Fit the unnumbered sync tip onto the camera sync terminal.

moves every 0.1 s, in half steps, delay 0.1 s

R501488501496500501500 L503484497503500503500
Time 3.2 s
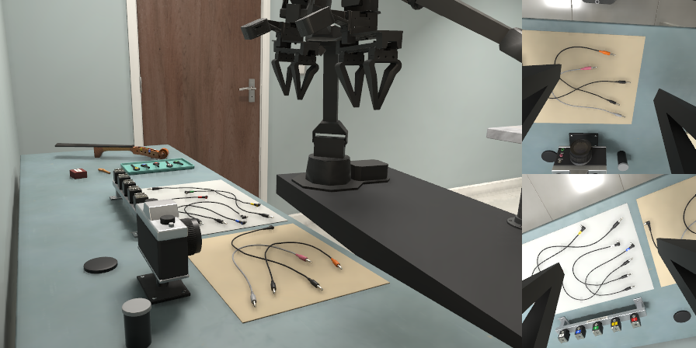C514 R516517490500600501532501405066 L541517436501600499531499405066

R500492500
R499498499499500501500
R496506496500500500500
R495514494500498500494
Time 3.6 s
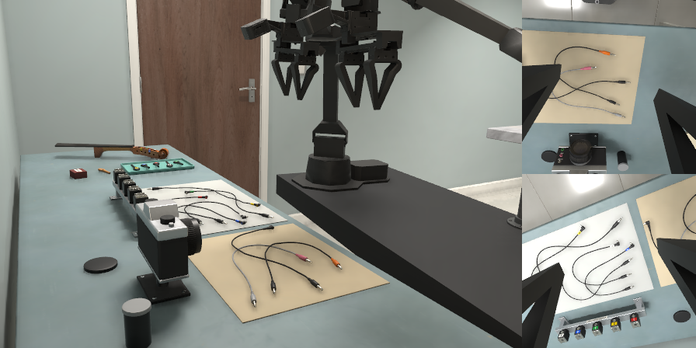C514 R516517490500600501532501405066 L541517436501600499531499405066

R491528487
R487540480499496499494
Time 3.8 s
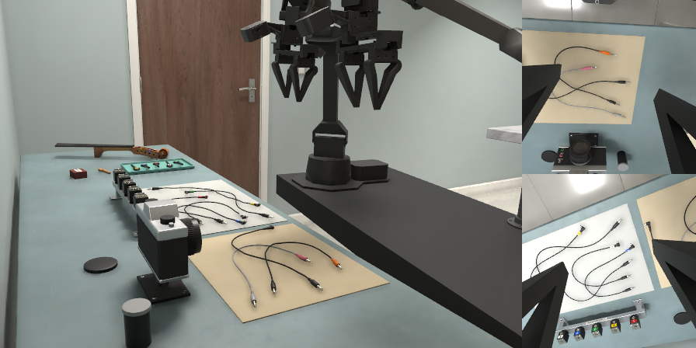C514 R516519490501600502532501405060 L541517436501600499531499405066

R483558470500494497500
R477576461500492494493
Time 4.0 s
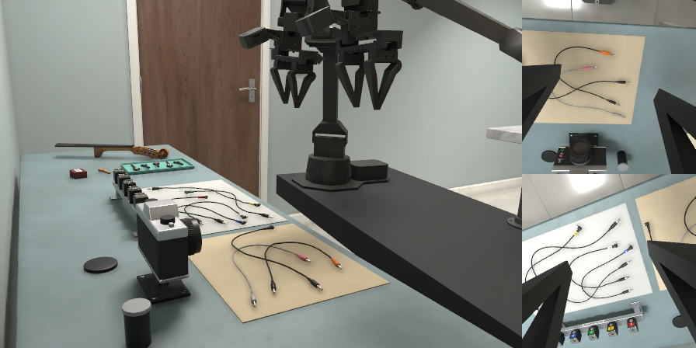C514 R515523487501600502534502406054 L541517436501600499531499405066

R475592455500490494500
R471602451500490494493
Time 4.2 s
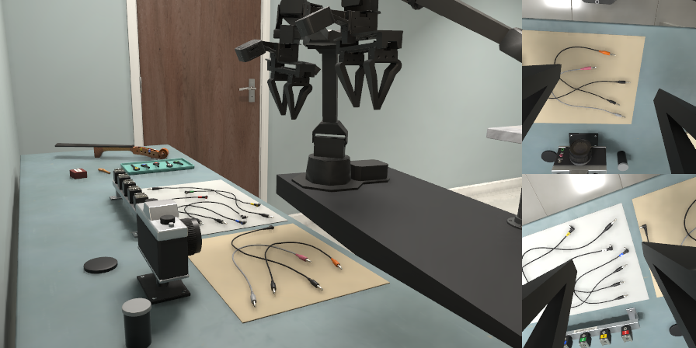C514 R513530484503600503536502407047 L541517436501600499531499405066

R468604448499490496500
R462604445496490496493
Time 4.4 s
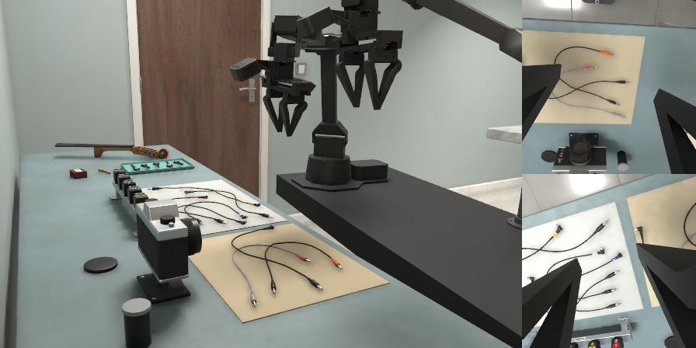C514 R510539480504600504539502408040 L541517436501600499531499405066

R461604446496492496500
R461606452497492494496
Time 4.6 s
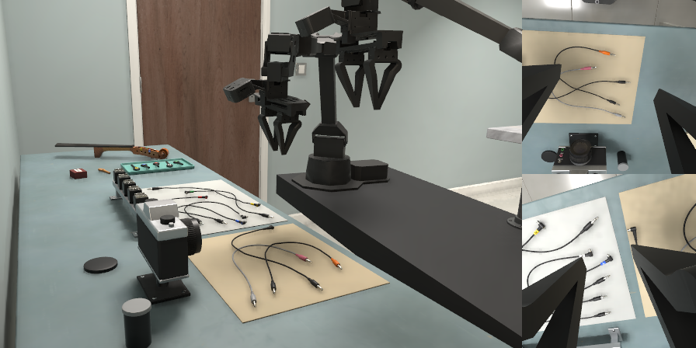C514 R508548476506600504542501409033 L541517436501600499531499405066

R465600456497494497500 L503484497503506503500
R470588457497494497500 L503484497503516503500
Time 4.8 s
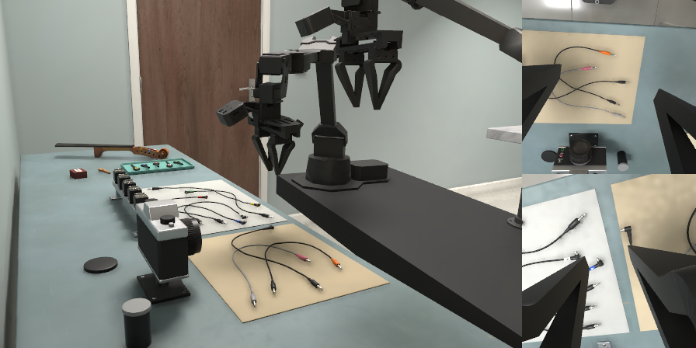C514 R505558473508600505544501410029 L541517436501600499530499405066

R477576464496496498500 L503482497503532503500
R484564474496496498497 L503482497503548503500
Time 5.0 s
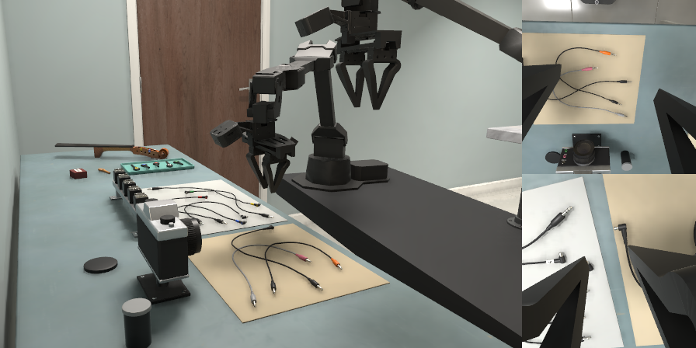C514 R503566470509599506545501411029 L541517436501600499523499403066

R486546483497498500500 L503482497504558504500
R490530490 L501484499504562504500
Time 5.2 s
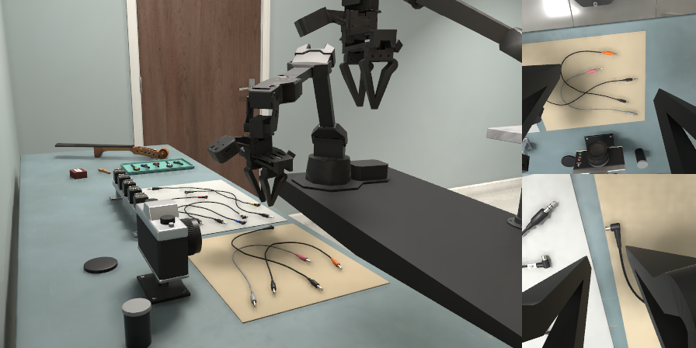C514 R502571469509599505546500411026 L542517436501600499507499400066

R493518496 L501484499504556504500
L503482497504546504500
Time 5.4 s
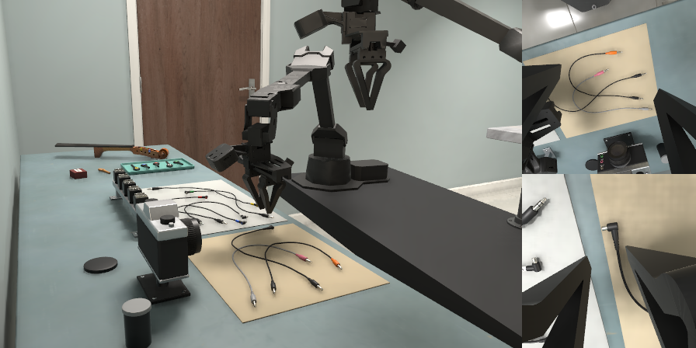C514 R502573469509599506546501411026 L541517436501600499489499401066

L504482496503532503500
R497496497
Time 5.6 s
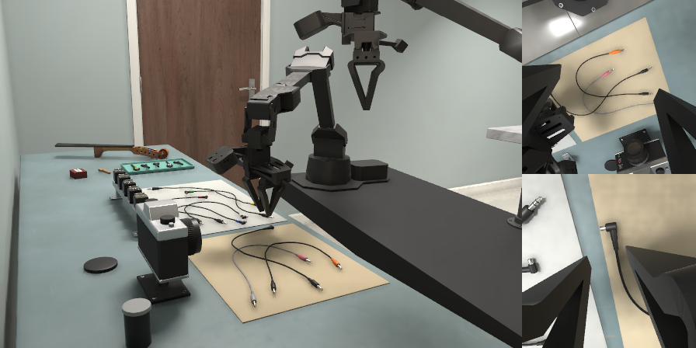C514 R502574469509599506546501411026 L541517436501600499478499402066

hold
hold
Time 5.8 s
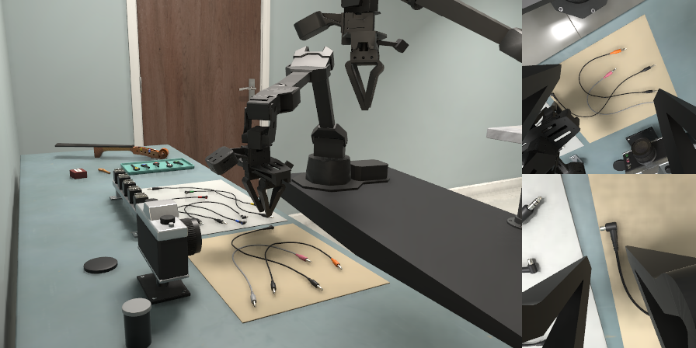C514 R502574469509599506546501411026 L541517436501600499475499403066

hold
R499490496496500501500
R499486496494502503495
R502484493491504505500
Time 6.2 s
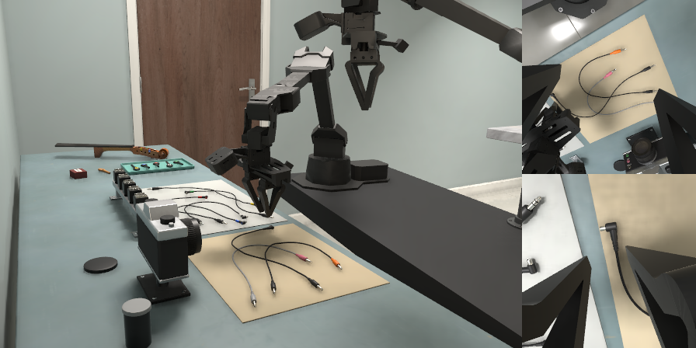C514 R502574469509599506546501411026 L541517436501600499475499403066

R503484489490508507494
R505484487487510507500
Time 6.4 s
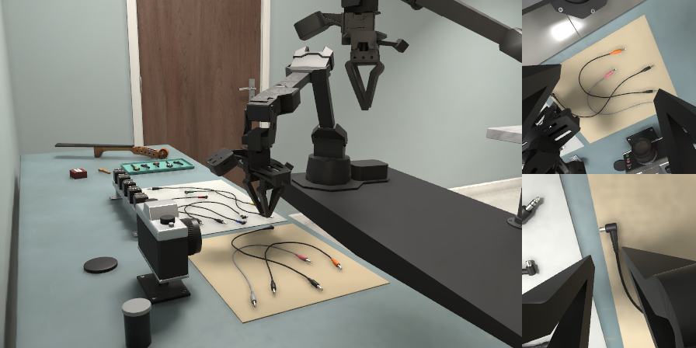C514 R502575469509599505545501411015 L541517436501600499475499403066

R505484487486512508500
R503482489
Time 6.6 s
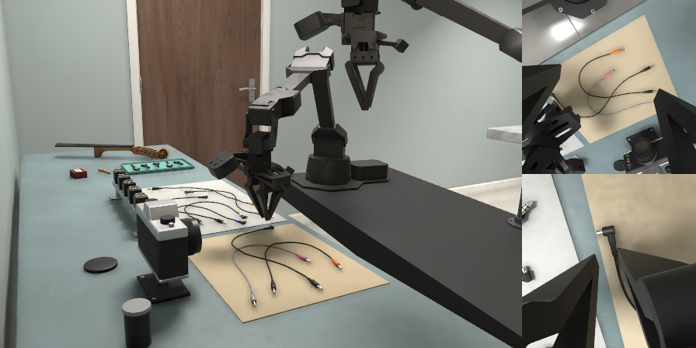C514 R503577468508600504542500409015 L541517436501600499475499403066

R502478490488508508500
hold
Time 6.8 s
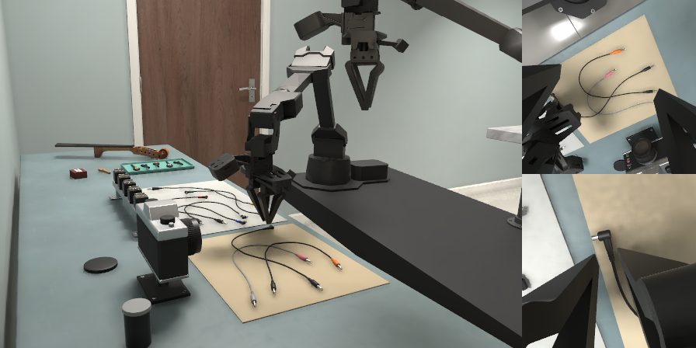C514 R503579468507600502540499408015 L541517436501600499475499403066

hold
hold
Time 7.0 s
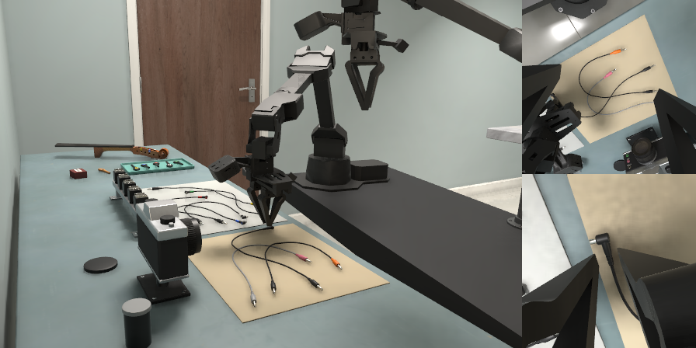C514 R503579468506600502538499408015 L541517436501600499475499403066

hold
R496474493494500503500
R495484494
R490490493
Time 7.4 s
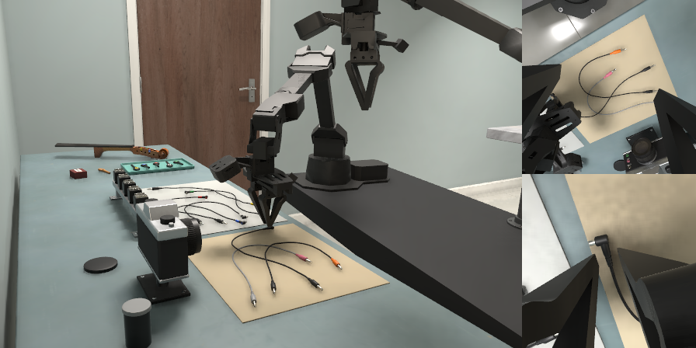C514 R503579468506600502538499408015 L541517436501600499475499403066

R485494490
R485496490
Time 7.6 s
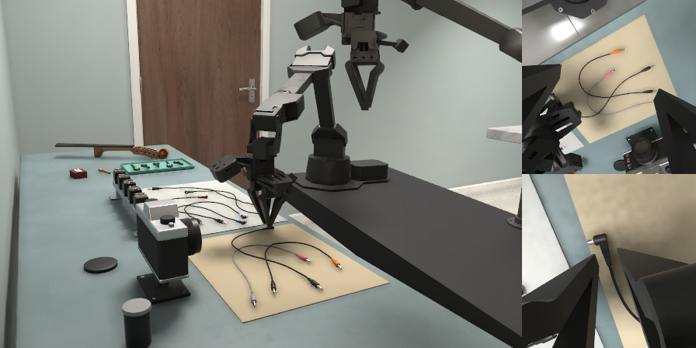C514 R503579468506600501539499408015 L541517436501600499475499403066

R486500491
R492500491
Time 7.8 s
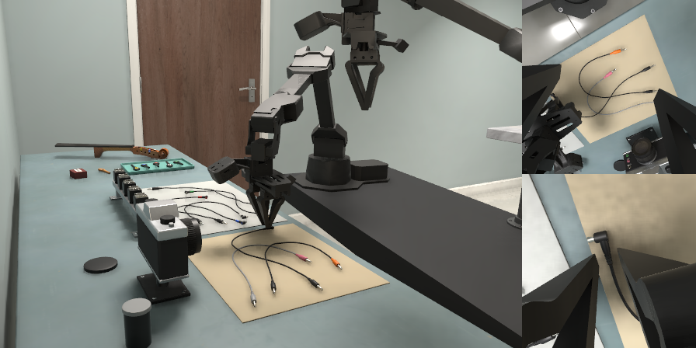C514 R502580468506600501538499408015 L541517436501600499475499403066

R497500494499500501500
R500500497
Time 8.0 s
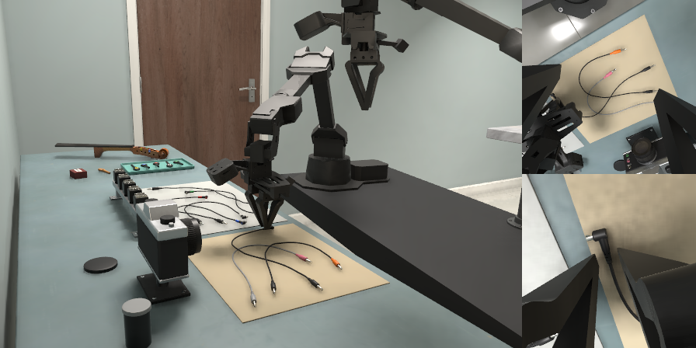C514 R502581467506600501538499408015 L541517436501600499475499403066

hold
hold
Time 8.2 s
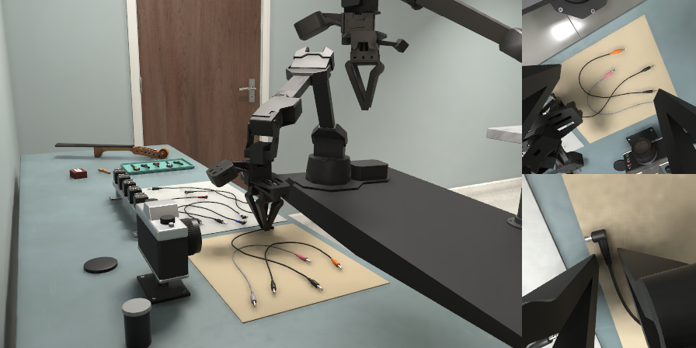C514 R502582468506600501538499408015 L541517436501600499475499403066

R499494496499500501485
hold
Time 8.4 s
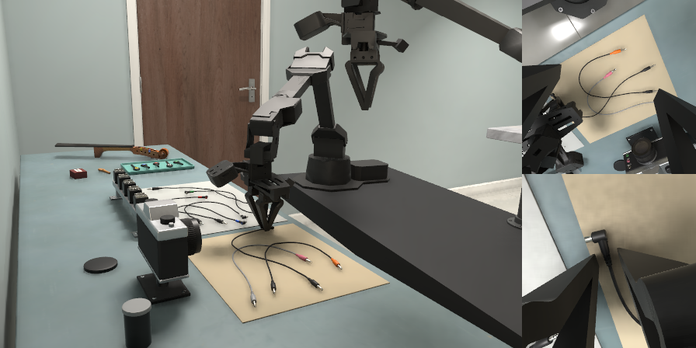C514 R502582468506600502538499408004 L541517436501600499475499403066

R499494496
hold
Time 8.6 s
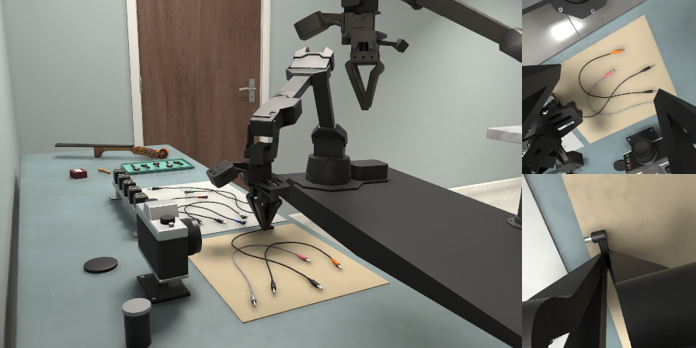C514 R502582468506600502538499408004 L541517436501600499475499403066

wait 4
R495486494496500501500 L503478494504500504500
R493476493494500503500 L503476492505500506500
R492462491491500503500 L499478493507500507500
R491448487489500502500 L495478491510498507500
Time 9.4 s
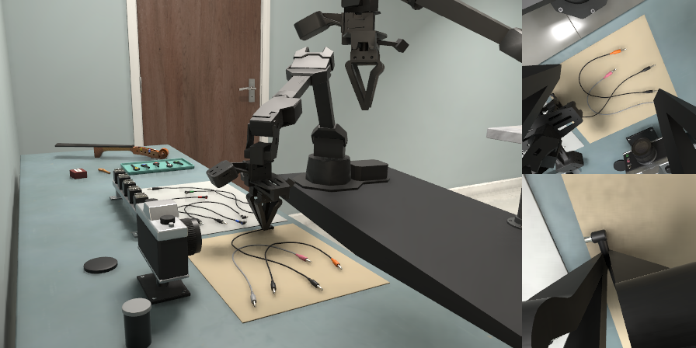C514 R502582468506600502538499408004 L541518436501600499475499403066

R491436484486500502500 L486480494514498509500
R491426481484500501500 L478488494517496512495
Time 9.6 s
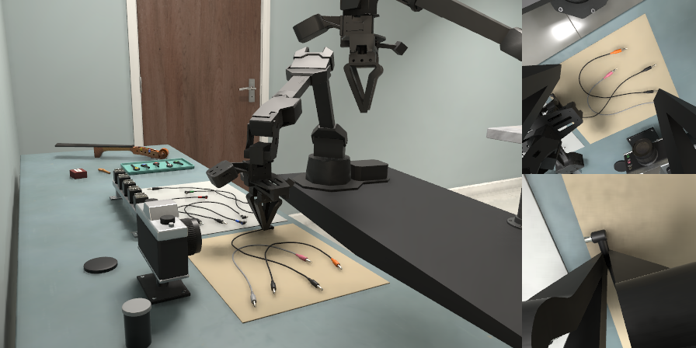C514 R502581468507600501538499408004 L541518436501600500475500403066

R487420477480500496500 L468496495521496513500
R484424474476500492500 L459504494525494515496
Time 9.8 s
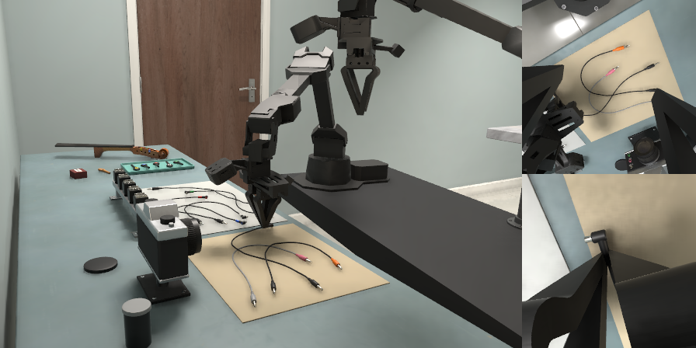C514 R501579467508600499538497408004 L538520436499600503476502403061

R478438471471502486500 L448510494528492515500
R474454469468502480500 L438516495530490518496
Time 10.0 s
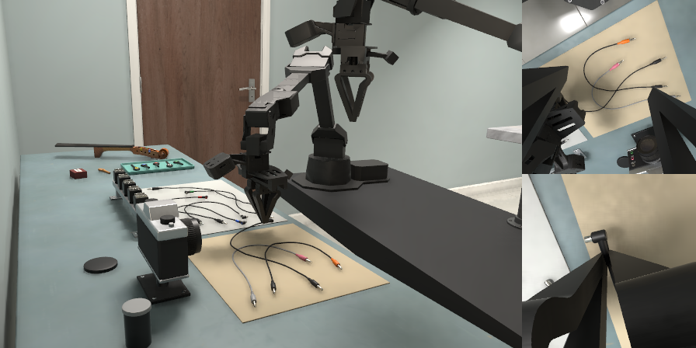C514 R501576465511599496539492408004 L535523436497600508477507403057

R472458464464504479500 L429520495532488520500
R470462459461506479500 L427518495535488522496
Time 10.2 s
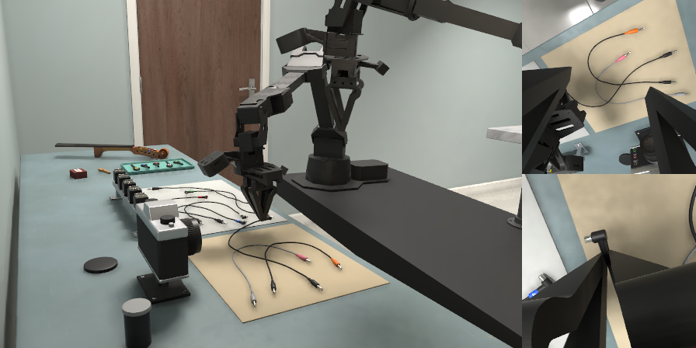C514 R499574464517598488538483409004 L529527436494599515480513403053

R473470459460508477500 L427518495535486522500
R475478458458508479500 L428520496535484522496
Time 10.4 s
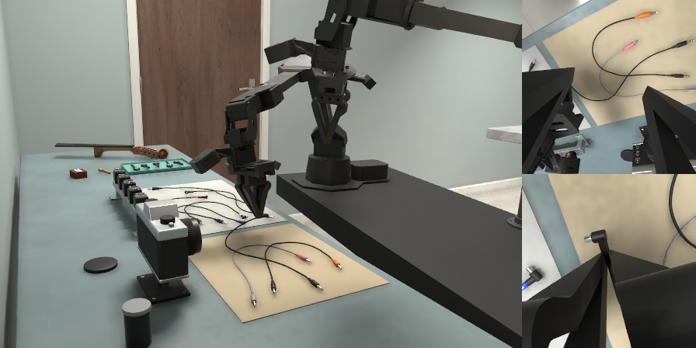C514 R497573461523595479535472411004 L523531436489597522482520404049

R473476459457512480500 L428530499532480520500
R473476459458514482500 L429540500530480518497
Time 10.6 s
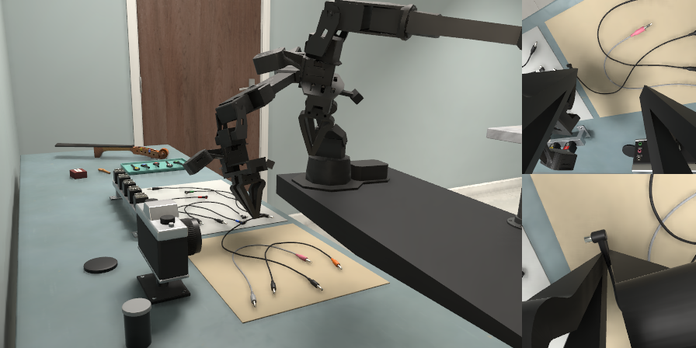C514 R495572458529590469531460414004 L517536436484594529486527405045

R472476461458518482500 L429538500528478518500
R472474461458518484500 L429540498528478518497
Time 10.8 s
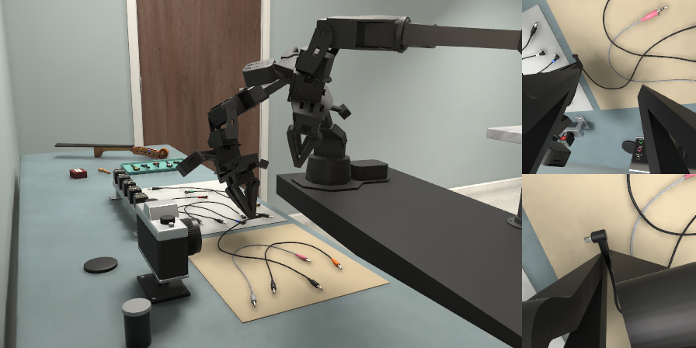C514 R493571456532585458526449418004 L512540436478591535490534406042

R469470461458522487500 L432540498523478516500
R467462459458524490500 L434540499522478515500
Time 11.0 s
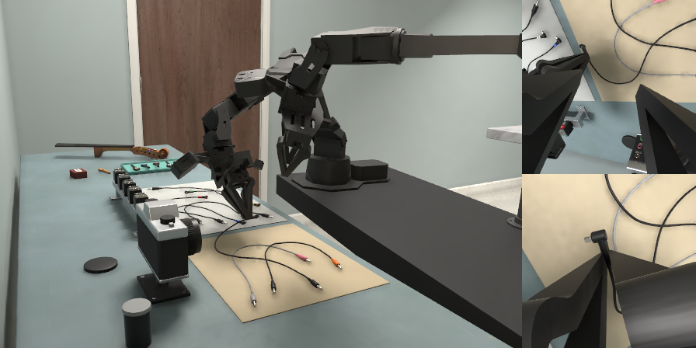C514 R491569453534578447520440423004 L506544436472587540494540408039

R465452459458528493500 L438536503518480513500
R463444460458528496500 L443532506515484513497
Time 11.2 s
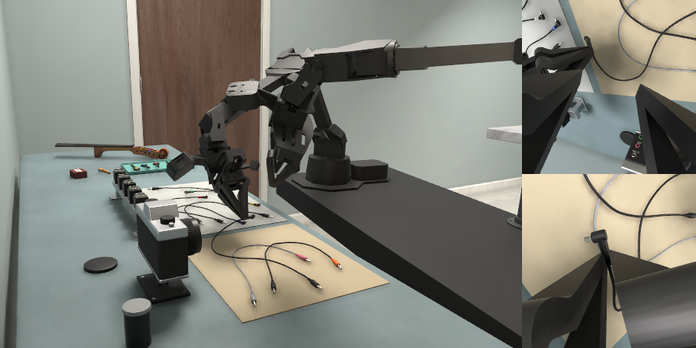C514 R489568450532571438513431429004 L501548436466584543498544410039

R465444462461530496500 L450524511514488512500
R467442465463530499500 L457516510510490510500
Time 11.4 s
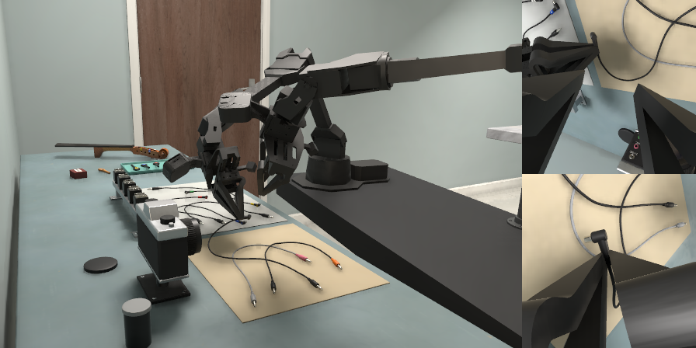C514 R487567447529564429507424435004 L497551436462581544500548412036

R473444468468528497500 L466510510508494509500
R480446472473524500500 L469502510507494507500
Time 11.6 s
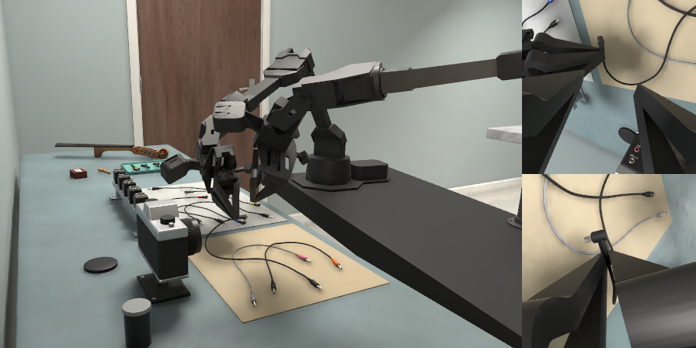C514 R484566444524558422500419441004 L494555437460580545502549413036

R485446478477518502500 L473494509
R491448481481514504500 L478490509
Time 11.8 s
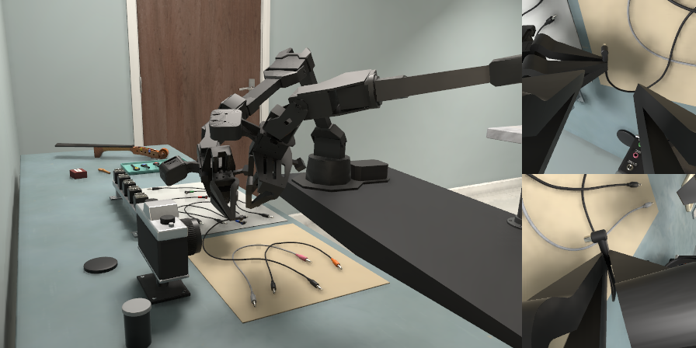C514 R483566443519553418496416445004 L493556438459579545502550413036

hold
hold
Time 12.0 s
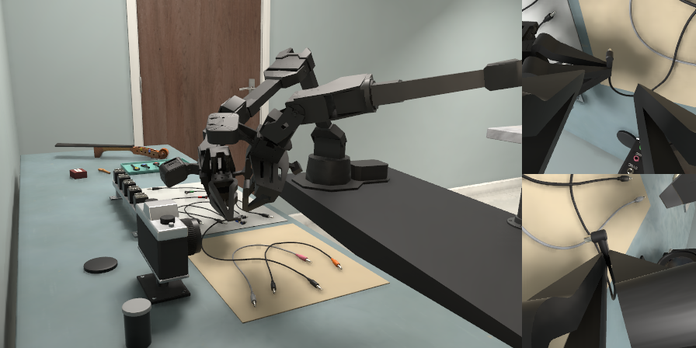C514 R482565442517551415494415448004 L492557438459579545503550414036

L490478504503500506500
hold
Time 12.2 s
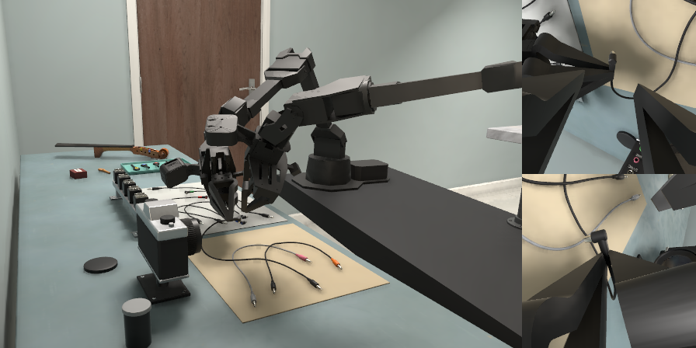C514 R482565441516550415493415448004 L491558438459579545503550414036

hold
hold
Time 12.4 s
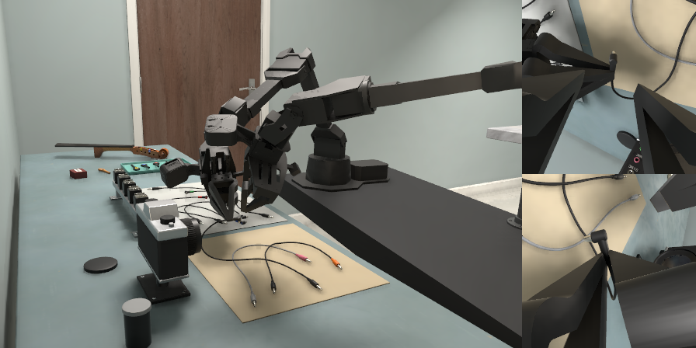C514 R482565441516550415493415448004 L491558438459579545503550414036

R499450496
hold
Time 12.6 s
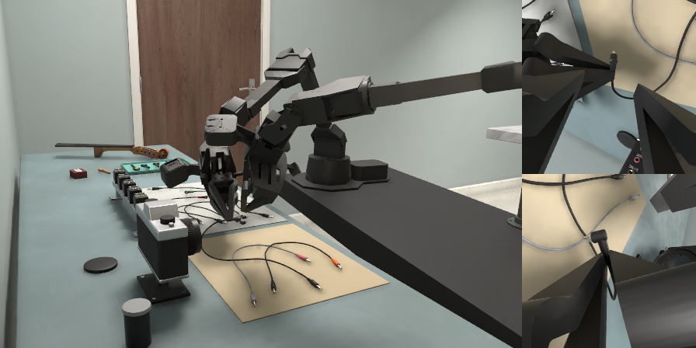C514 R482565441516550415493415448004 L491558438459579545503550414036

hold
L493478504
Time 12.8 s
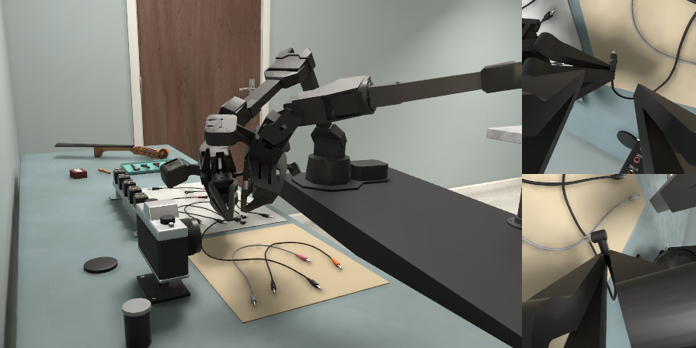C514 R482565441516550415493415449004 L491558438459579545503550414036

hold
hold
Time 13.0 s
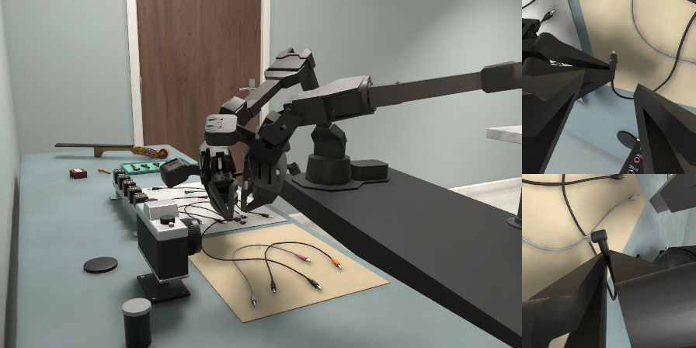C514 R482565441516550415493415449004 L491558438459579545503550414036

hold
hold
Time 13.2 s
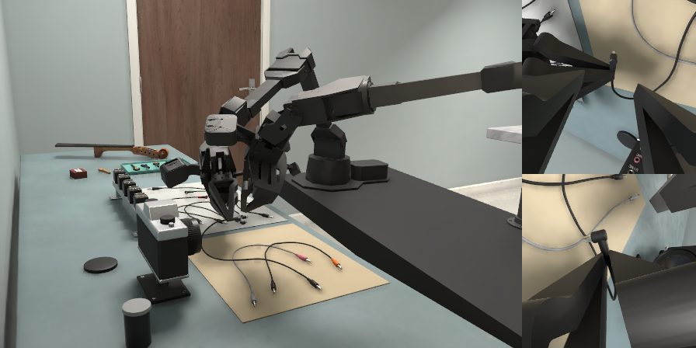C514 R482565441516550415493415449004 L491558438459579545503550414036

hold
L496484504501500504485
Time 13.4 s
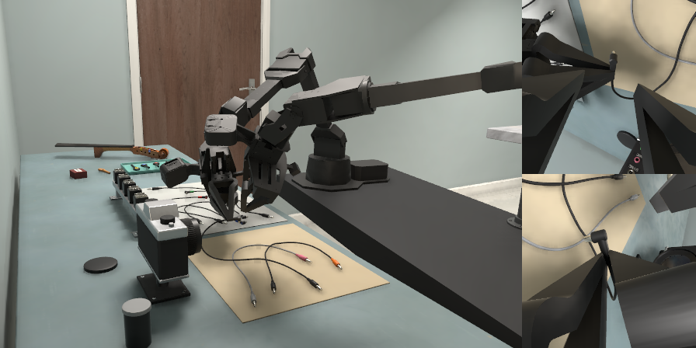C514 R482565441516550415493415449004 L491558438459579545503550414036

L497488506501498504500
L497496508503492503500
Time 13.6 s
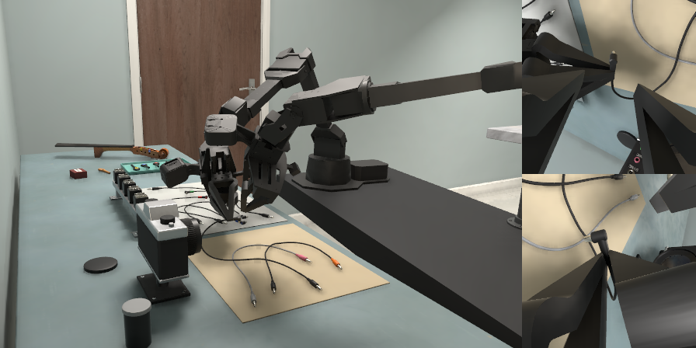C514 R482565441516550415493415449004 L491558438458579545503550414021

L495502513506484503500
L497512517507476502500
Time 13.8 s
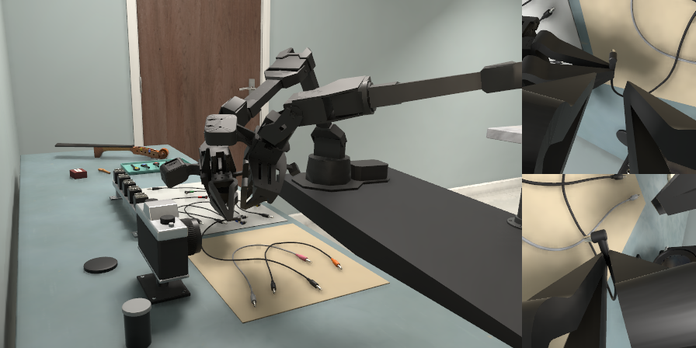C514 R482565441516550415493415449004 L491558438457579544505551414021

L496518520507472502500
L494518520506472503500
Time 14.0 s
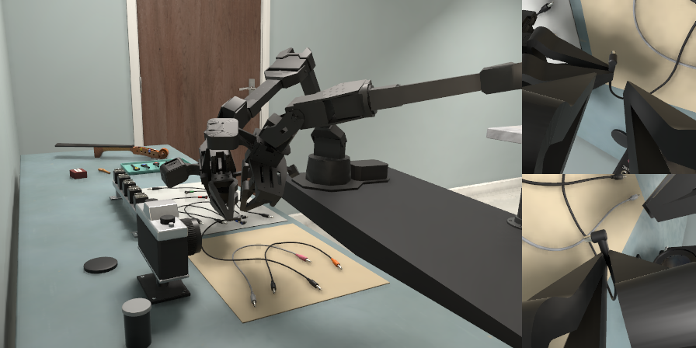C514 R482565441516550415493415449004 L490560439454578542512552416021

L494516517503476503500
L495508513503484503500
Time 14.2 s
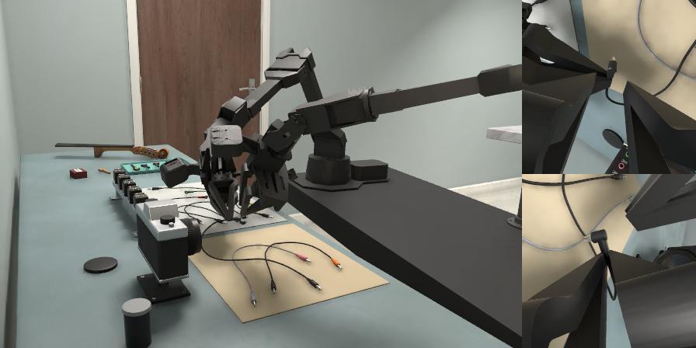C514 R482565441516550415493415449004 L490562441451578539520554418021

L497500508501492504500
L497492506501496504500
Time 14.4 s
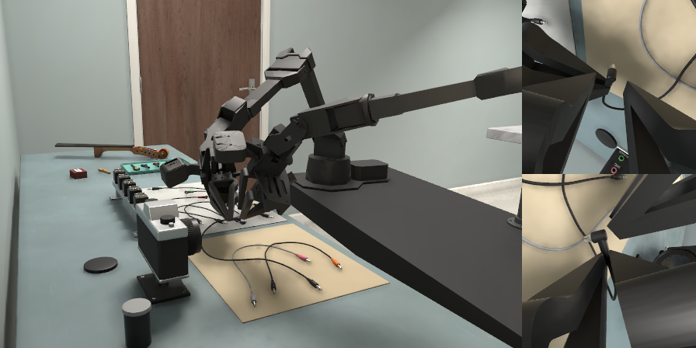C514 R482565441516550415493415449004 L490564441450578537524554419021

hold
hold
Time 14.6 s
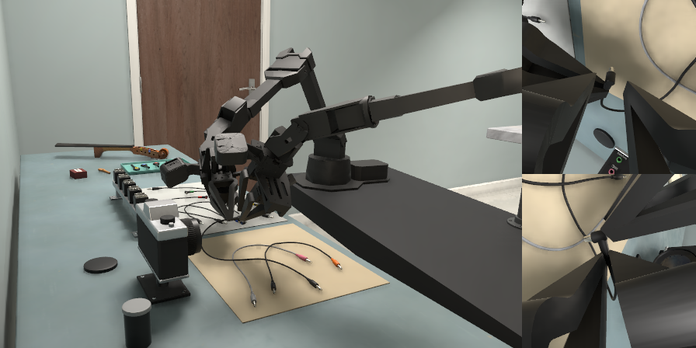C514 R482565441516550415493415449004 L490564441449578536524554419021

hold
L498488507501500504494
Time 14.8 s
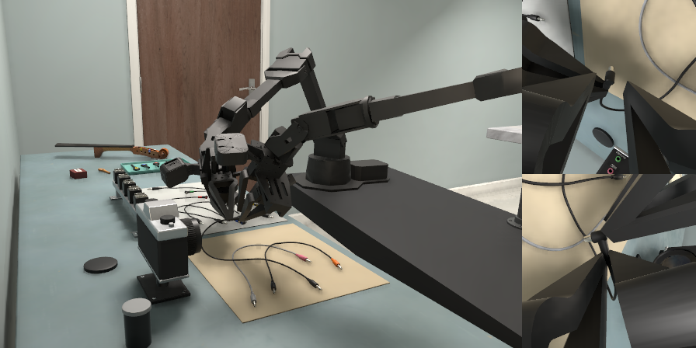C514 R482565441516550415493415449004 L490564441449578536525554419021

hold
L497490508503502503500
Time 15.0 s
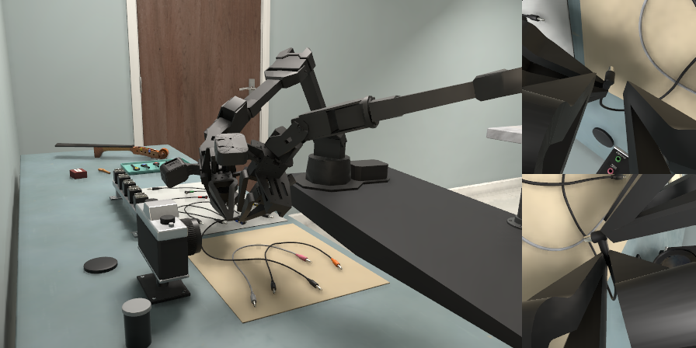C514 R482565441516550415493415449004 L490564441448578536525554419015

L495494510503502503500
L493494510504502504500
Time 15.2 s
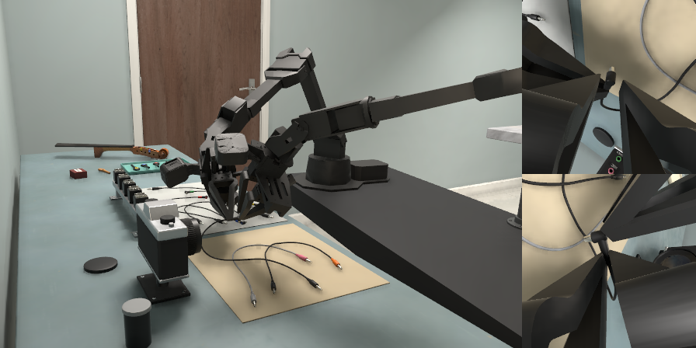C514 R482565441516550415493415449004 L490565442449578536524554419015

L488490508
L488486508
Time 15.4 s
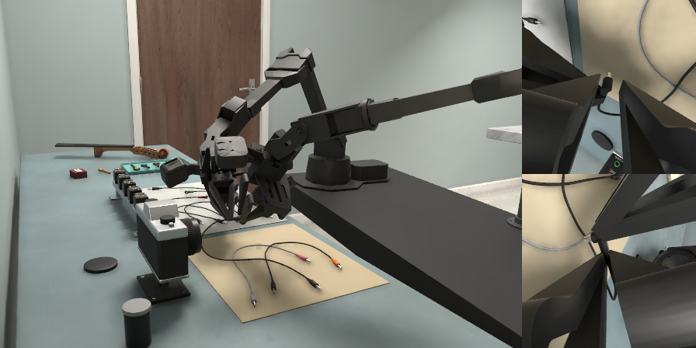C514 R482565441516550415493415449004 L490566442449578537524554419015

hold
hold
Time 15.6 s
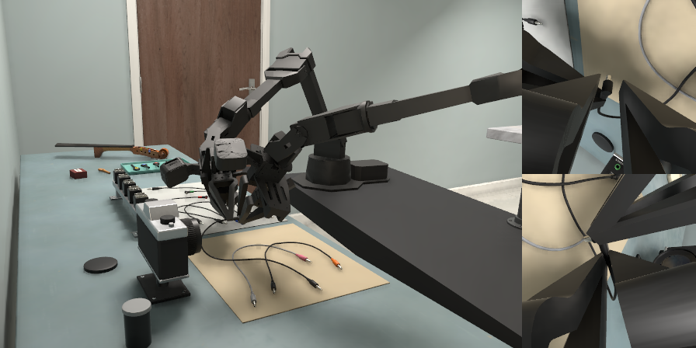C514 R482565441516550415493415449004 L490567442449578537524554419015

hold
hold
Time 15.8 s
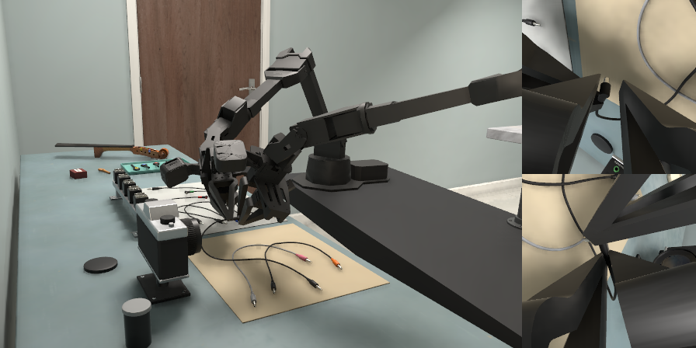C514 R482565441516550415493415449004 L490567442449578537524554419015

L491472505504500507500
L490466504505500509500
L489450502507500510500
L487438501508498512500
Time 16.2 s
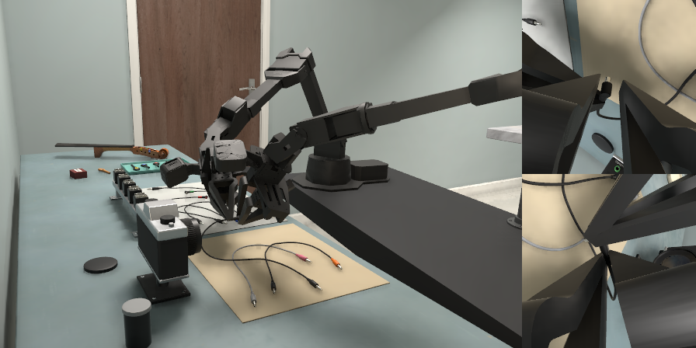C514 R482565441516550415493415449004 L489567442448577537524555420015

L486434500508498512500
L485432498509498513500
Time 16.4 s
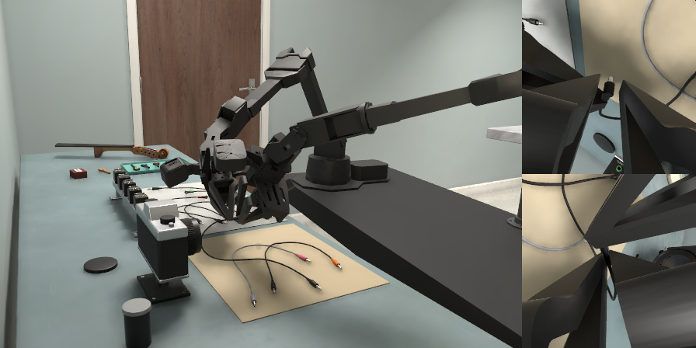C514 R482565441516550415493415449004 L489567443448577537524555420015

hold
L489432500
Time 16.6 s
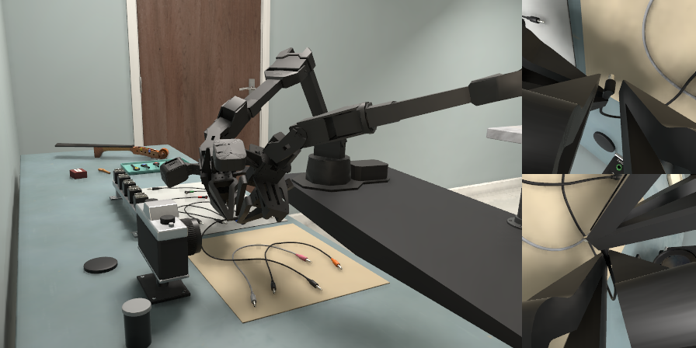C514 R482565441516550415493415449004 L489566442447576538524556420015

L492438500
hold
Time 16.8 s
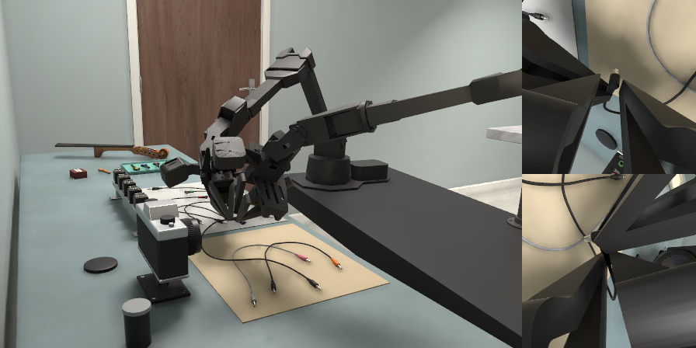C514 R482565441516550415493415449004 L488565442447576538523556421015

hold
L493442501505500512485
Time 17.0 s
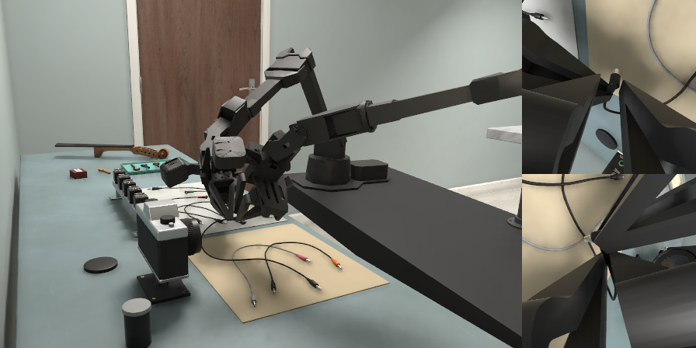C514 R482565441516550415493415449004 L488565442447576538523556421015

hold
hold
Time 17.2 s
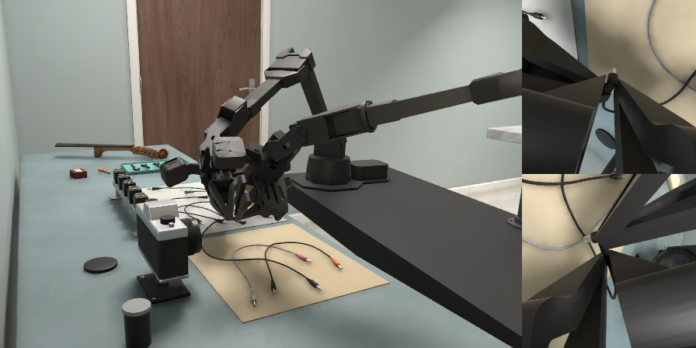C514 R482565441516550415493414449004 L488565442447576538523556421006

hold
L494442503
hold
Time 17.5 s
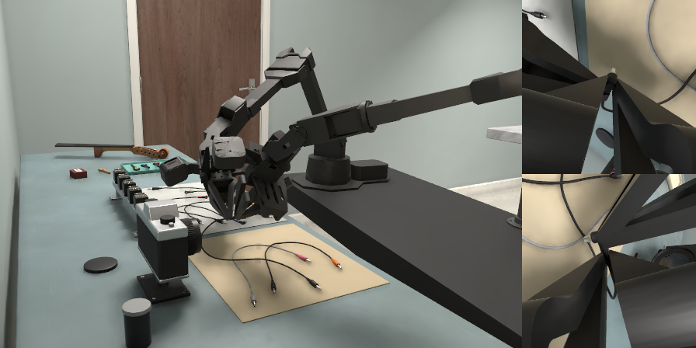C514 R482565441516550415493414449004 L488565442447576538523556421006

hold
R499452496491500505510
R497450497
R496450498
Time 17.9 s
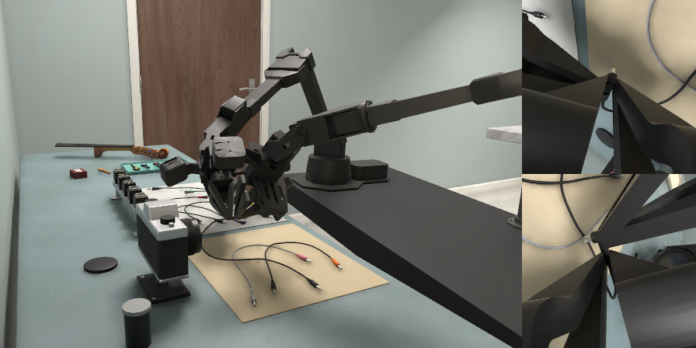C514 R481565441515550415493414449014 L488565442447575538523556421006

R494448503493502504500 L494444503505500509500
R494444511
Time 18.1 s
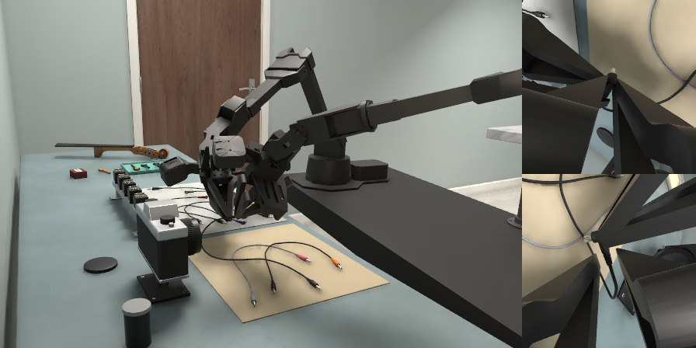C514 R481564441515549414493414449014 L488565442446575538523556421006

R494440520
R490434531
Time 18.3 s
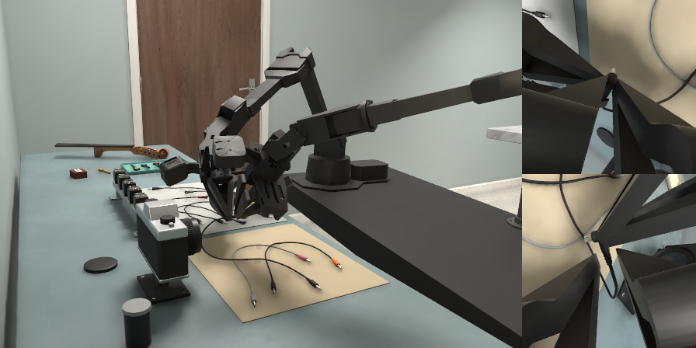C514 R481564442515550414492414449014 L488565442447575538523556421006

R490432536493500507500
R489432538
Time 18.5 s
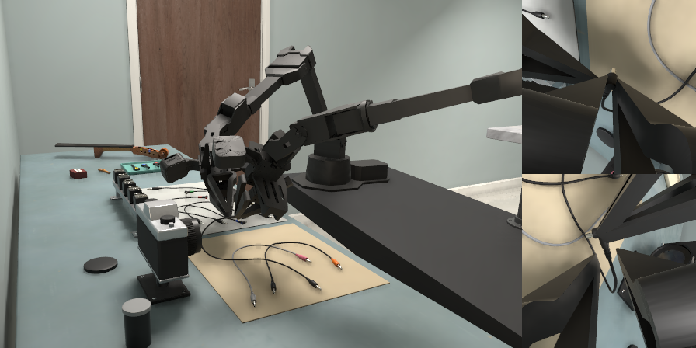C514 R481562445515549414492414449014 L488565442447576538523556421006

R492436532
R495444524
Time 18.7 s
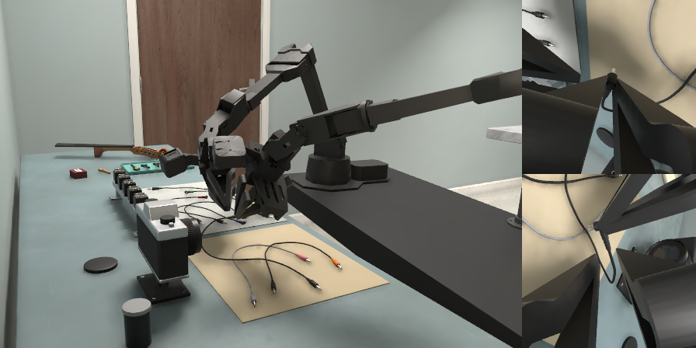C514 R480560448515549414492414449014 L488565442447575538523556421006

hold
hold
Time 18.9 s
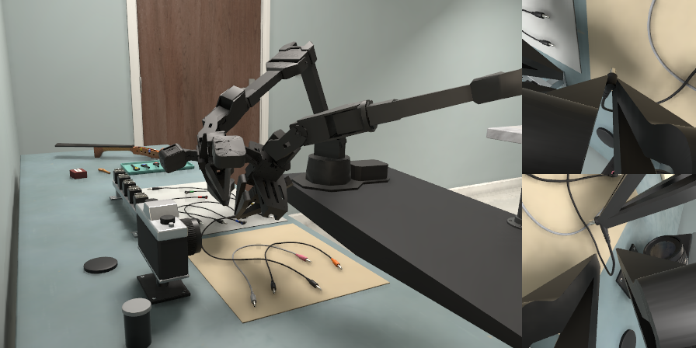C514 R479559450515549414492414449014 L488565442447575538523556421006

R500456503494498505500
R500456500
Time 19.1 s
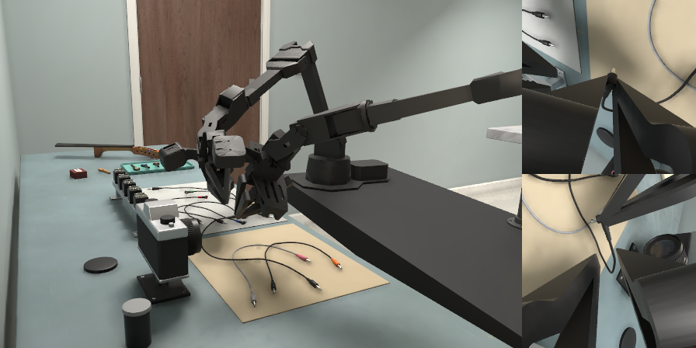C514 R480559450515549414492414449014 L488565442447575538523556421006

hold
R496456498 L494446503
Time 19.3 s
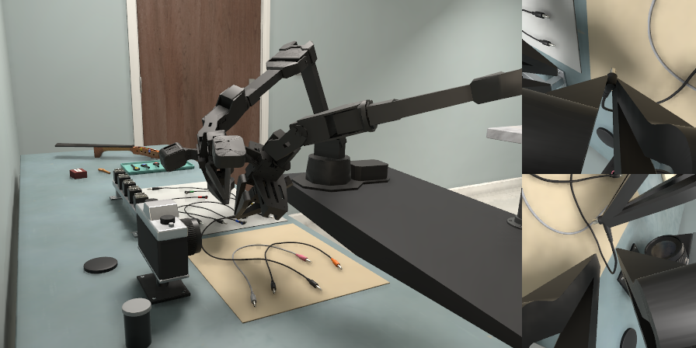C514 R480559450515550415492414449014 L488565442447575538523556421006

R493464496
R490472493494500503500 L494452503503500509500
R489474491 L493464504501502507500
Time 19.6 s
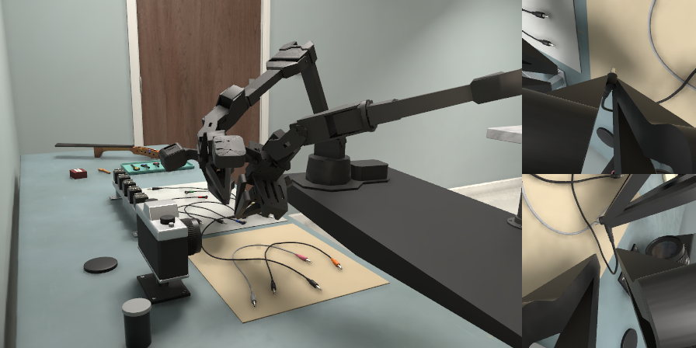C514 R480559450515550415492414449014 L488565442447575538523556421006

R489476491 L494478505497506506500
R490482493 L494480508491512508500
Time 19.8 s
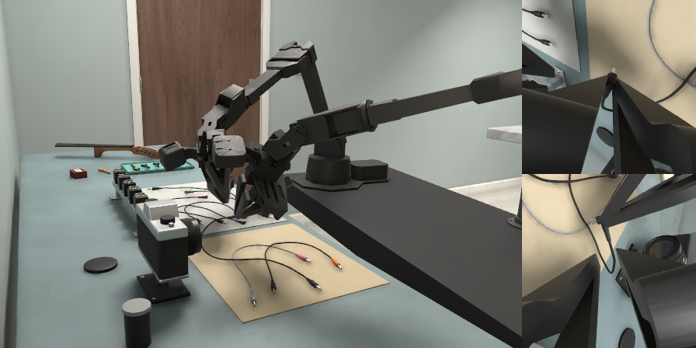C514 R479558450515549414492414449014 L488565442447576538523556420006

R489482494 L494480508485516511500
L493482507480520513500
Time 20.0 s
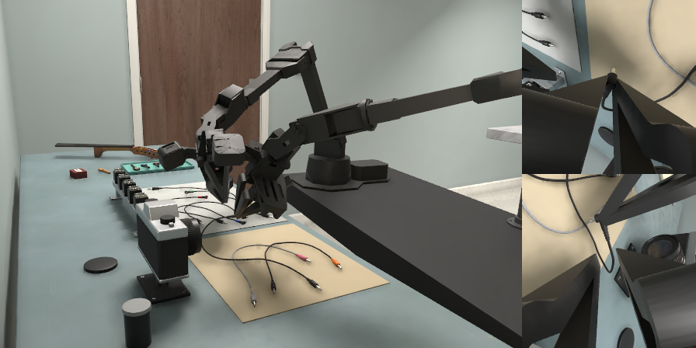C514 R479559449515549414492414449014 L488565442447576537520554418006

R489480497494500503500 L494478505477524516500
R487480498 L491476503474528516500
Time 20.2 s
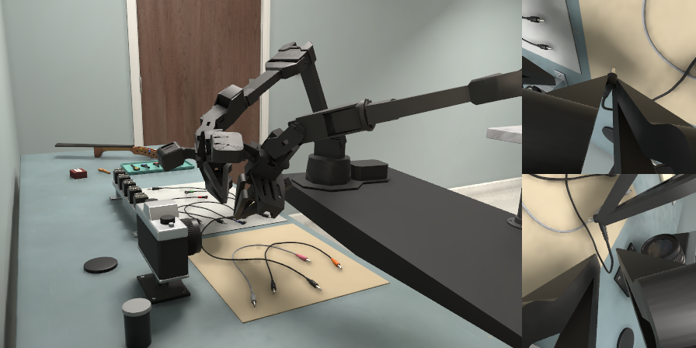C514 R479559449515549414492414450014 L488565442447577535514549414006

R487478498 L490476501472528517500
R486478497 L489476500470528517500
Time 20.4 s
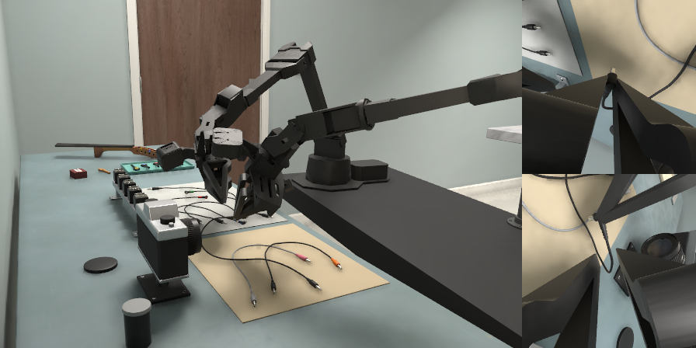C514 R478559449515549414493414450014 L488565442447578533505542409006

R486478494 L489476500468530519500
R486480494 L489474502468530519500
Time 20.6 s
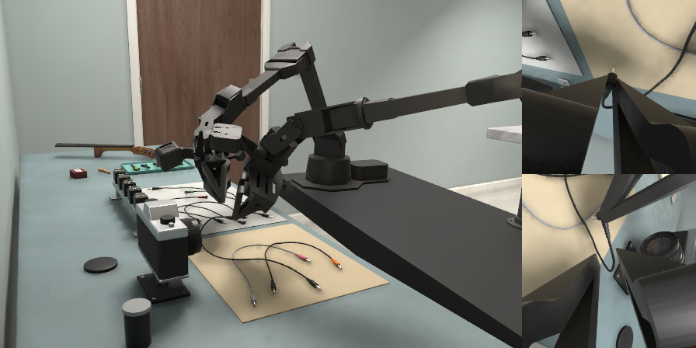C514 R478558450515548414493414450014 L487565441446579530496534406006

R486482494496500501500 L489474502470530517500
R486482494494498500500 L490476501470530517500
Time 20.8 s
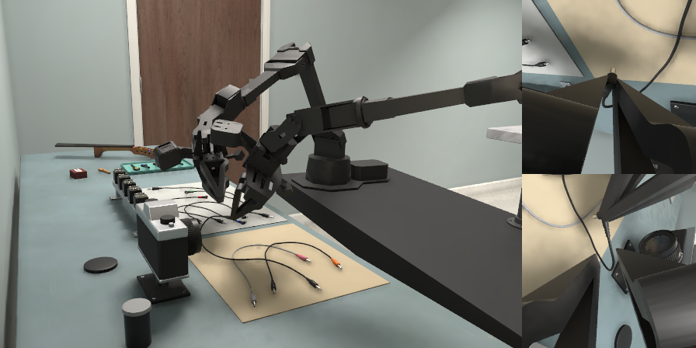C514 R477558449515548414492414450014 L486564440446579527487524404006

R486482494 L492476500468530516500
R485480495 L492476500468530516500
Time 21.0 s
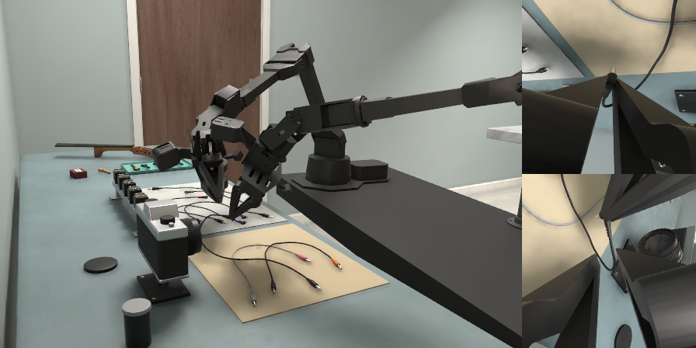C514 R476558449516548414492413451014 L486564440445580525478515404006

R485478495494500503500 L492474500468530516500
R483478494494500503500 L490474501470530517500
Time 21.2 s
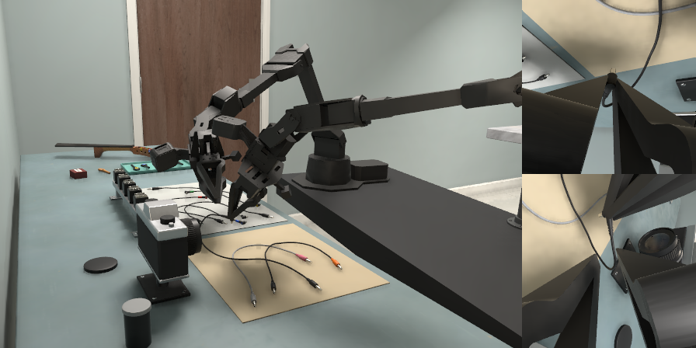C514 R475558449516547414492413451014 L486564439445581522469504405006

R483478494 L489474502468530516500
R483480494493500501500 L489474502468528516500
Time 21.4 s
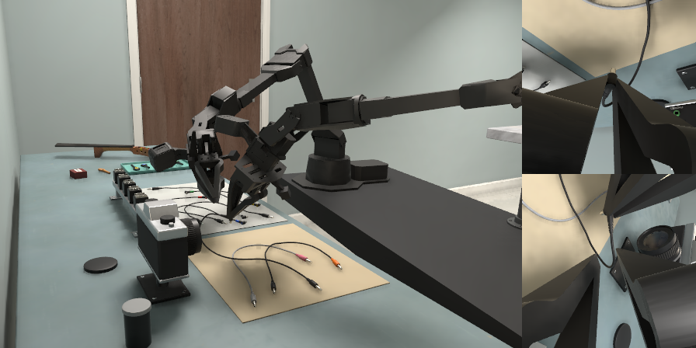C514 R475558449516547413492413451014 L485564439444580519461495408006

R482480495 L490476501468528516500
R480480494493500501500 L490476501468528516500
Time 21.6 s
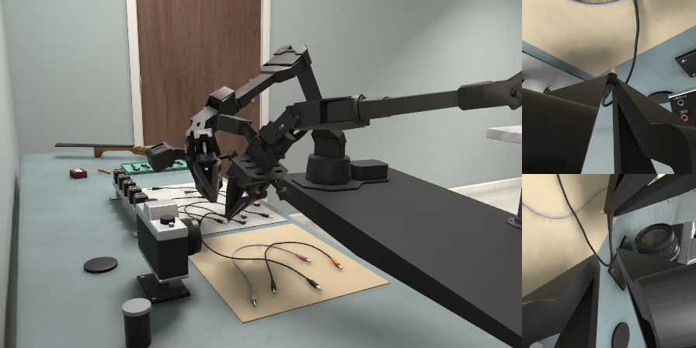C514 R474558449516547413492413452014 L485564438443580516454485412006

R479476492 L490476501467530514500
R482476492493498501500 L489474500467530514500
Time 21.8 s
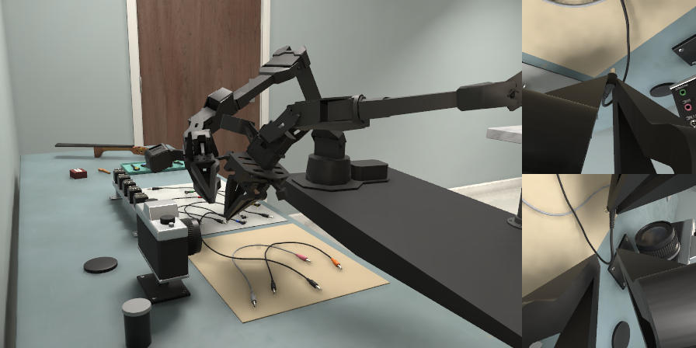C514 R473558448517546413492413452014 L484564438441580513448475418006

R482476492 L490474501467528514500
R483478494493498501500 L490474501467528514500
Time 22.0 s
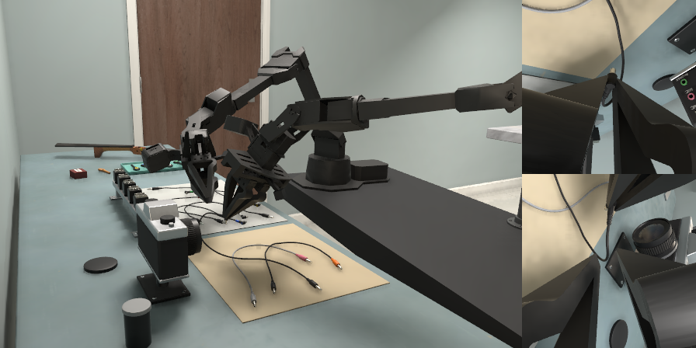C514 R472558448517545412492412453014 L484563438440580510442465426006

R483478494 L490474501467528514500
R483476494 L490474501466528513500
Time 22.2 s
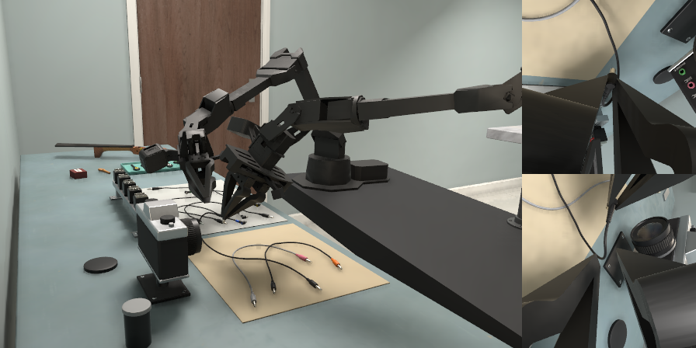C514 R471558448518545412491412453014 L483563437439579507437457435006

R483474491494500503503 L489474500466528513500
R483474491493498501500 L489474500466526513500
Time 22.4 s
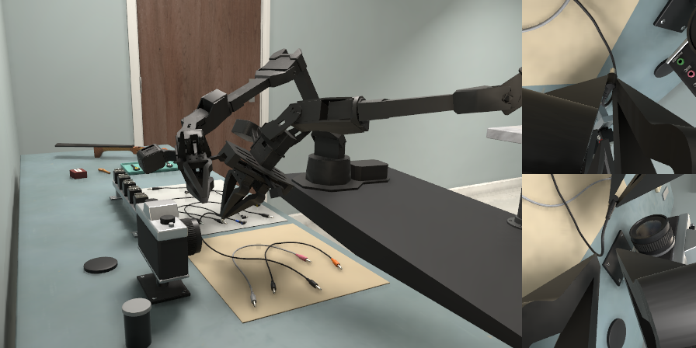C514 R470557447518544412491412454014 L483563437437578504434449445006

R483476491 L487474501466526513500
R483478491 L489474502466526513500
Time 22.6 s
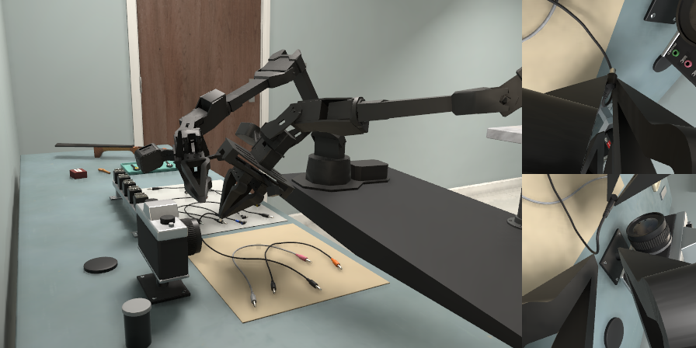C514 R469557447518543412491411455017 L482563436436577501431443456006

R483476491494500503503 L490472504464528511500
R486476491494500503500 L491472503464526511500
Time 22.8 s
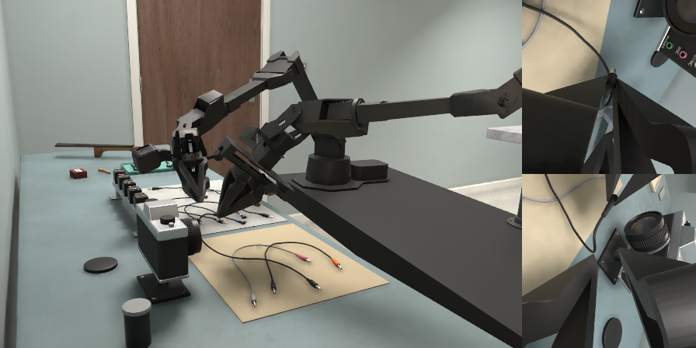C514 R468557446519543412491411455020 L482562436434575498429437468006

R486476491 L492472500464526511500
R486474491493498501500 L490474498467526512500
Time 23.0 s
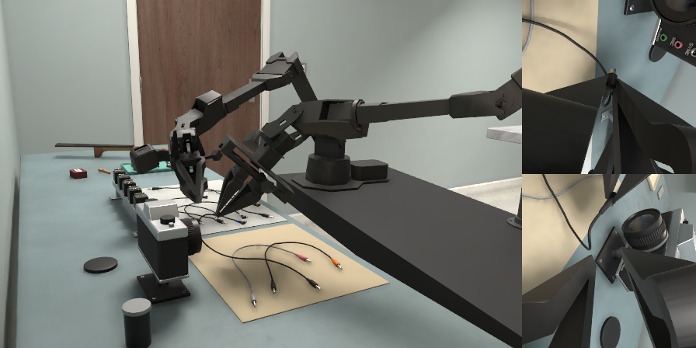C514 R467556446519542411491411455020 L481562436432574495428433480006

R485472492493498501504 L490474498464526511500
R486474494 L489476497463526510500
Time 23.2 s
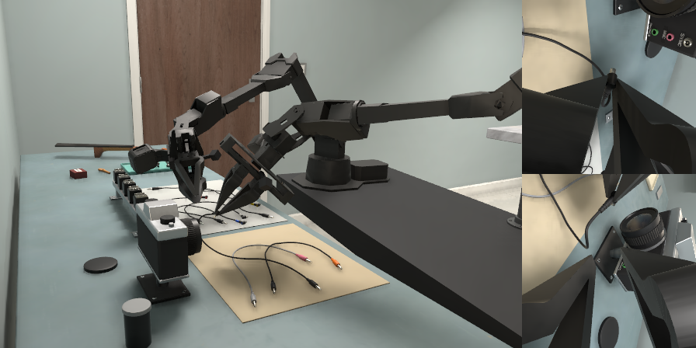C514 R467556445519542411491411456024 L481561435430571493429430492006

R486474494494500503500 L490480498461524509500
R488474492494500503500 L493482498461524509500
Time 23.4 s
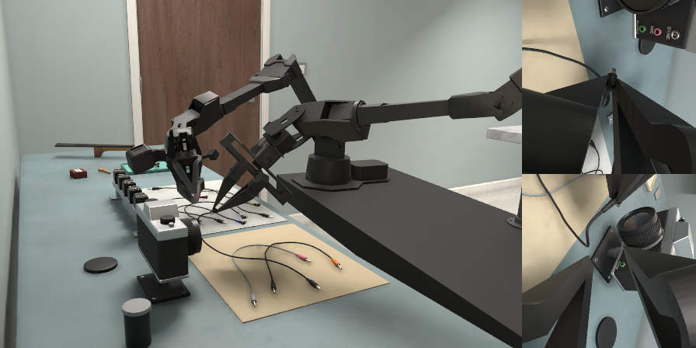C514 R466556445520541411491410457024 L480560434428569490430429505006

R488474492494500503505 L493482498461524509500
R488474492 L493478498461524509500
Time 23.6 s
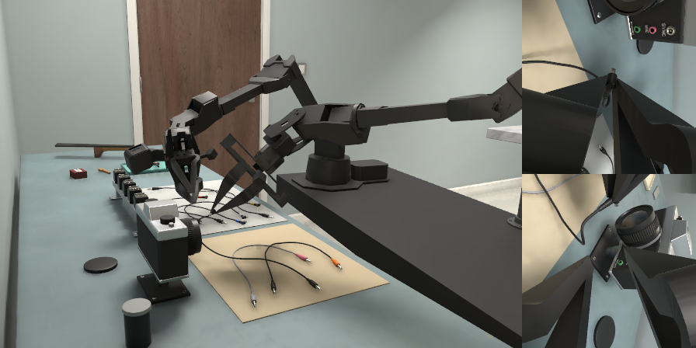C514 R465555444520541411491410457029 L480561434427567487432429518006

R488476492494498503500 L494482497460524507500
R489476494 L494484497460522507500
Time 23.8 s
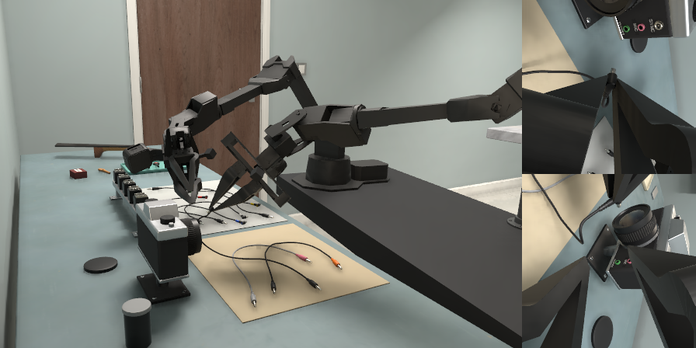C514 R465555444520540411491410458029 L479560434425564485435431530006

R489476494494498503504 L494482497460522507500
R489476494494500503500 L494482497460520507500
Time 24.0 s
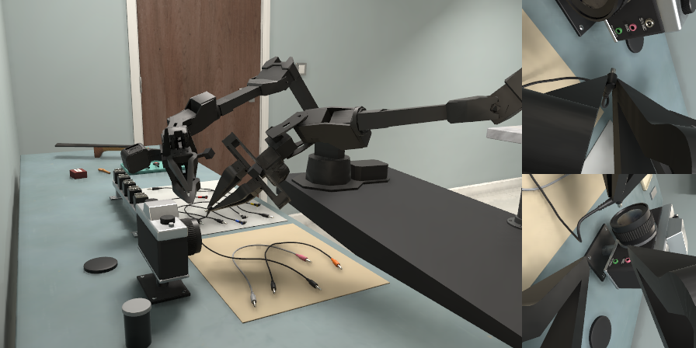C514 R464555444520540411491410458033 L479560433423562483438434542006

R489474494 L494482497461520509500
L496484498473514506500
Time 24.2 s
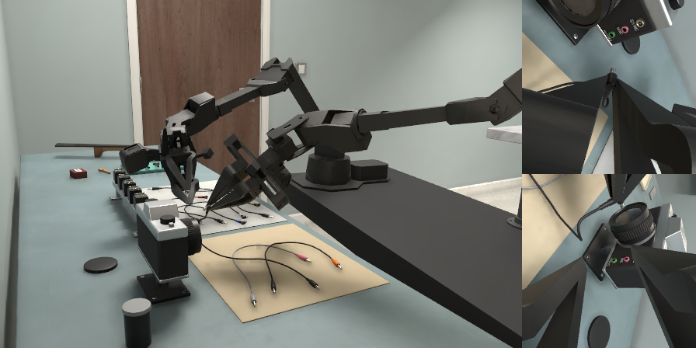C514 R463555443521539410491410458033 L478559433421559481441439553006

hold
hold
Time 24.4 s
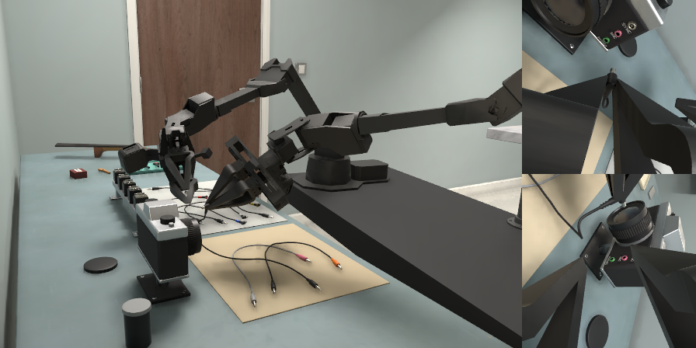C514 R463554443520539410491409459033 L478559432420556479444443560006

hold
R493480496496500501503 L497486503486508505500
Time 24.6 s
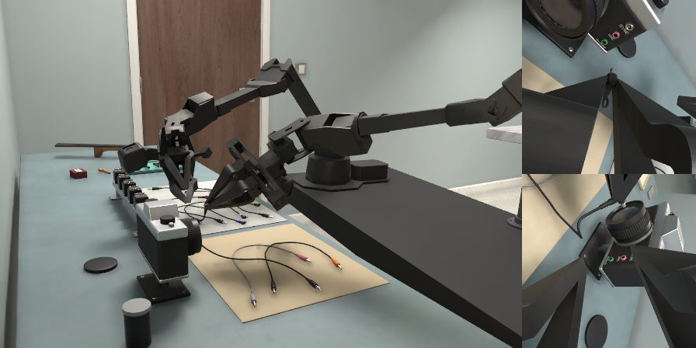C514 R463554443520539410491409459033 L478559432420556479444443561006

R492480494494500503504 L494484500473514506500
R492478494 L492484500464518506500
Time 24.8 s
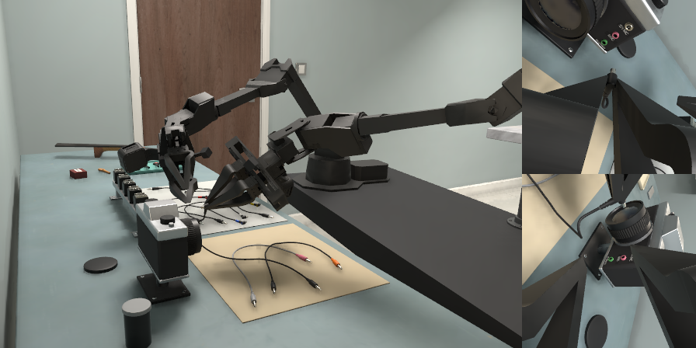C514 R463554443520539410491409459037 L477559432419555478446445563006

R492474494 L489484500462518506500
R490472495494498503500 L482482495467516506500
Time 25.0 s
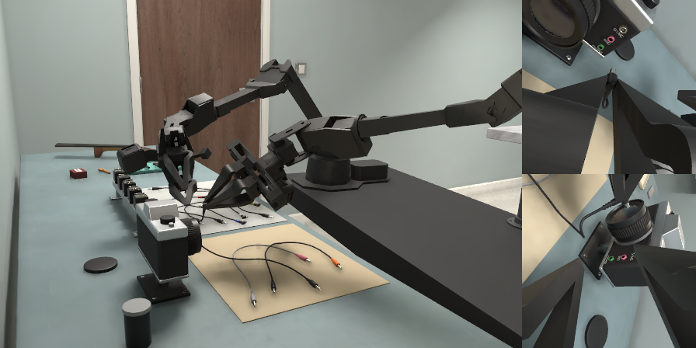C514 R463554442520539410491409459037 L477559432418552477450452572006

R492474497496498501504 L476480489473512506500
R493476498 L471476489483508508500
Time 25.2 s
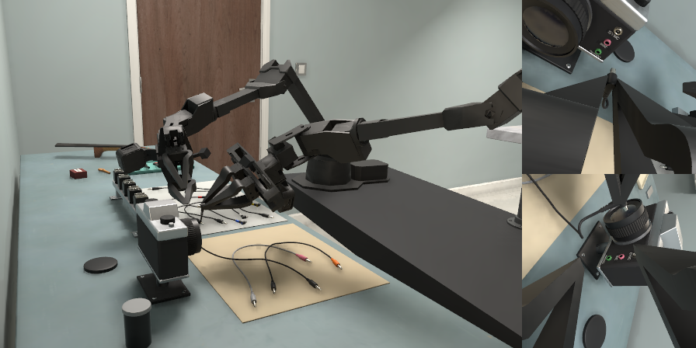C514 R462554442521538410491409459041 L476559431417549476453460579006

R493476498 L468476486488506508500
R494476497494500503500 L471478489
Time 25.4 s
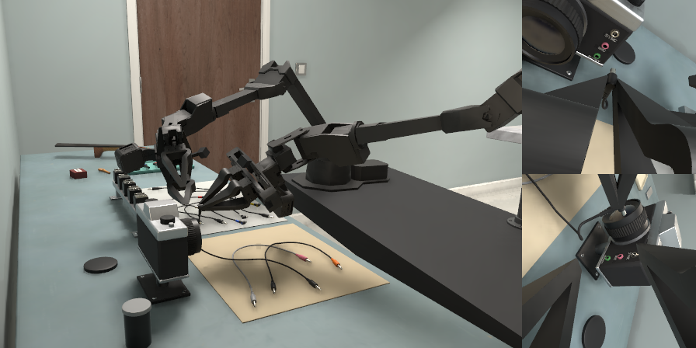C514 R462553442521538410490409459041 L474559430416547475455464582006

R494476497494500503505 L476478492
hold
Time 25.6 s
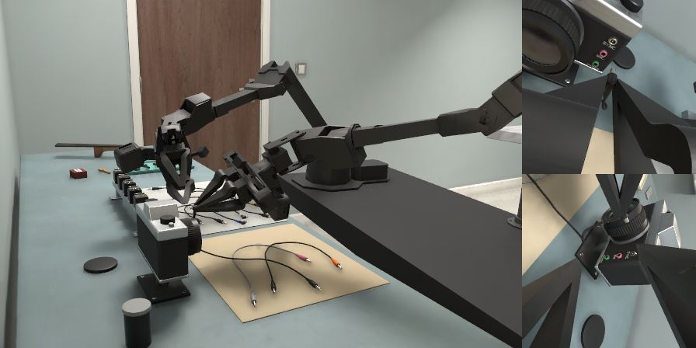C514 R462553442521538410490409459046 L472560429415546475456465583006

R496476496 L489476500
hold
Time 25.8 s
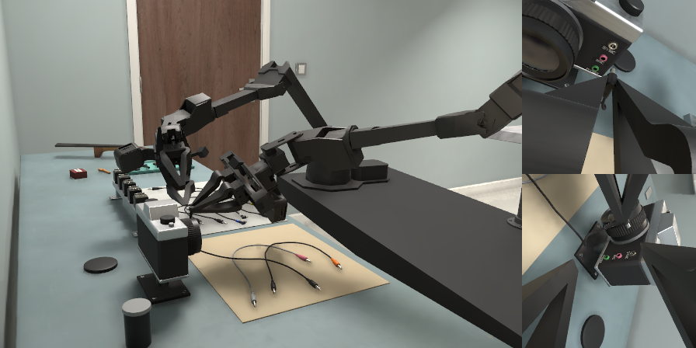C514 R462553442521538410490409460046 L472560429415546475456465583006

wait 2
L490478498
L485480495
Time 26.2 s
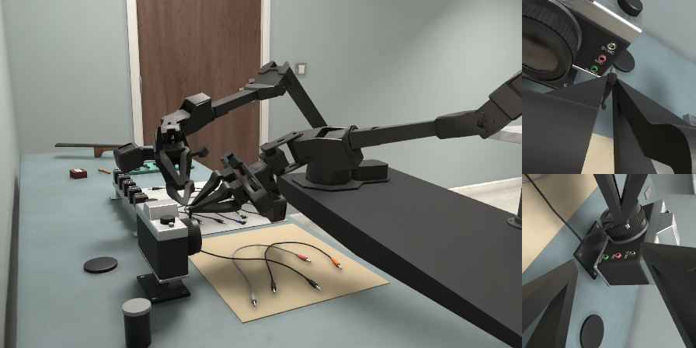C514 R462553442521538410490409460046 L472560429415546475457465583006

L478482491
L471484486503500503500
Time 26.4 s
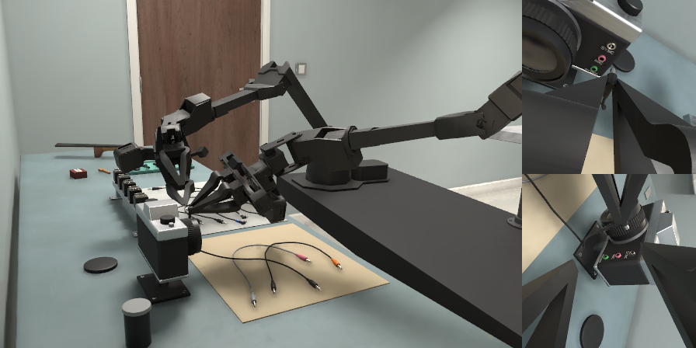C514 R462553442521538410490409460046 L471560429415546475457466583006

L467486485
L468484486
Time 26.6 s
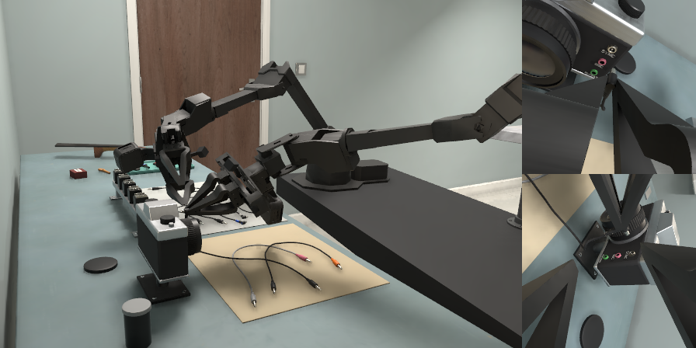C514 R462553442521538410490409460046 L469561428415547475457466583006

L475482491
L483480497
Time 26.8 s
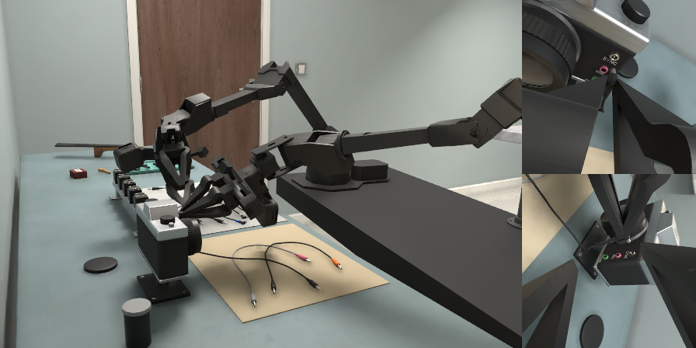C514 R462553442521538410490409460046 L467561426415547474456466583006

L489478500504500504500
L491478503
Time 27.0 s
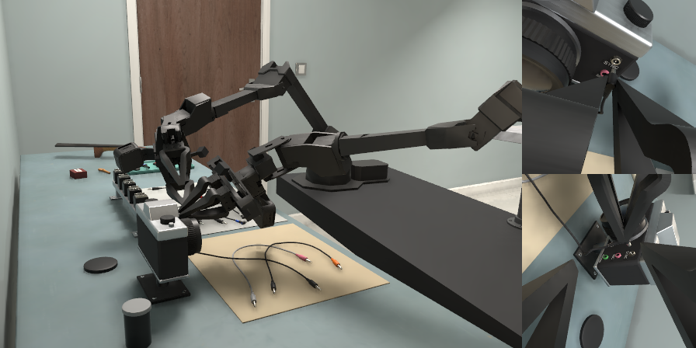C514 R462553442521538410490409460046 L467562426415547475456466583006

hold
hold
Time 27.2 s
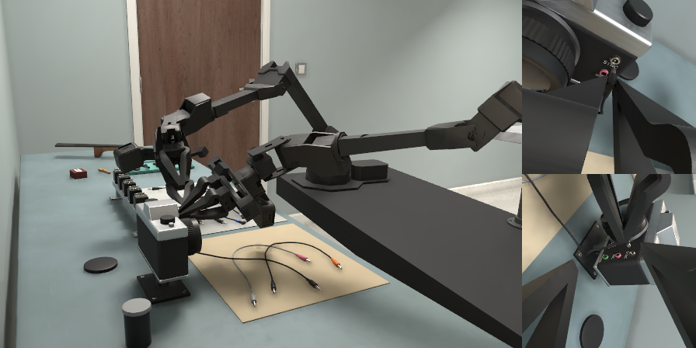C514 R462553442521538410490409460046 L466562426415547475456466583006

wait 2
L492476500
L489478500
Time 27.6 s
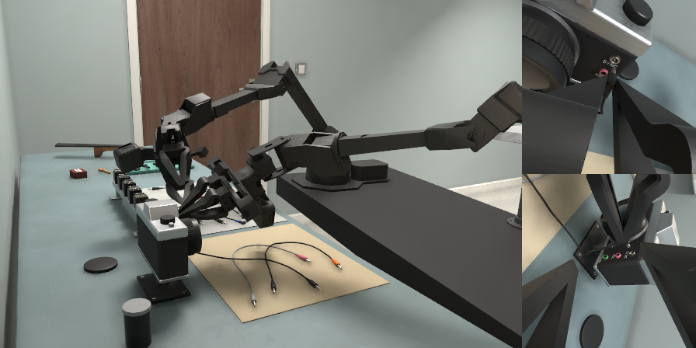C514 R462553442521538410490409460046 L466562426415547475456465583006

L487478498
hold
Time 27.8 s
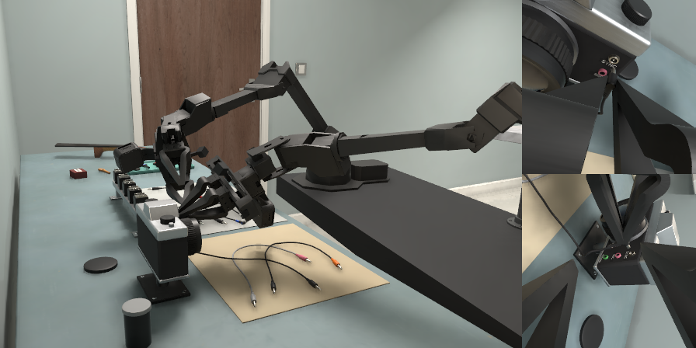C514 R462553442521538410490409460046 L466562426415547475456466583006

L489476497
hold
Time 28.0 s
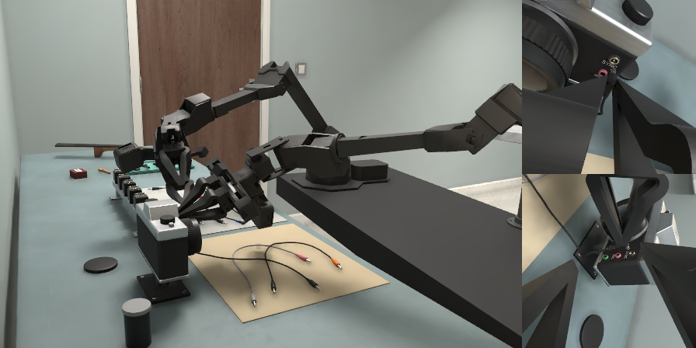C514 R462553442521538410490409460046 L466562426416547475456466583006

hold
hold
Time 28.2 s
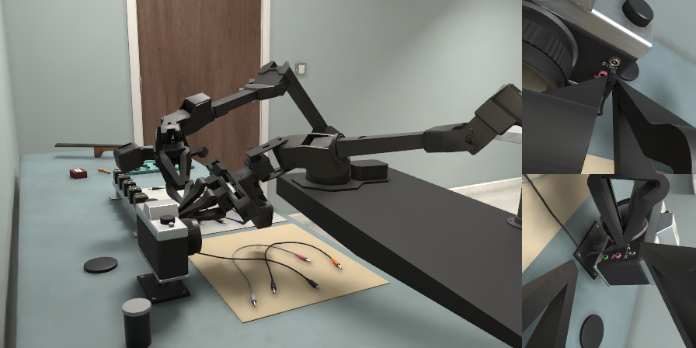C514 R462553442521538410490409460046 L466562426416547475456466583006

hold
L493472498
L493468498
L490464498
L490462498
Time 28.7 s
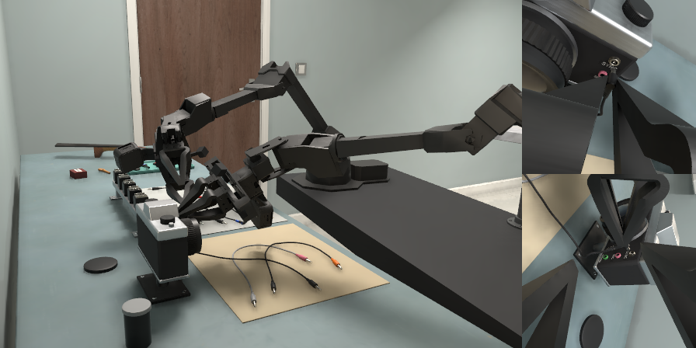C514 R462553442521538410490409460046 L466562426416547475456466583006

hold
hold
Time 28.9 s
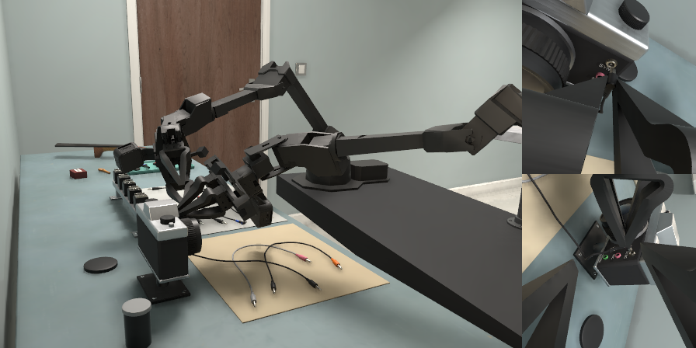C514 R462553442521538410490409460046 L465561426415547475456466583006

hold
L494462497504500507500
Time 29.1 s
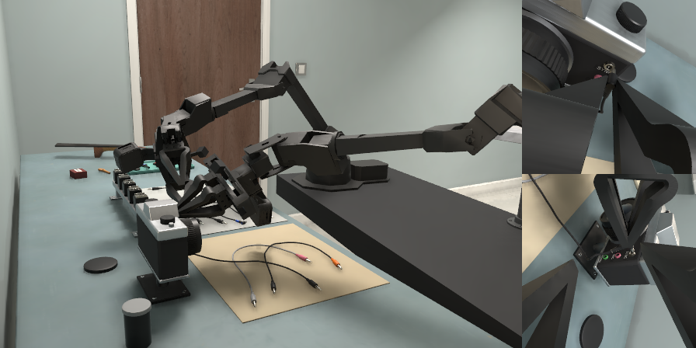C514 R462553442521538410490409460046 L465561426415547475456466583006

L499452499505500509500
L503450500
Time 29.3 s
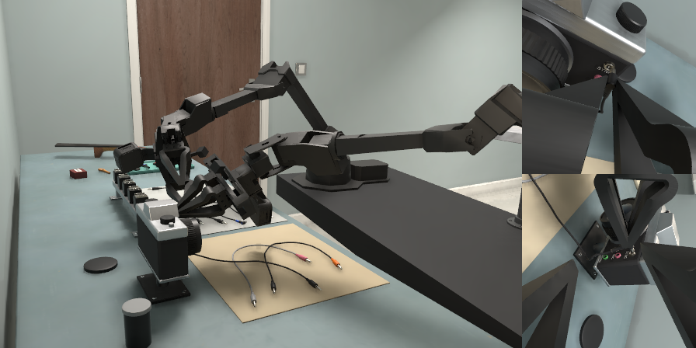C514 R462553442521538410490409460046 L465561426415547475456465583006

L506446503
hold
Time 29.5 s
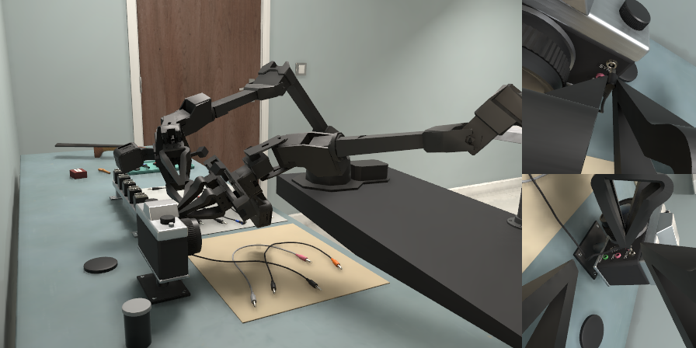C514 R462553442521538410490409460046 L465562426416548475456466583006

L503438506
L500458503504500507500
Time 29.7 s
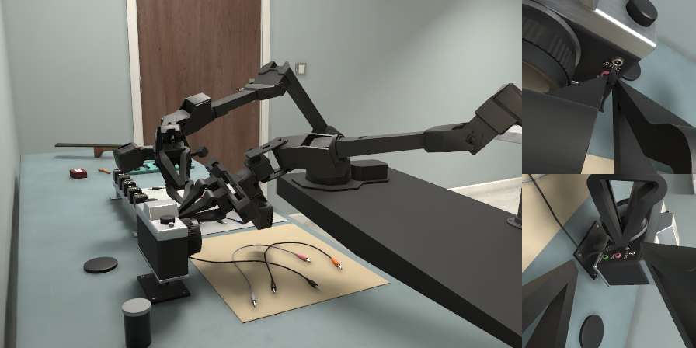C514 R462553442521538410490409460046 L466562426416548475456466583006

L496476498503500506500
L494478497
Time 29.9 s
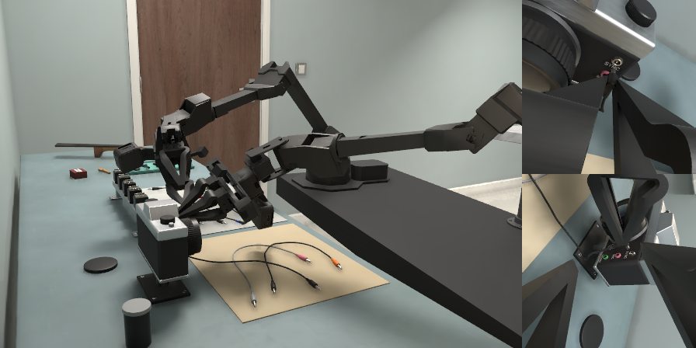C514 R462553442521538410490409460046 L466562426416548475456466583006

hold
L493478496
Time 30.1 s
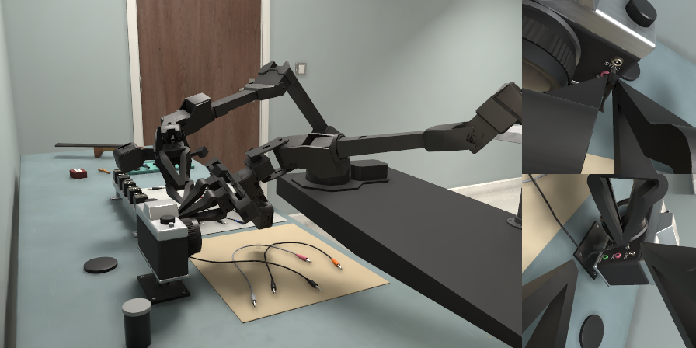C514 R462553442521538410490409460046 L466562426415547475456465583006

hold
hold
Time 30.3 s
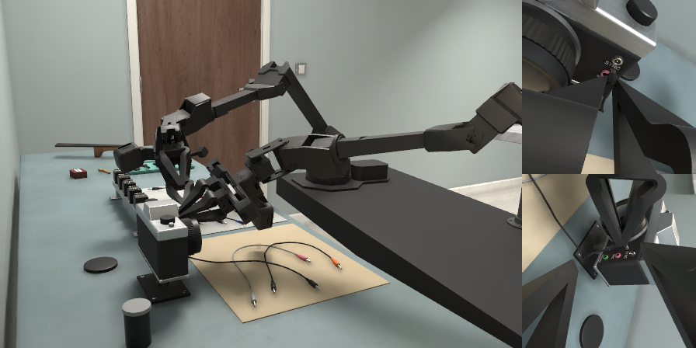C514 R462553442521538410490409460046 L466562426415547475456465583006

hold
L496466501
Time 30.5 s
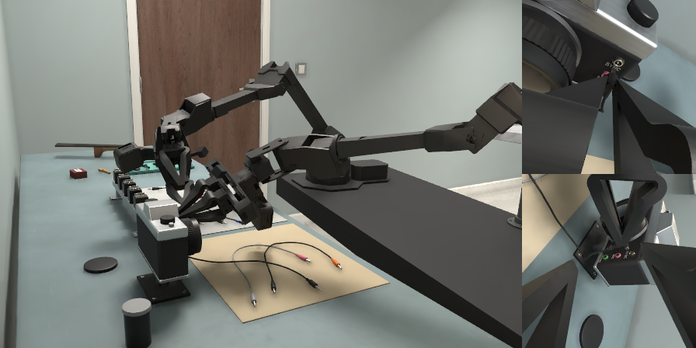C514 R462553442521538410490409460046 L466562425415547475456465583006

L498454504503500506500
L501442507504500507500
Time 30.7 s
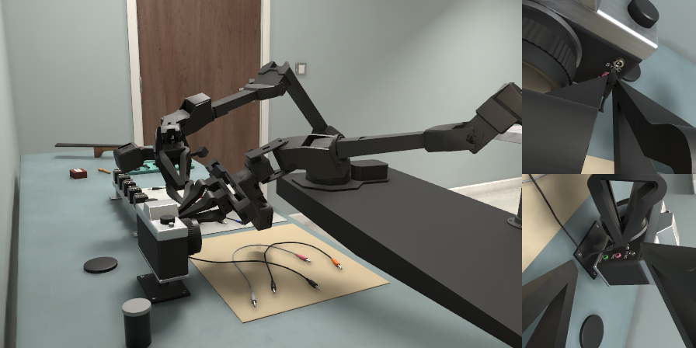C514 R462553442521538410490409460046 L466563425416547475456466583006

L503436509505500509500
L500450508504500507500
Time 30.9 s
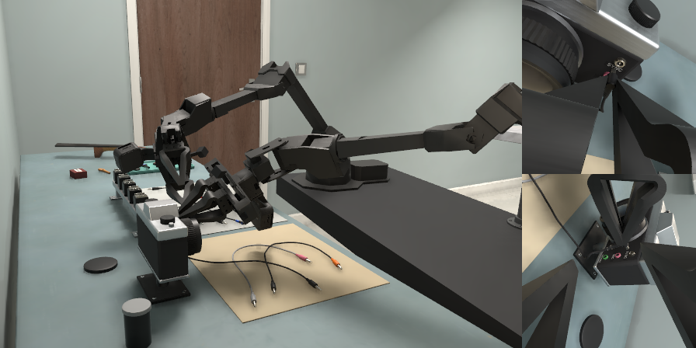C514 R462553442521538410490409460046 L466563425416548474456466583006

L494466505503500506500
L491468503
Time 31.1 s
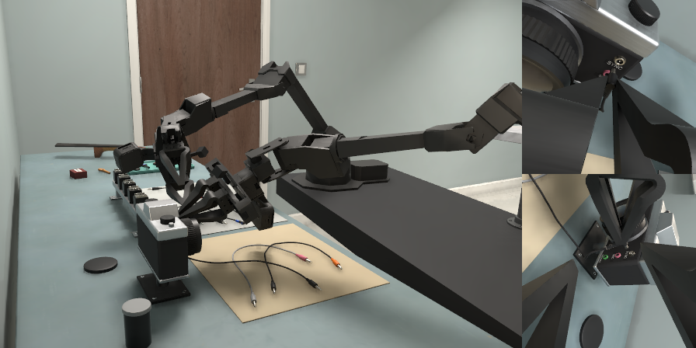C514 R462553442521538410490409460046 L466562426416548474456466583006

L490472501
hold
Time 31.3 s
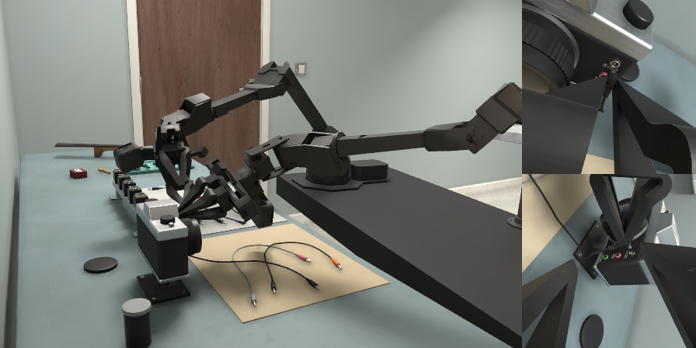C514 R462553442521538410490409460046 L466562426416547475456466583006

hold
hold
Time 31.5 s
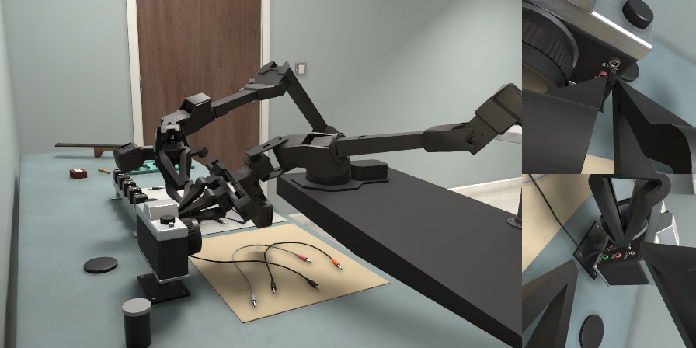C514 R462553442521538410490409460046 L466562426416547475456466583006

hold
L492474497
L489474497
L487474495
R497478497 L488474492
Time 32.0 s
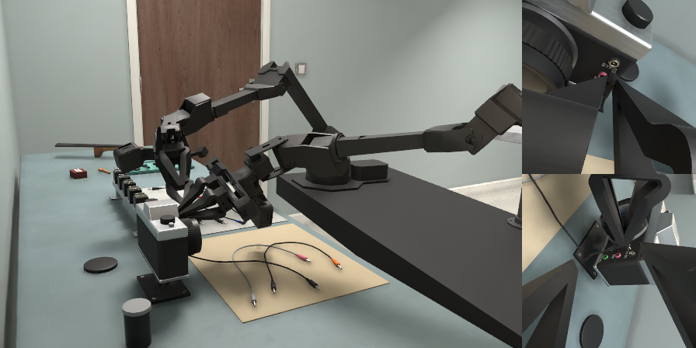C514 R462553442521538410490409460046 L465562426416547475456466583006

L482474481501498504500
L478472468503496506500
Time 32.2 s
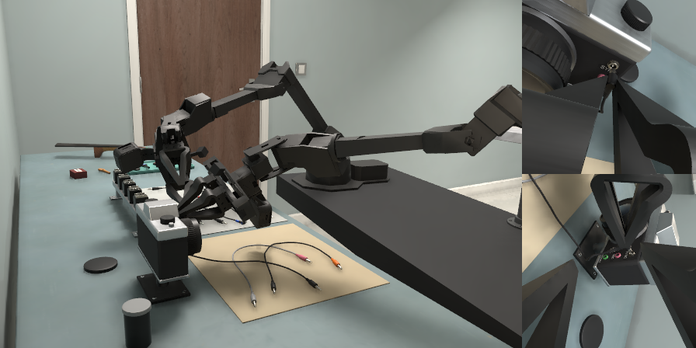C514 R462553442521538410490409460046 L465562426416547475456466583006

L469470449503492506500
L463470431503488506500
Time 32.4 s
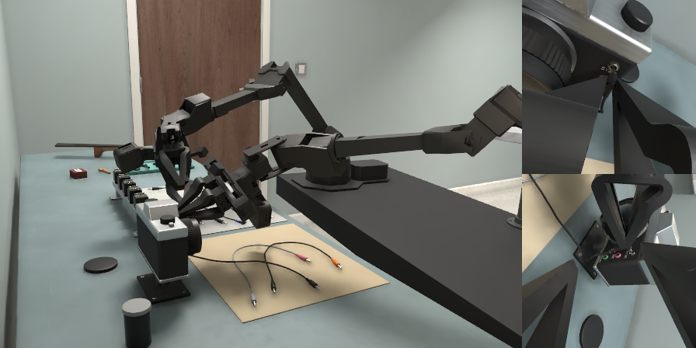C514 R462553442521538410490409460046 L465562425416547475456466583006

L456470415501486507500
L450470399501484507500
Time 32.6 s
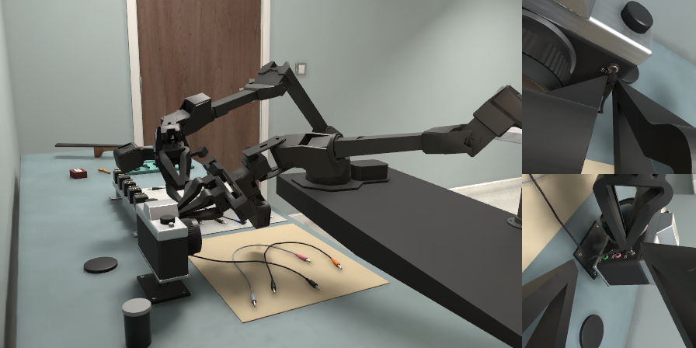C514 R462553442521538410490409460046 L464562425416548475456466583006

L446468386501482507500
L443468378501480507500
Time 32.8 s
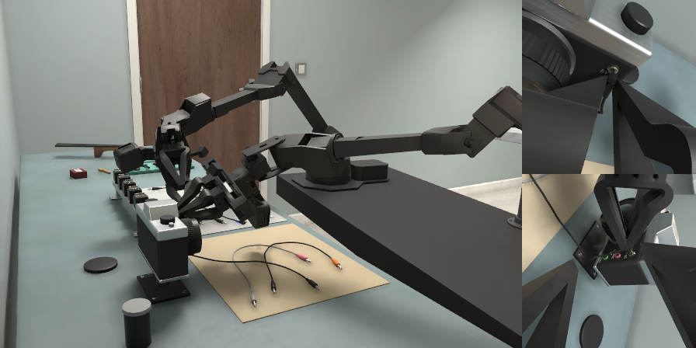C514 R462553442521538410490409460046 L464562425416547475456466583006

L445468376
hold
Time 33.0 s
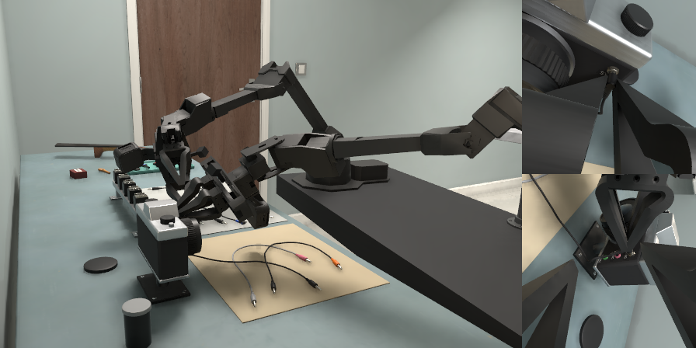C514 R462553442521538410490409460046 L463562425416547475456466583006

hold
L446468372500478506500
L444468369
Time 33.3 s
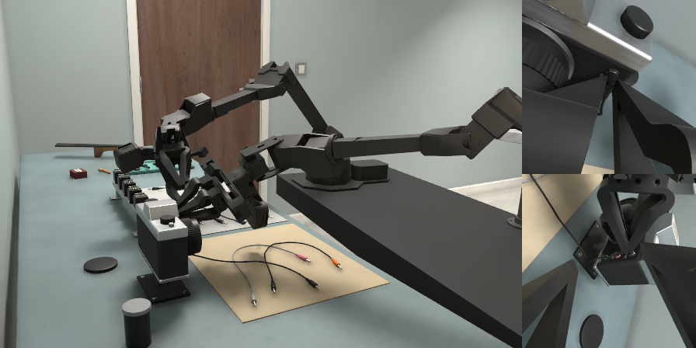C514 R462553442521538410490409460046 L463562425416548475456466583006

L444468369498476507500
L445468368500476508500
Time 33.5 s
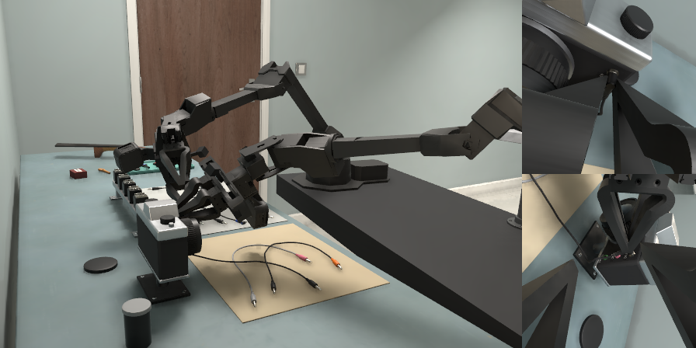C514 R462553442521538410490409460046 L463562425416548475456466583006

hold
hold
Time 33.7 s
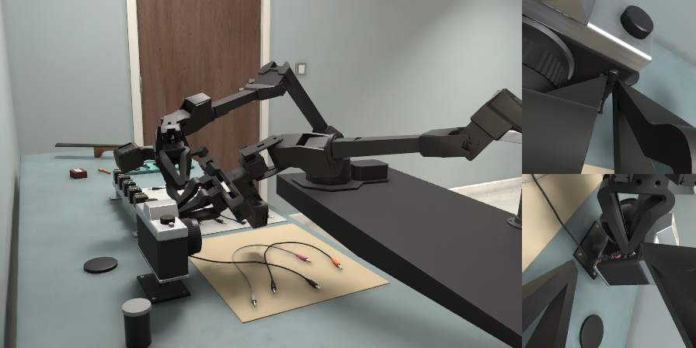C514 R462553442521538410490409460046 L463562425416548475456465583006

L458462402500484508500
L471456437500490508500
L485456475501498507500
L500456508501504507500
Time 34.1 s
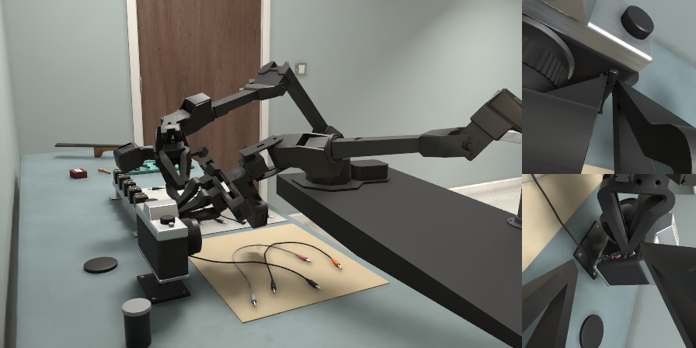C514 R462553442521537410490409460046 L463562425416548475456466583006

L506458524503506506500
L512458533504508507500
L511458536
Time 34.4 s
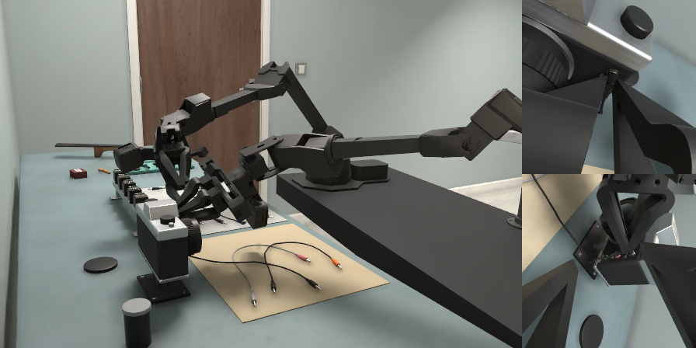C514 R462553442521537410490409460046 L463562425416547475456466583006

hold
hold
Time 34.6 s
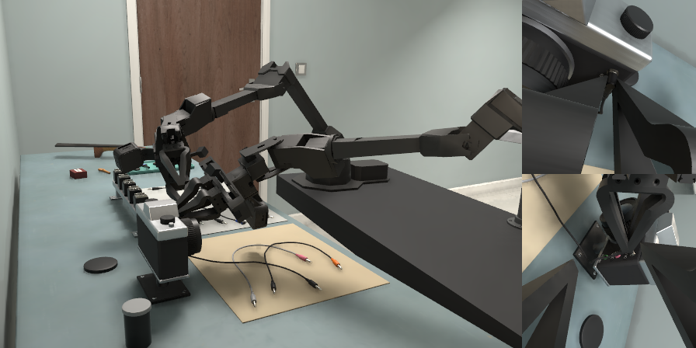C514 R462553442521537410490409460046 L463562425415547475456466583006

R499464499494500505500 L506460521503504506500
R500450500 L501460510503502506510
R500446503493500507500 L497460503503500506505
R500444506 L494460497
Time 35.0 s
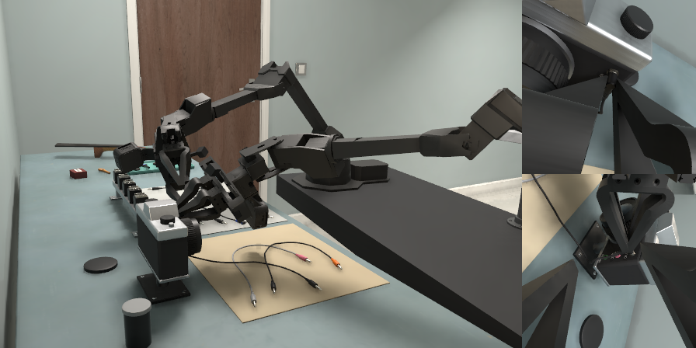C514 R461553442521538410490409460046 L463562425415547475456466583014

R501444510 L492460494
R500440514 L492458494
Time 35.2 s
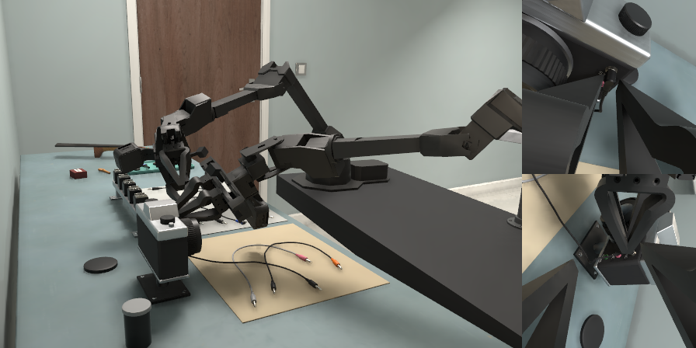C514 R462553442521538410490409460046 L464562425416547475456466583011

R501438521491500505500 L494446497505500509500
R502436528 L499436501507500510500
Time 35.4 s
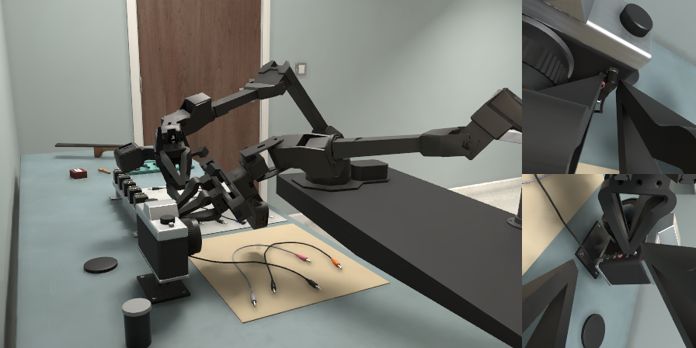C514 R462553443521538410490409460046 L463562425416547475456466583011

R505434531 L504432504
R505436531 L511428506507500510503
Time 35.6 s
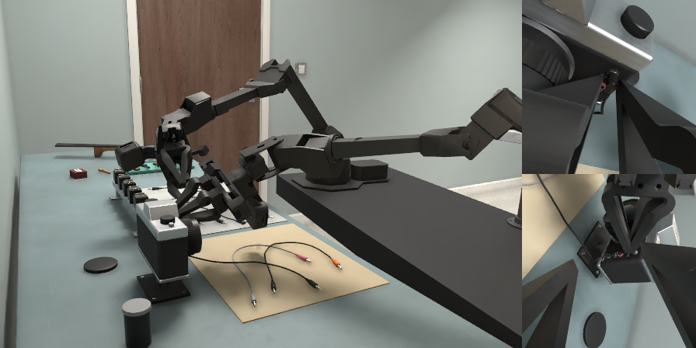C514 R462552445521538410490409460046 L463562425416548475456466583011

R506436533 L526420514
R507438531 L543416523504502510503
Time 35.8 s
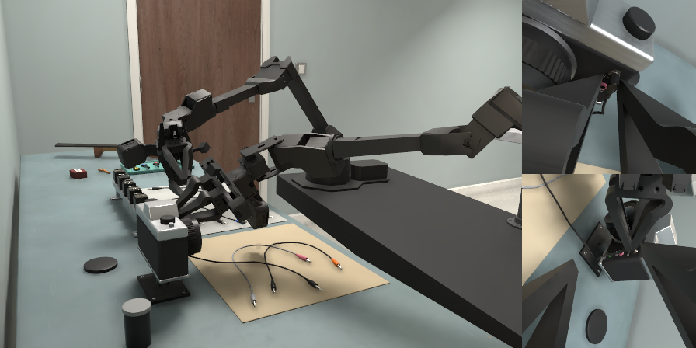C514 R462551448521537410490409460046 L464561425416547475456465583014

R507440529 L557410529504502510500
R506442524 L564408531
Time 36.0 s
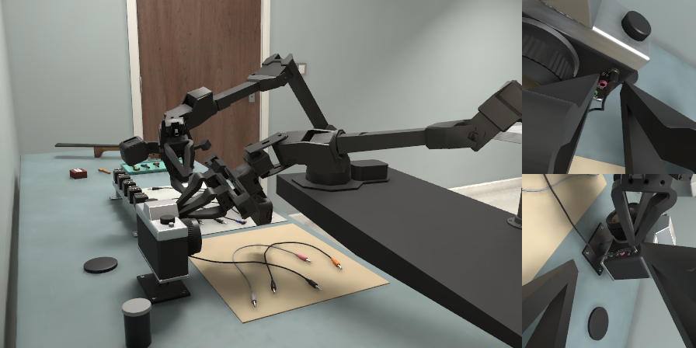C514 R463551450521537410490409460046 L467559426416547475456465583017

R506446519 L557412526
R504448513 L545418519
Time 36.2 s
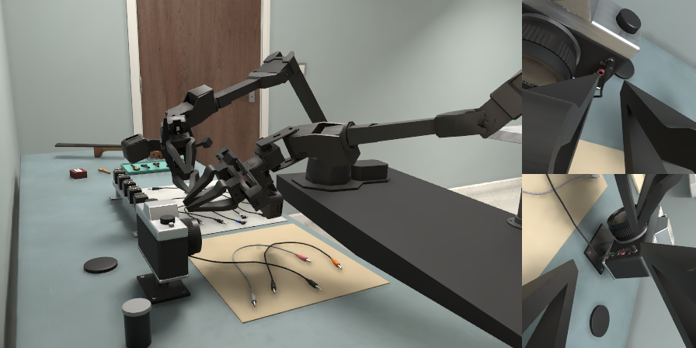C514 R463550452521537410490409460046 L473556429415547475457465583017

R504448510 L529430511
L517438503
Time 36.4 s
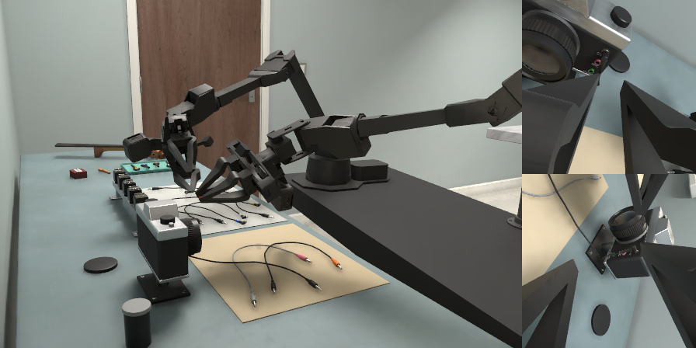C514 R463550453521537410490409460046 L476554430415547476457465583017

hold
hold
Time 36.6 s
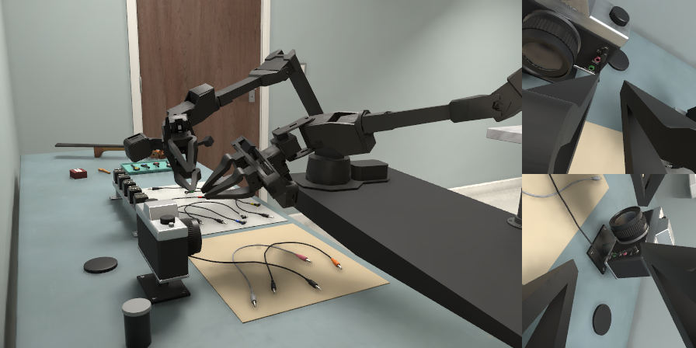C514 R464550453521537410490409460046 L477553431415547475457465583017

hold
hold
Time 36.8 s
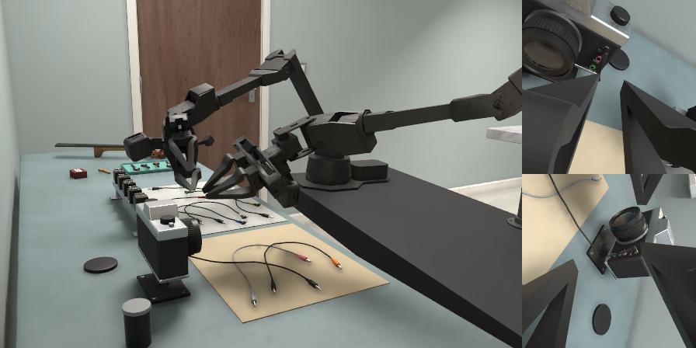C514 R464550453521537410490409460046 L477553431415547475457466583017

hold
hold
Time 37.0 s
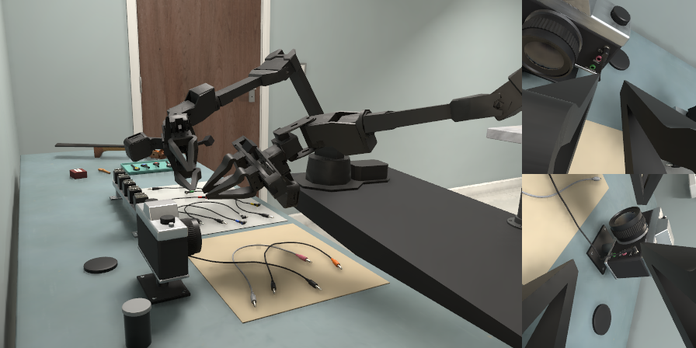C514 R464550453521537410490409460046 L477553431415547475457466583017

hold
hold
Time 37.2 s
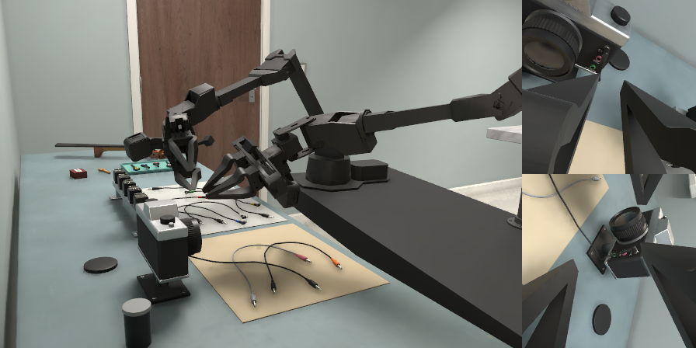C514 R464550453521537410490409460046 L477553431415547475457466583017

hold
hold
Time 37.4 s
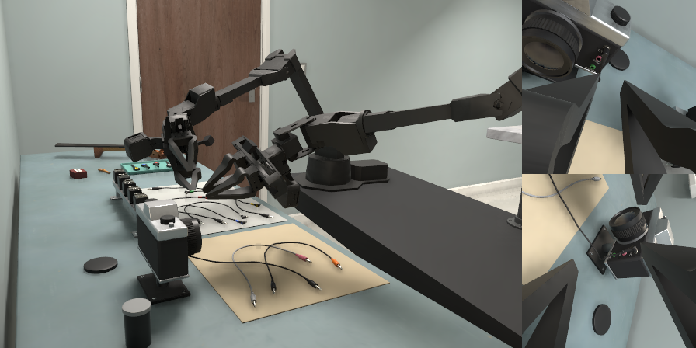C514 R464550453521537410490409460046 L477553431415547475457466583017

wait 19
L501444501507500507500
hold
hold
L500444500
done
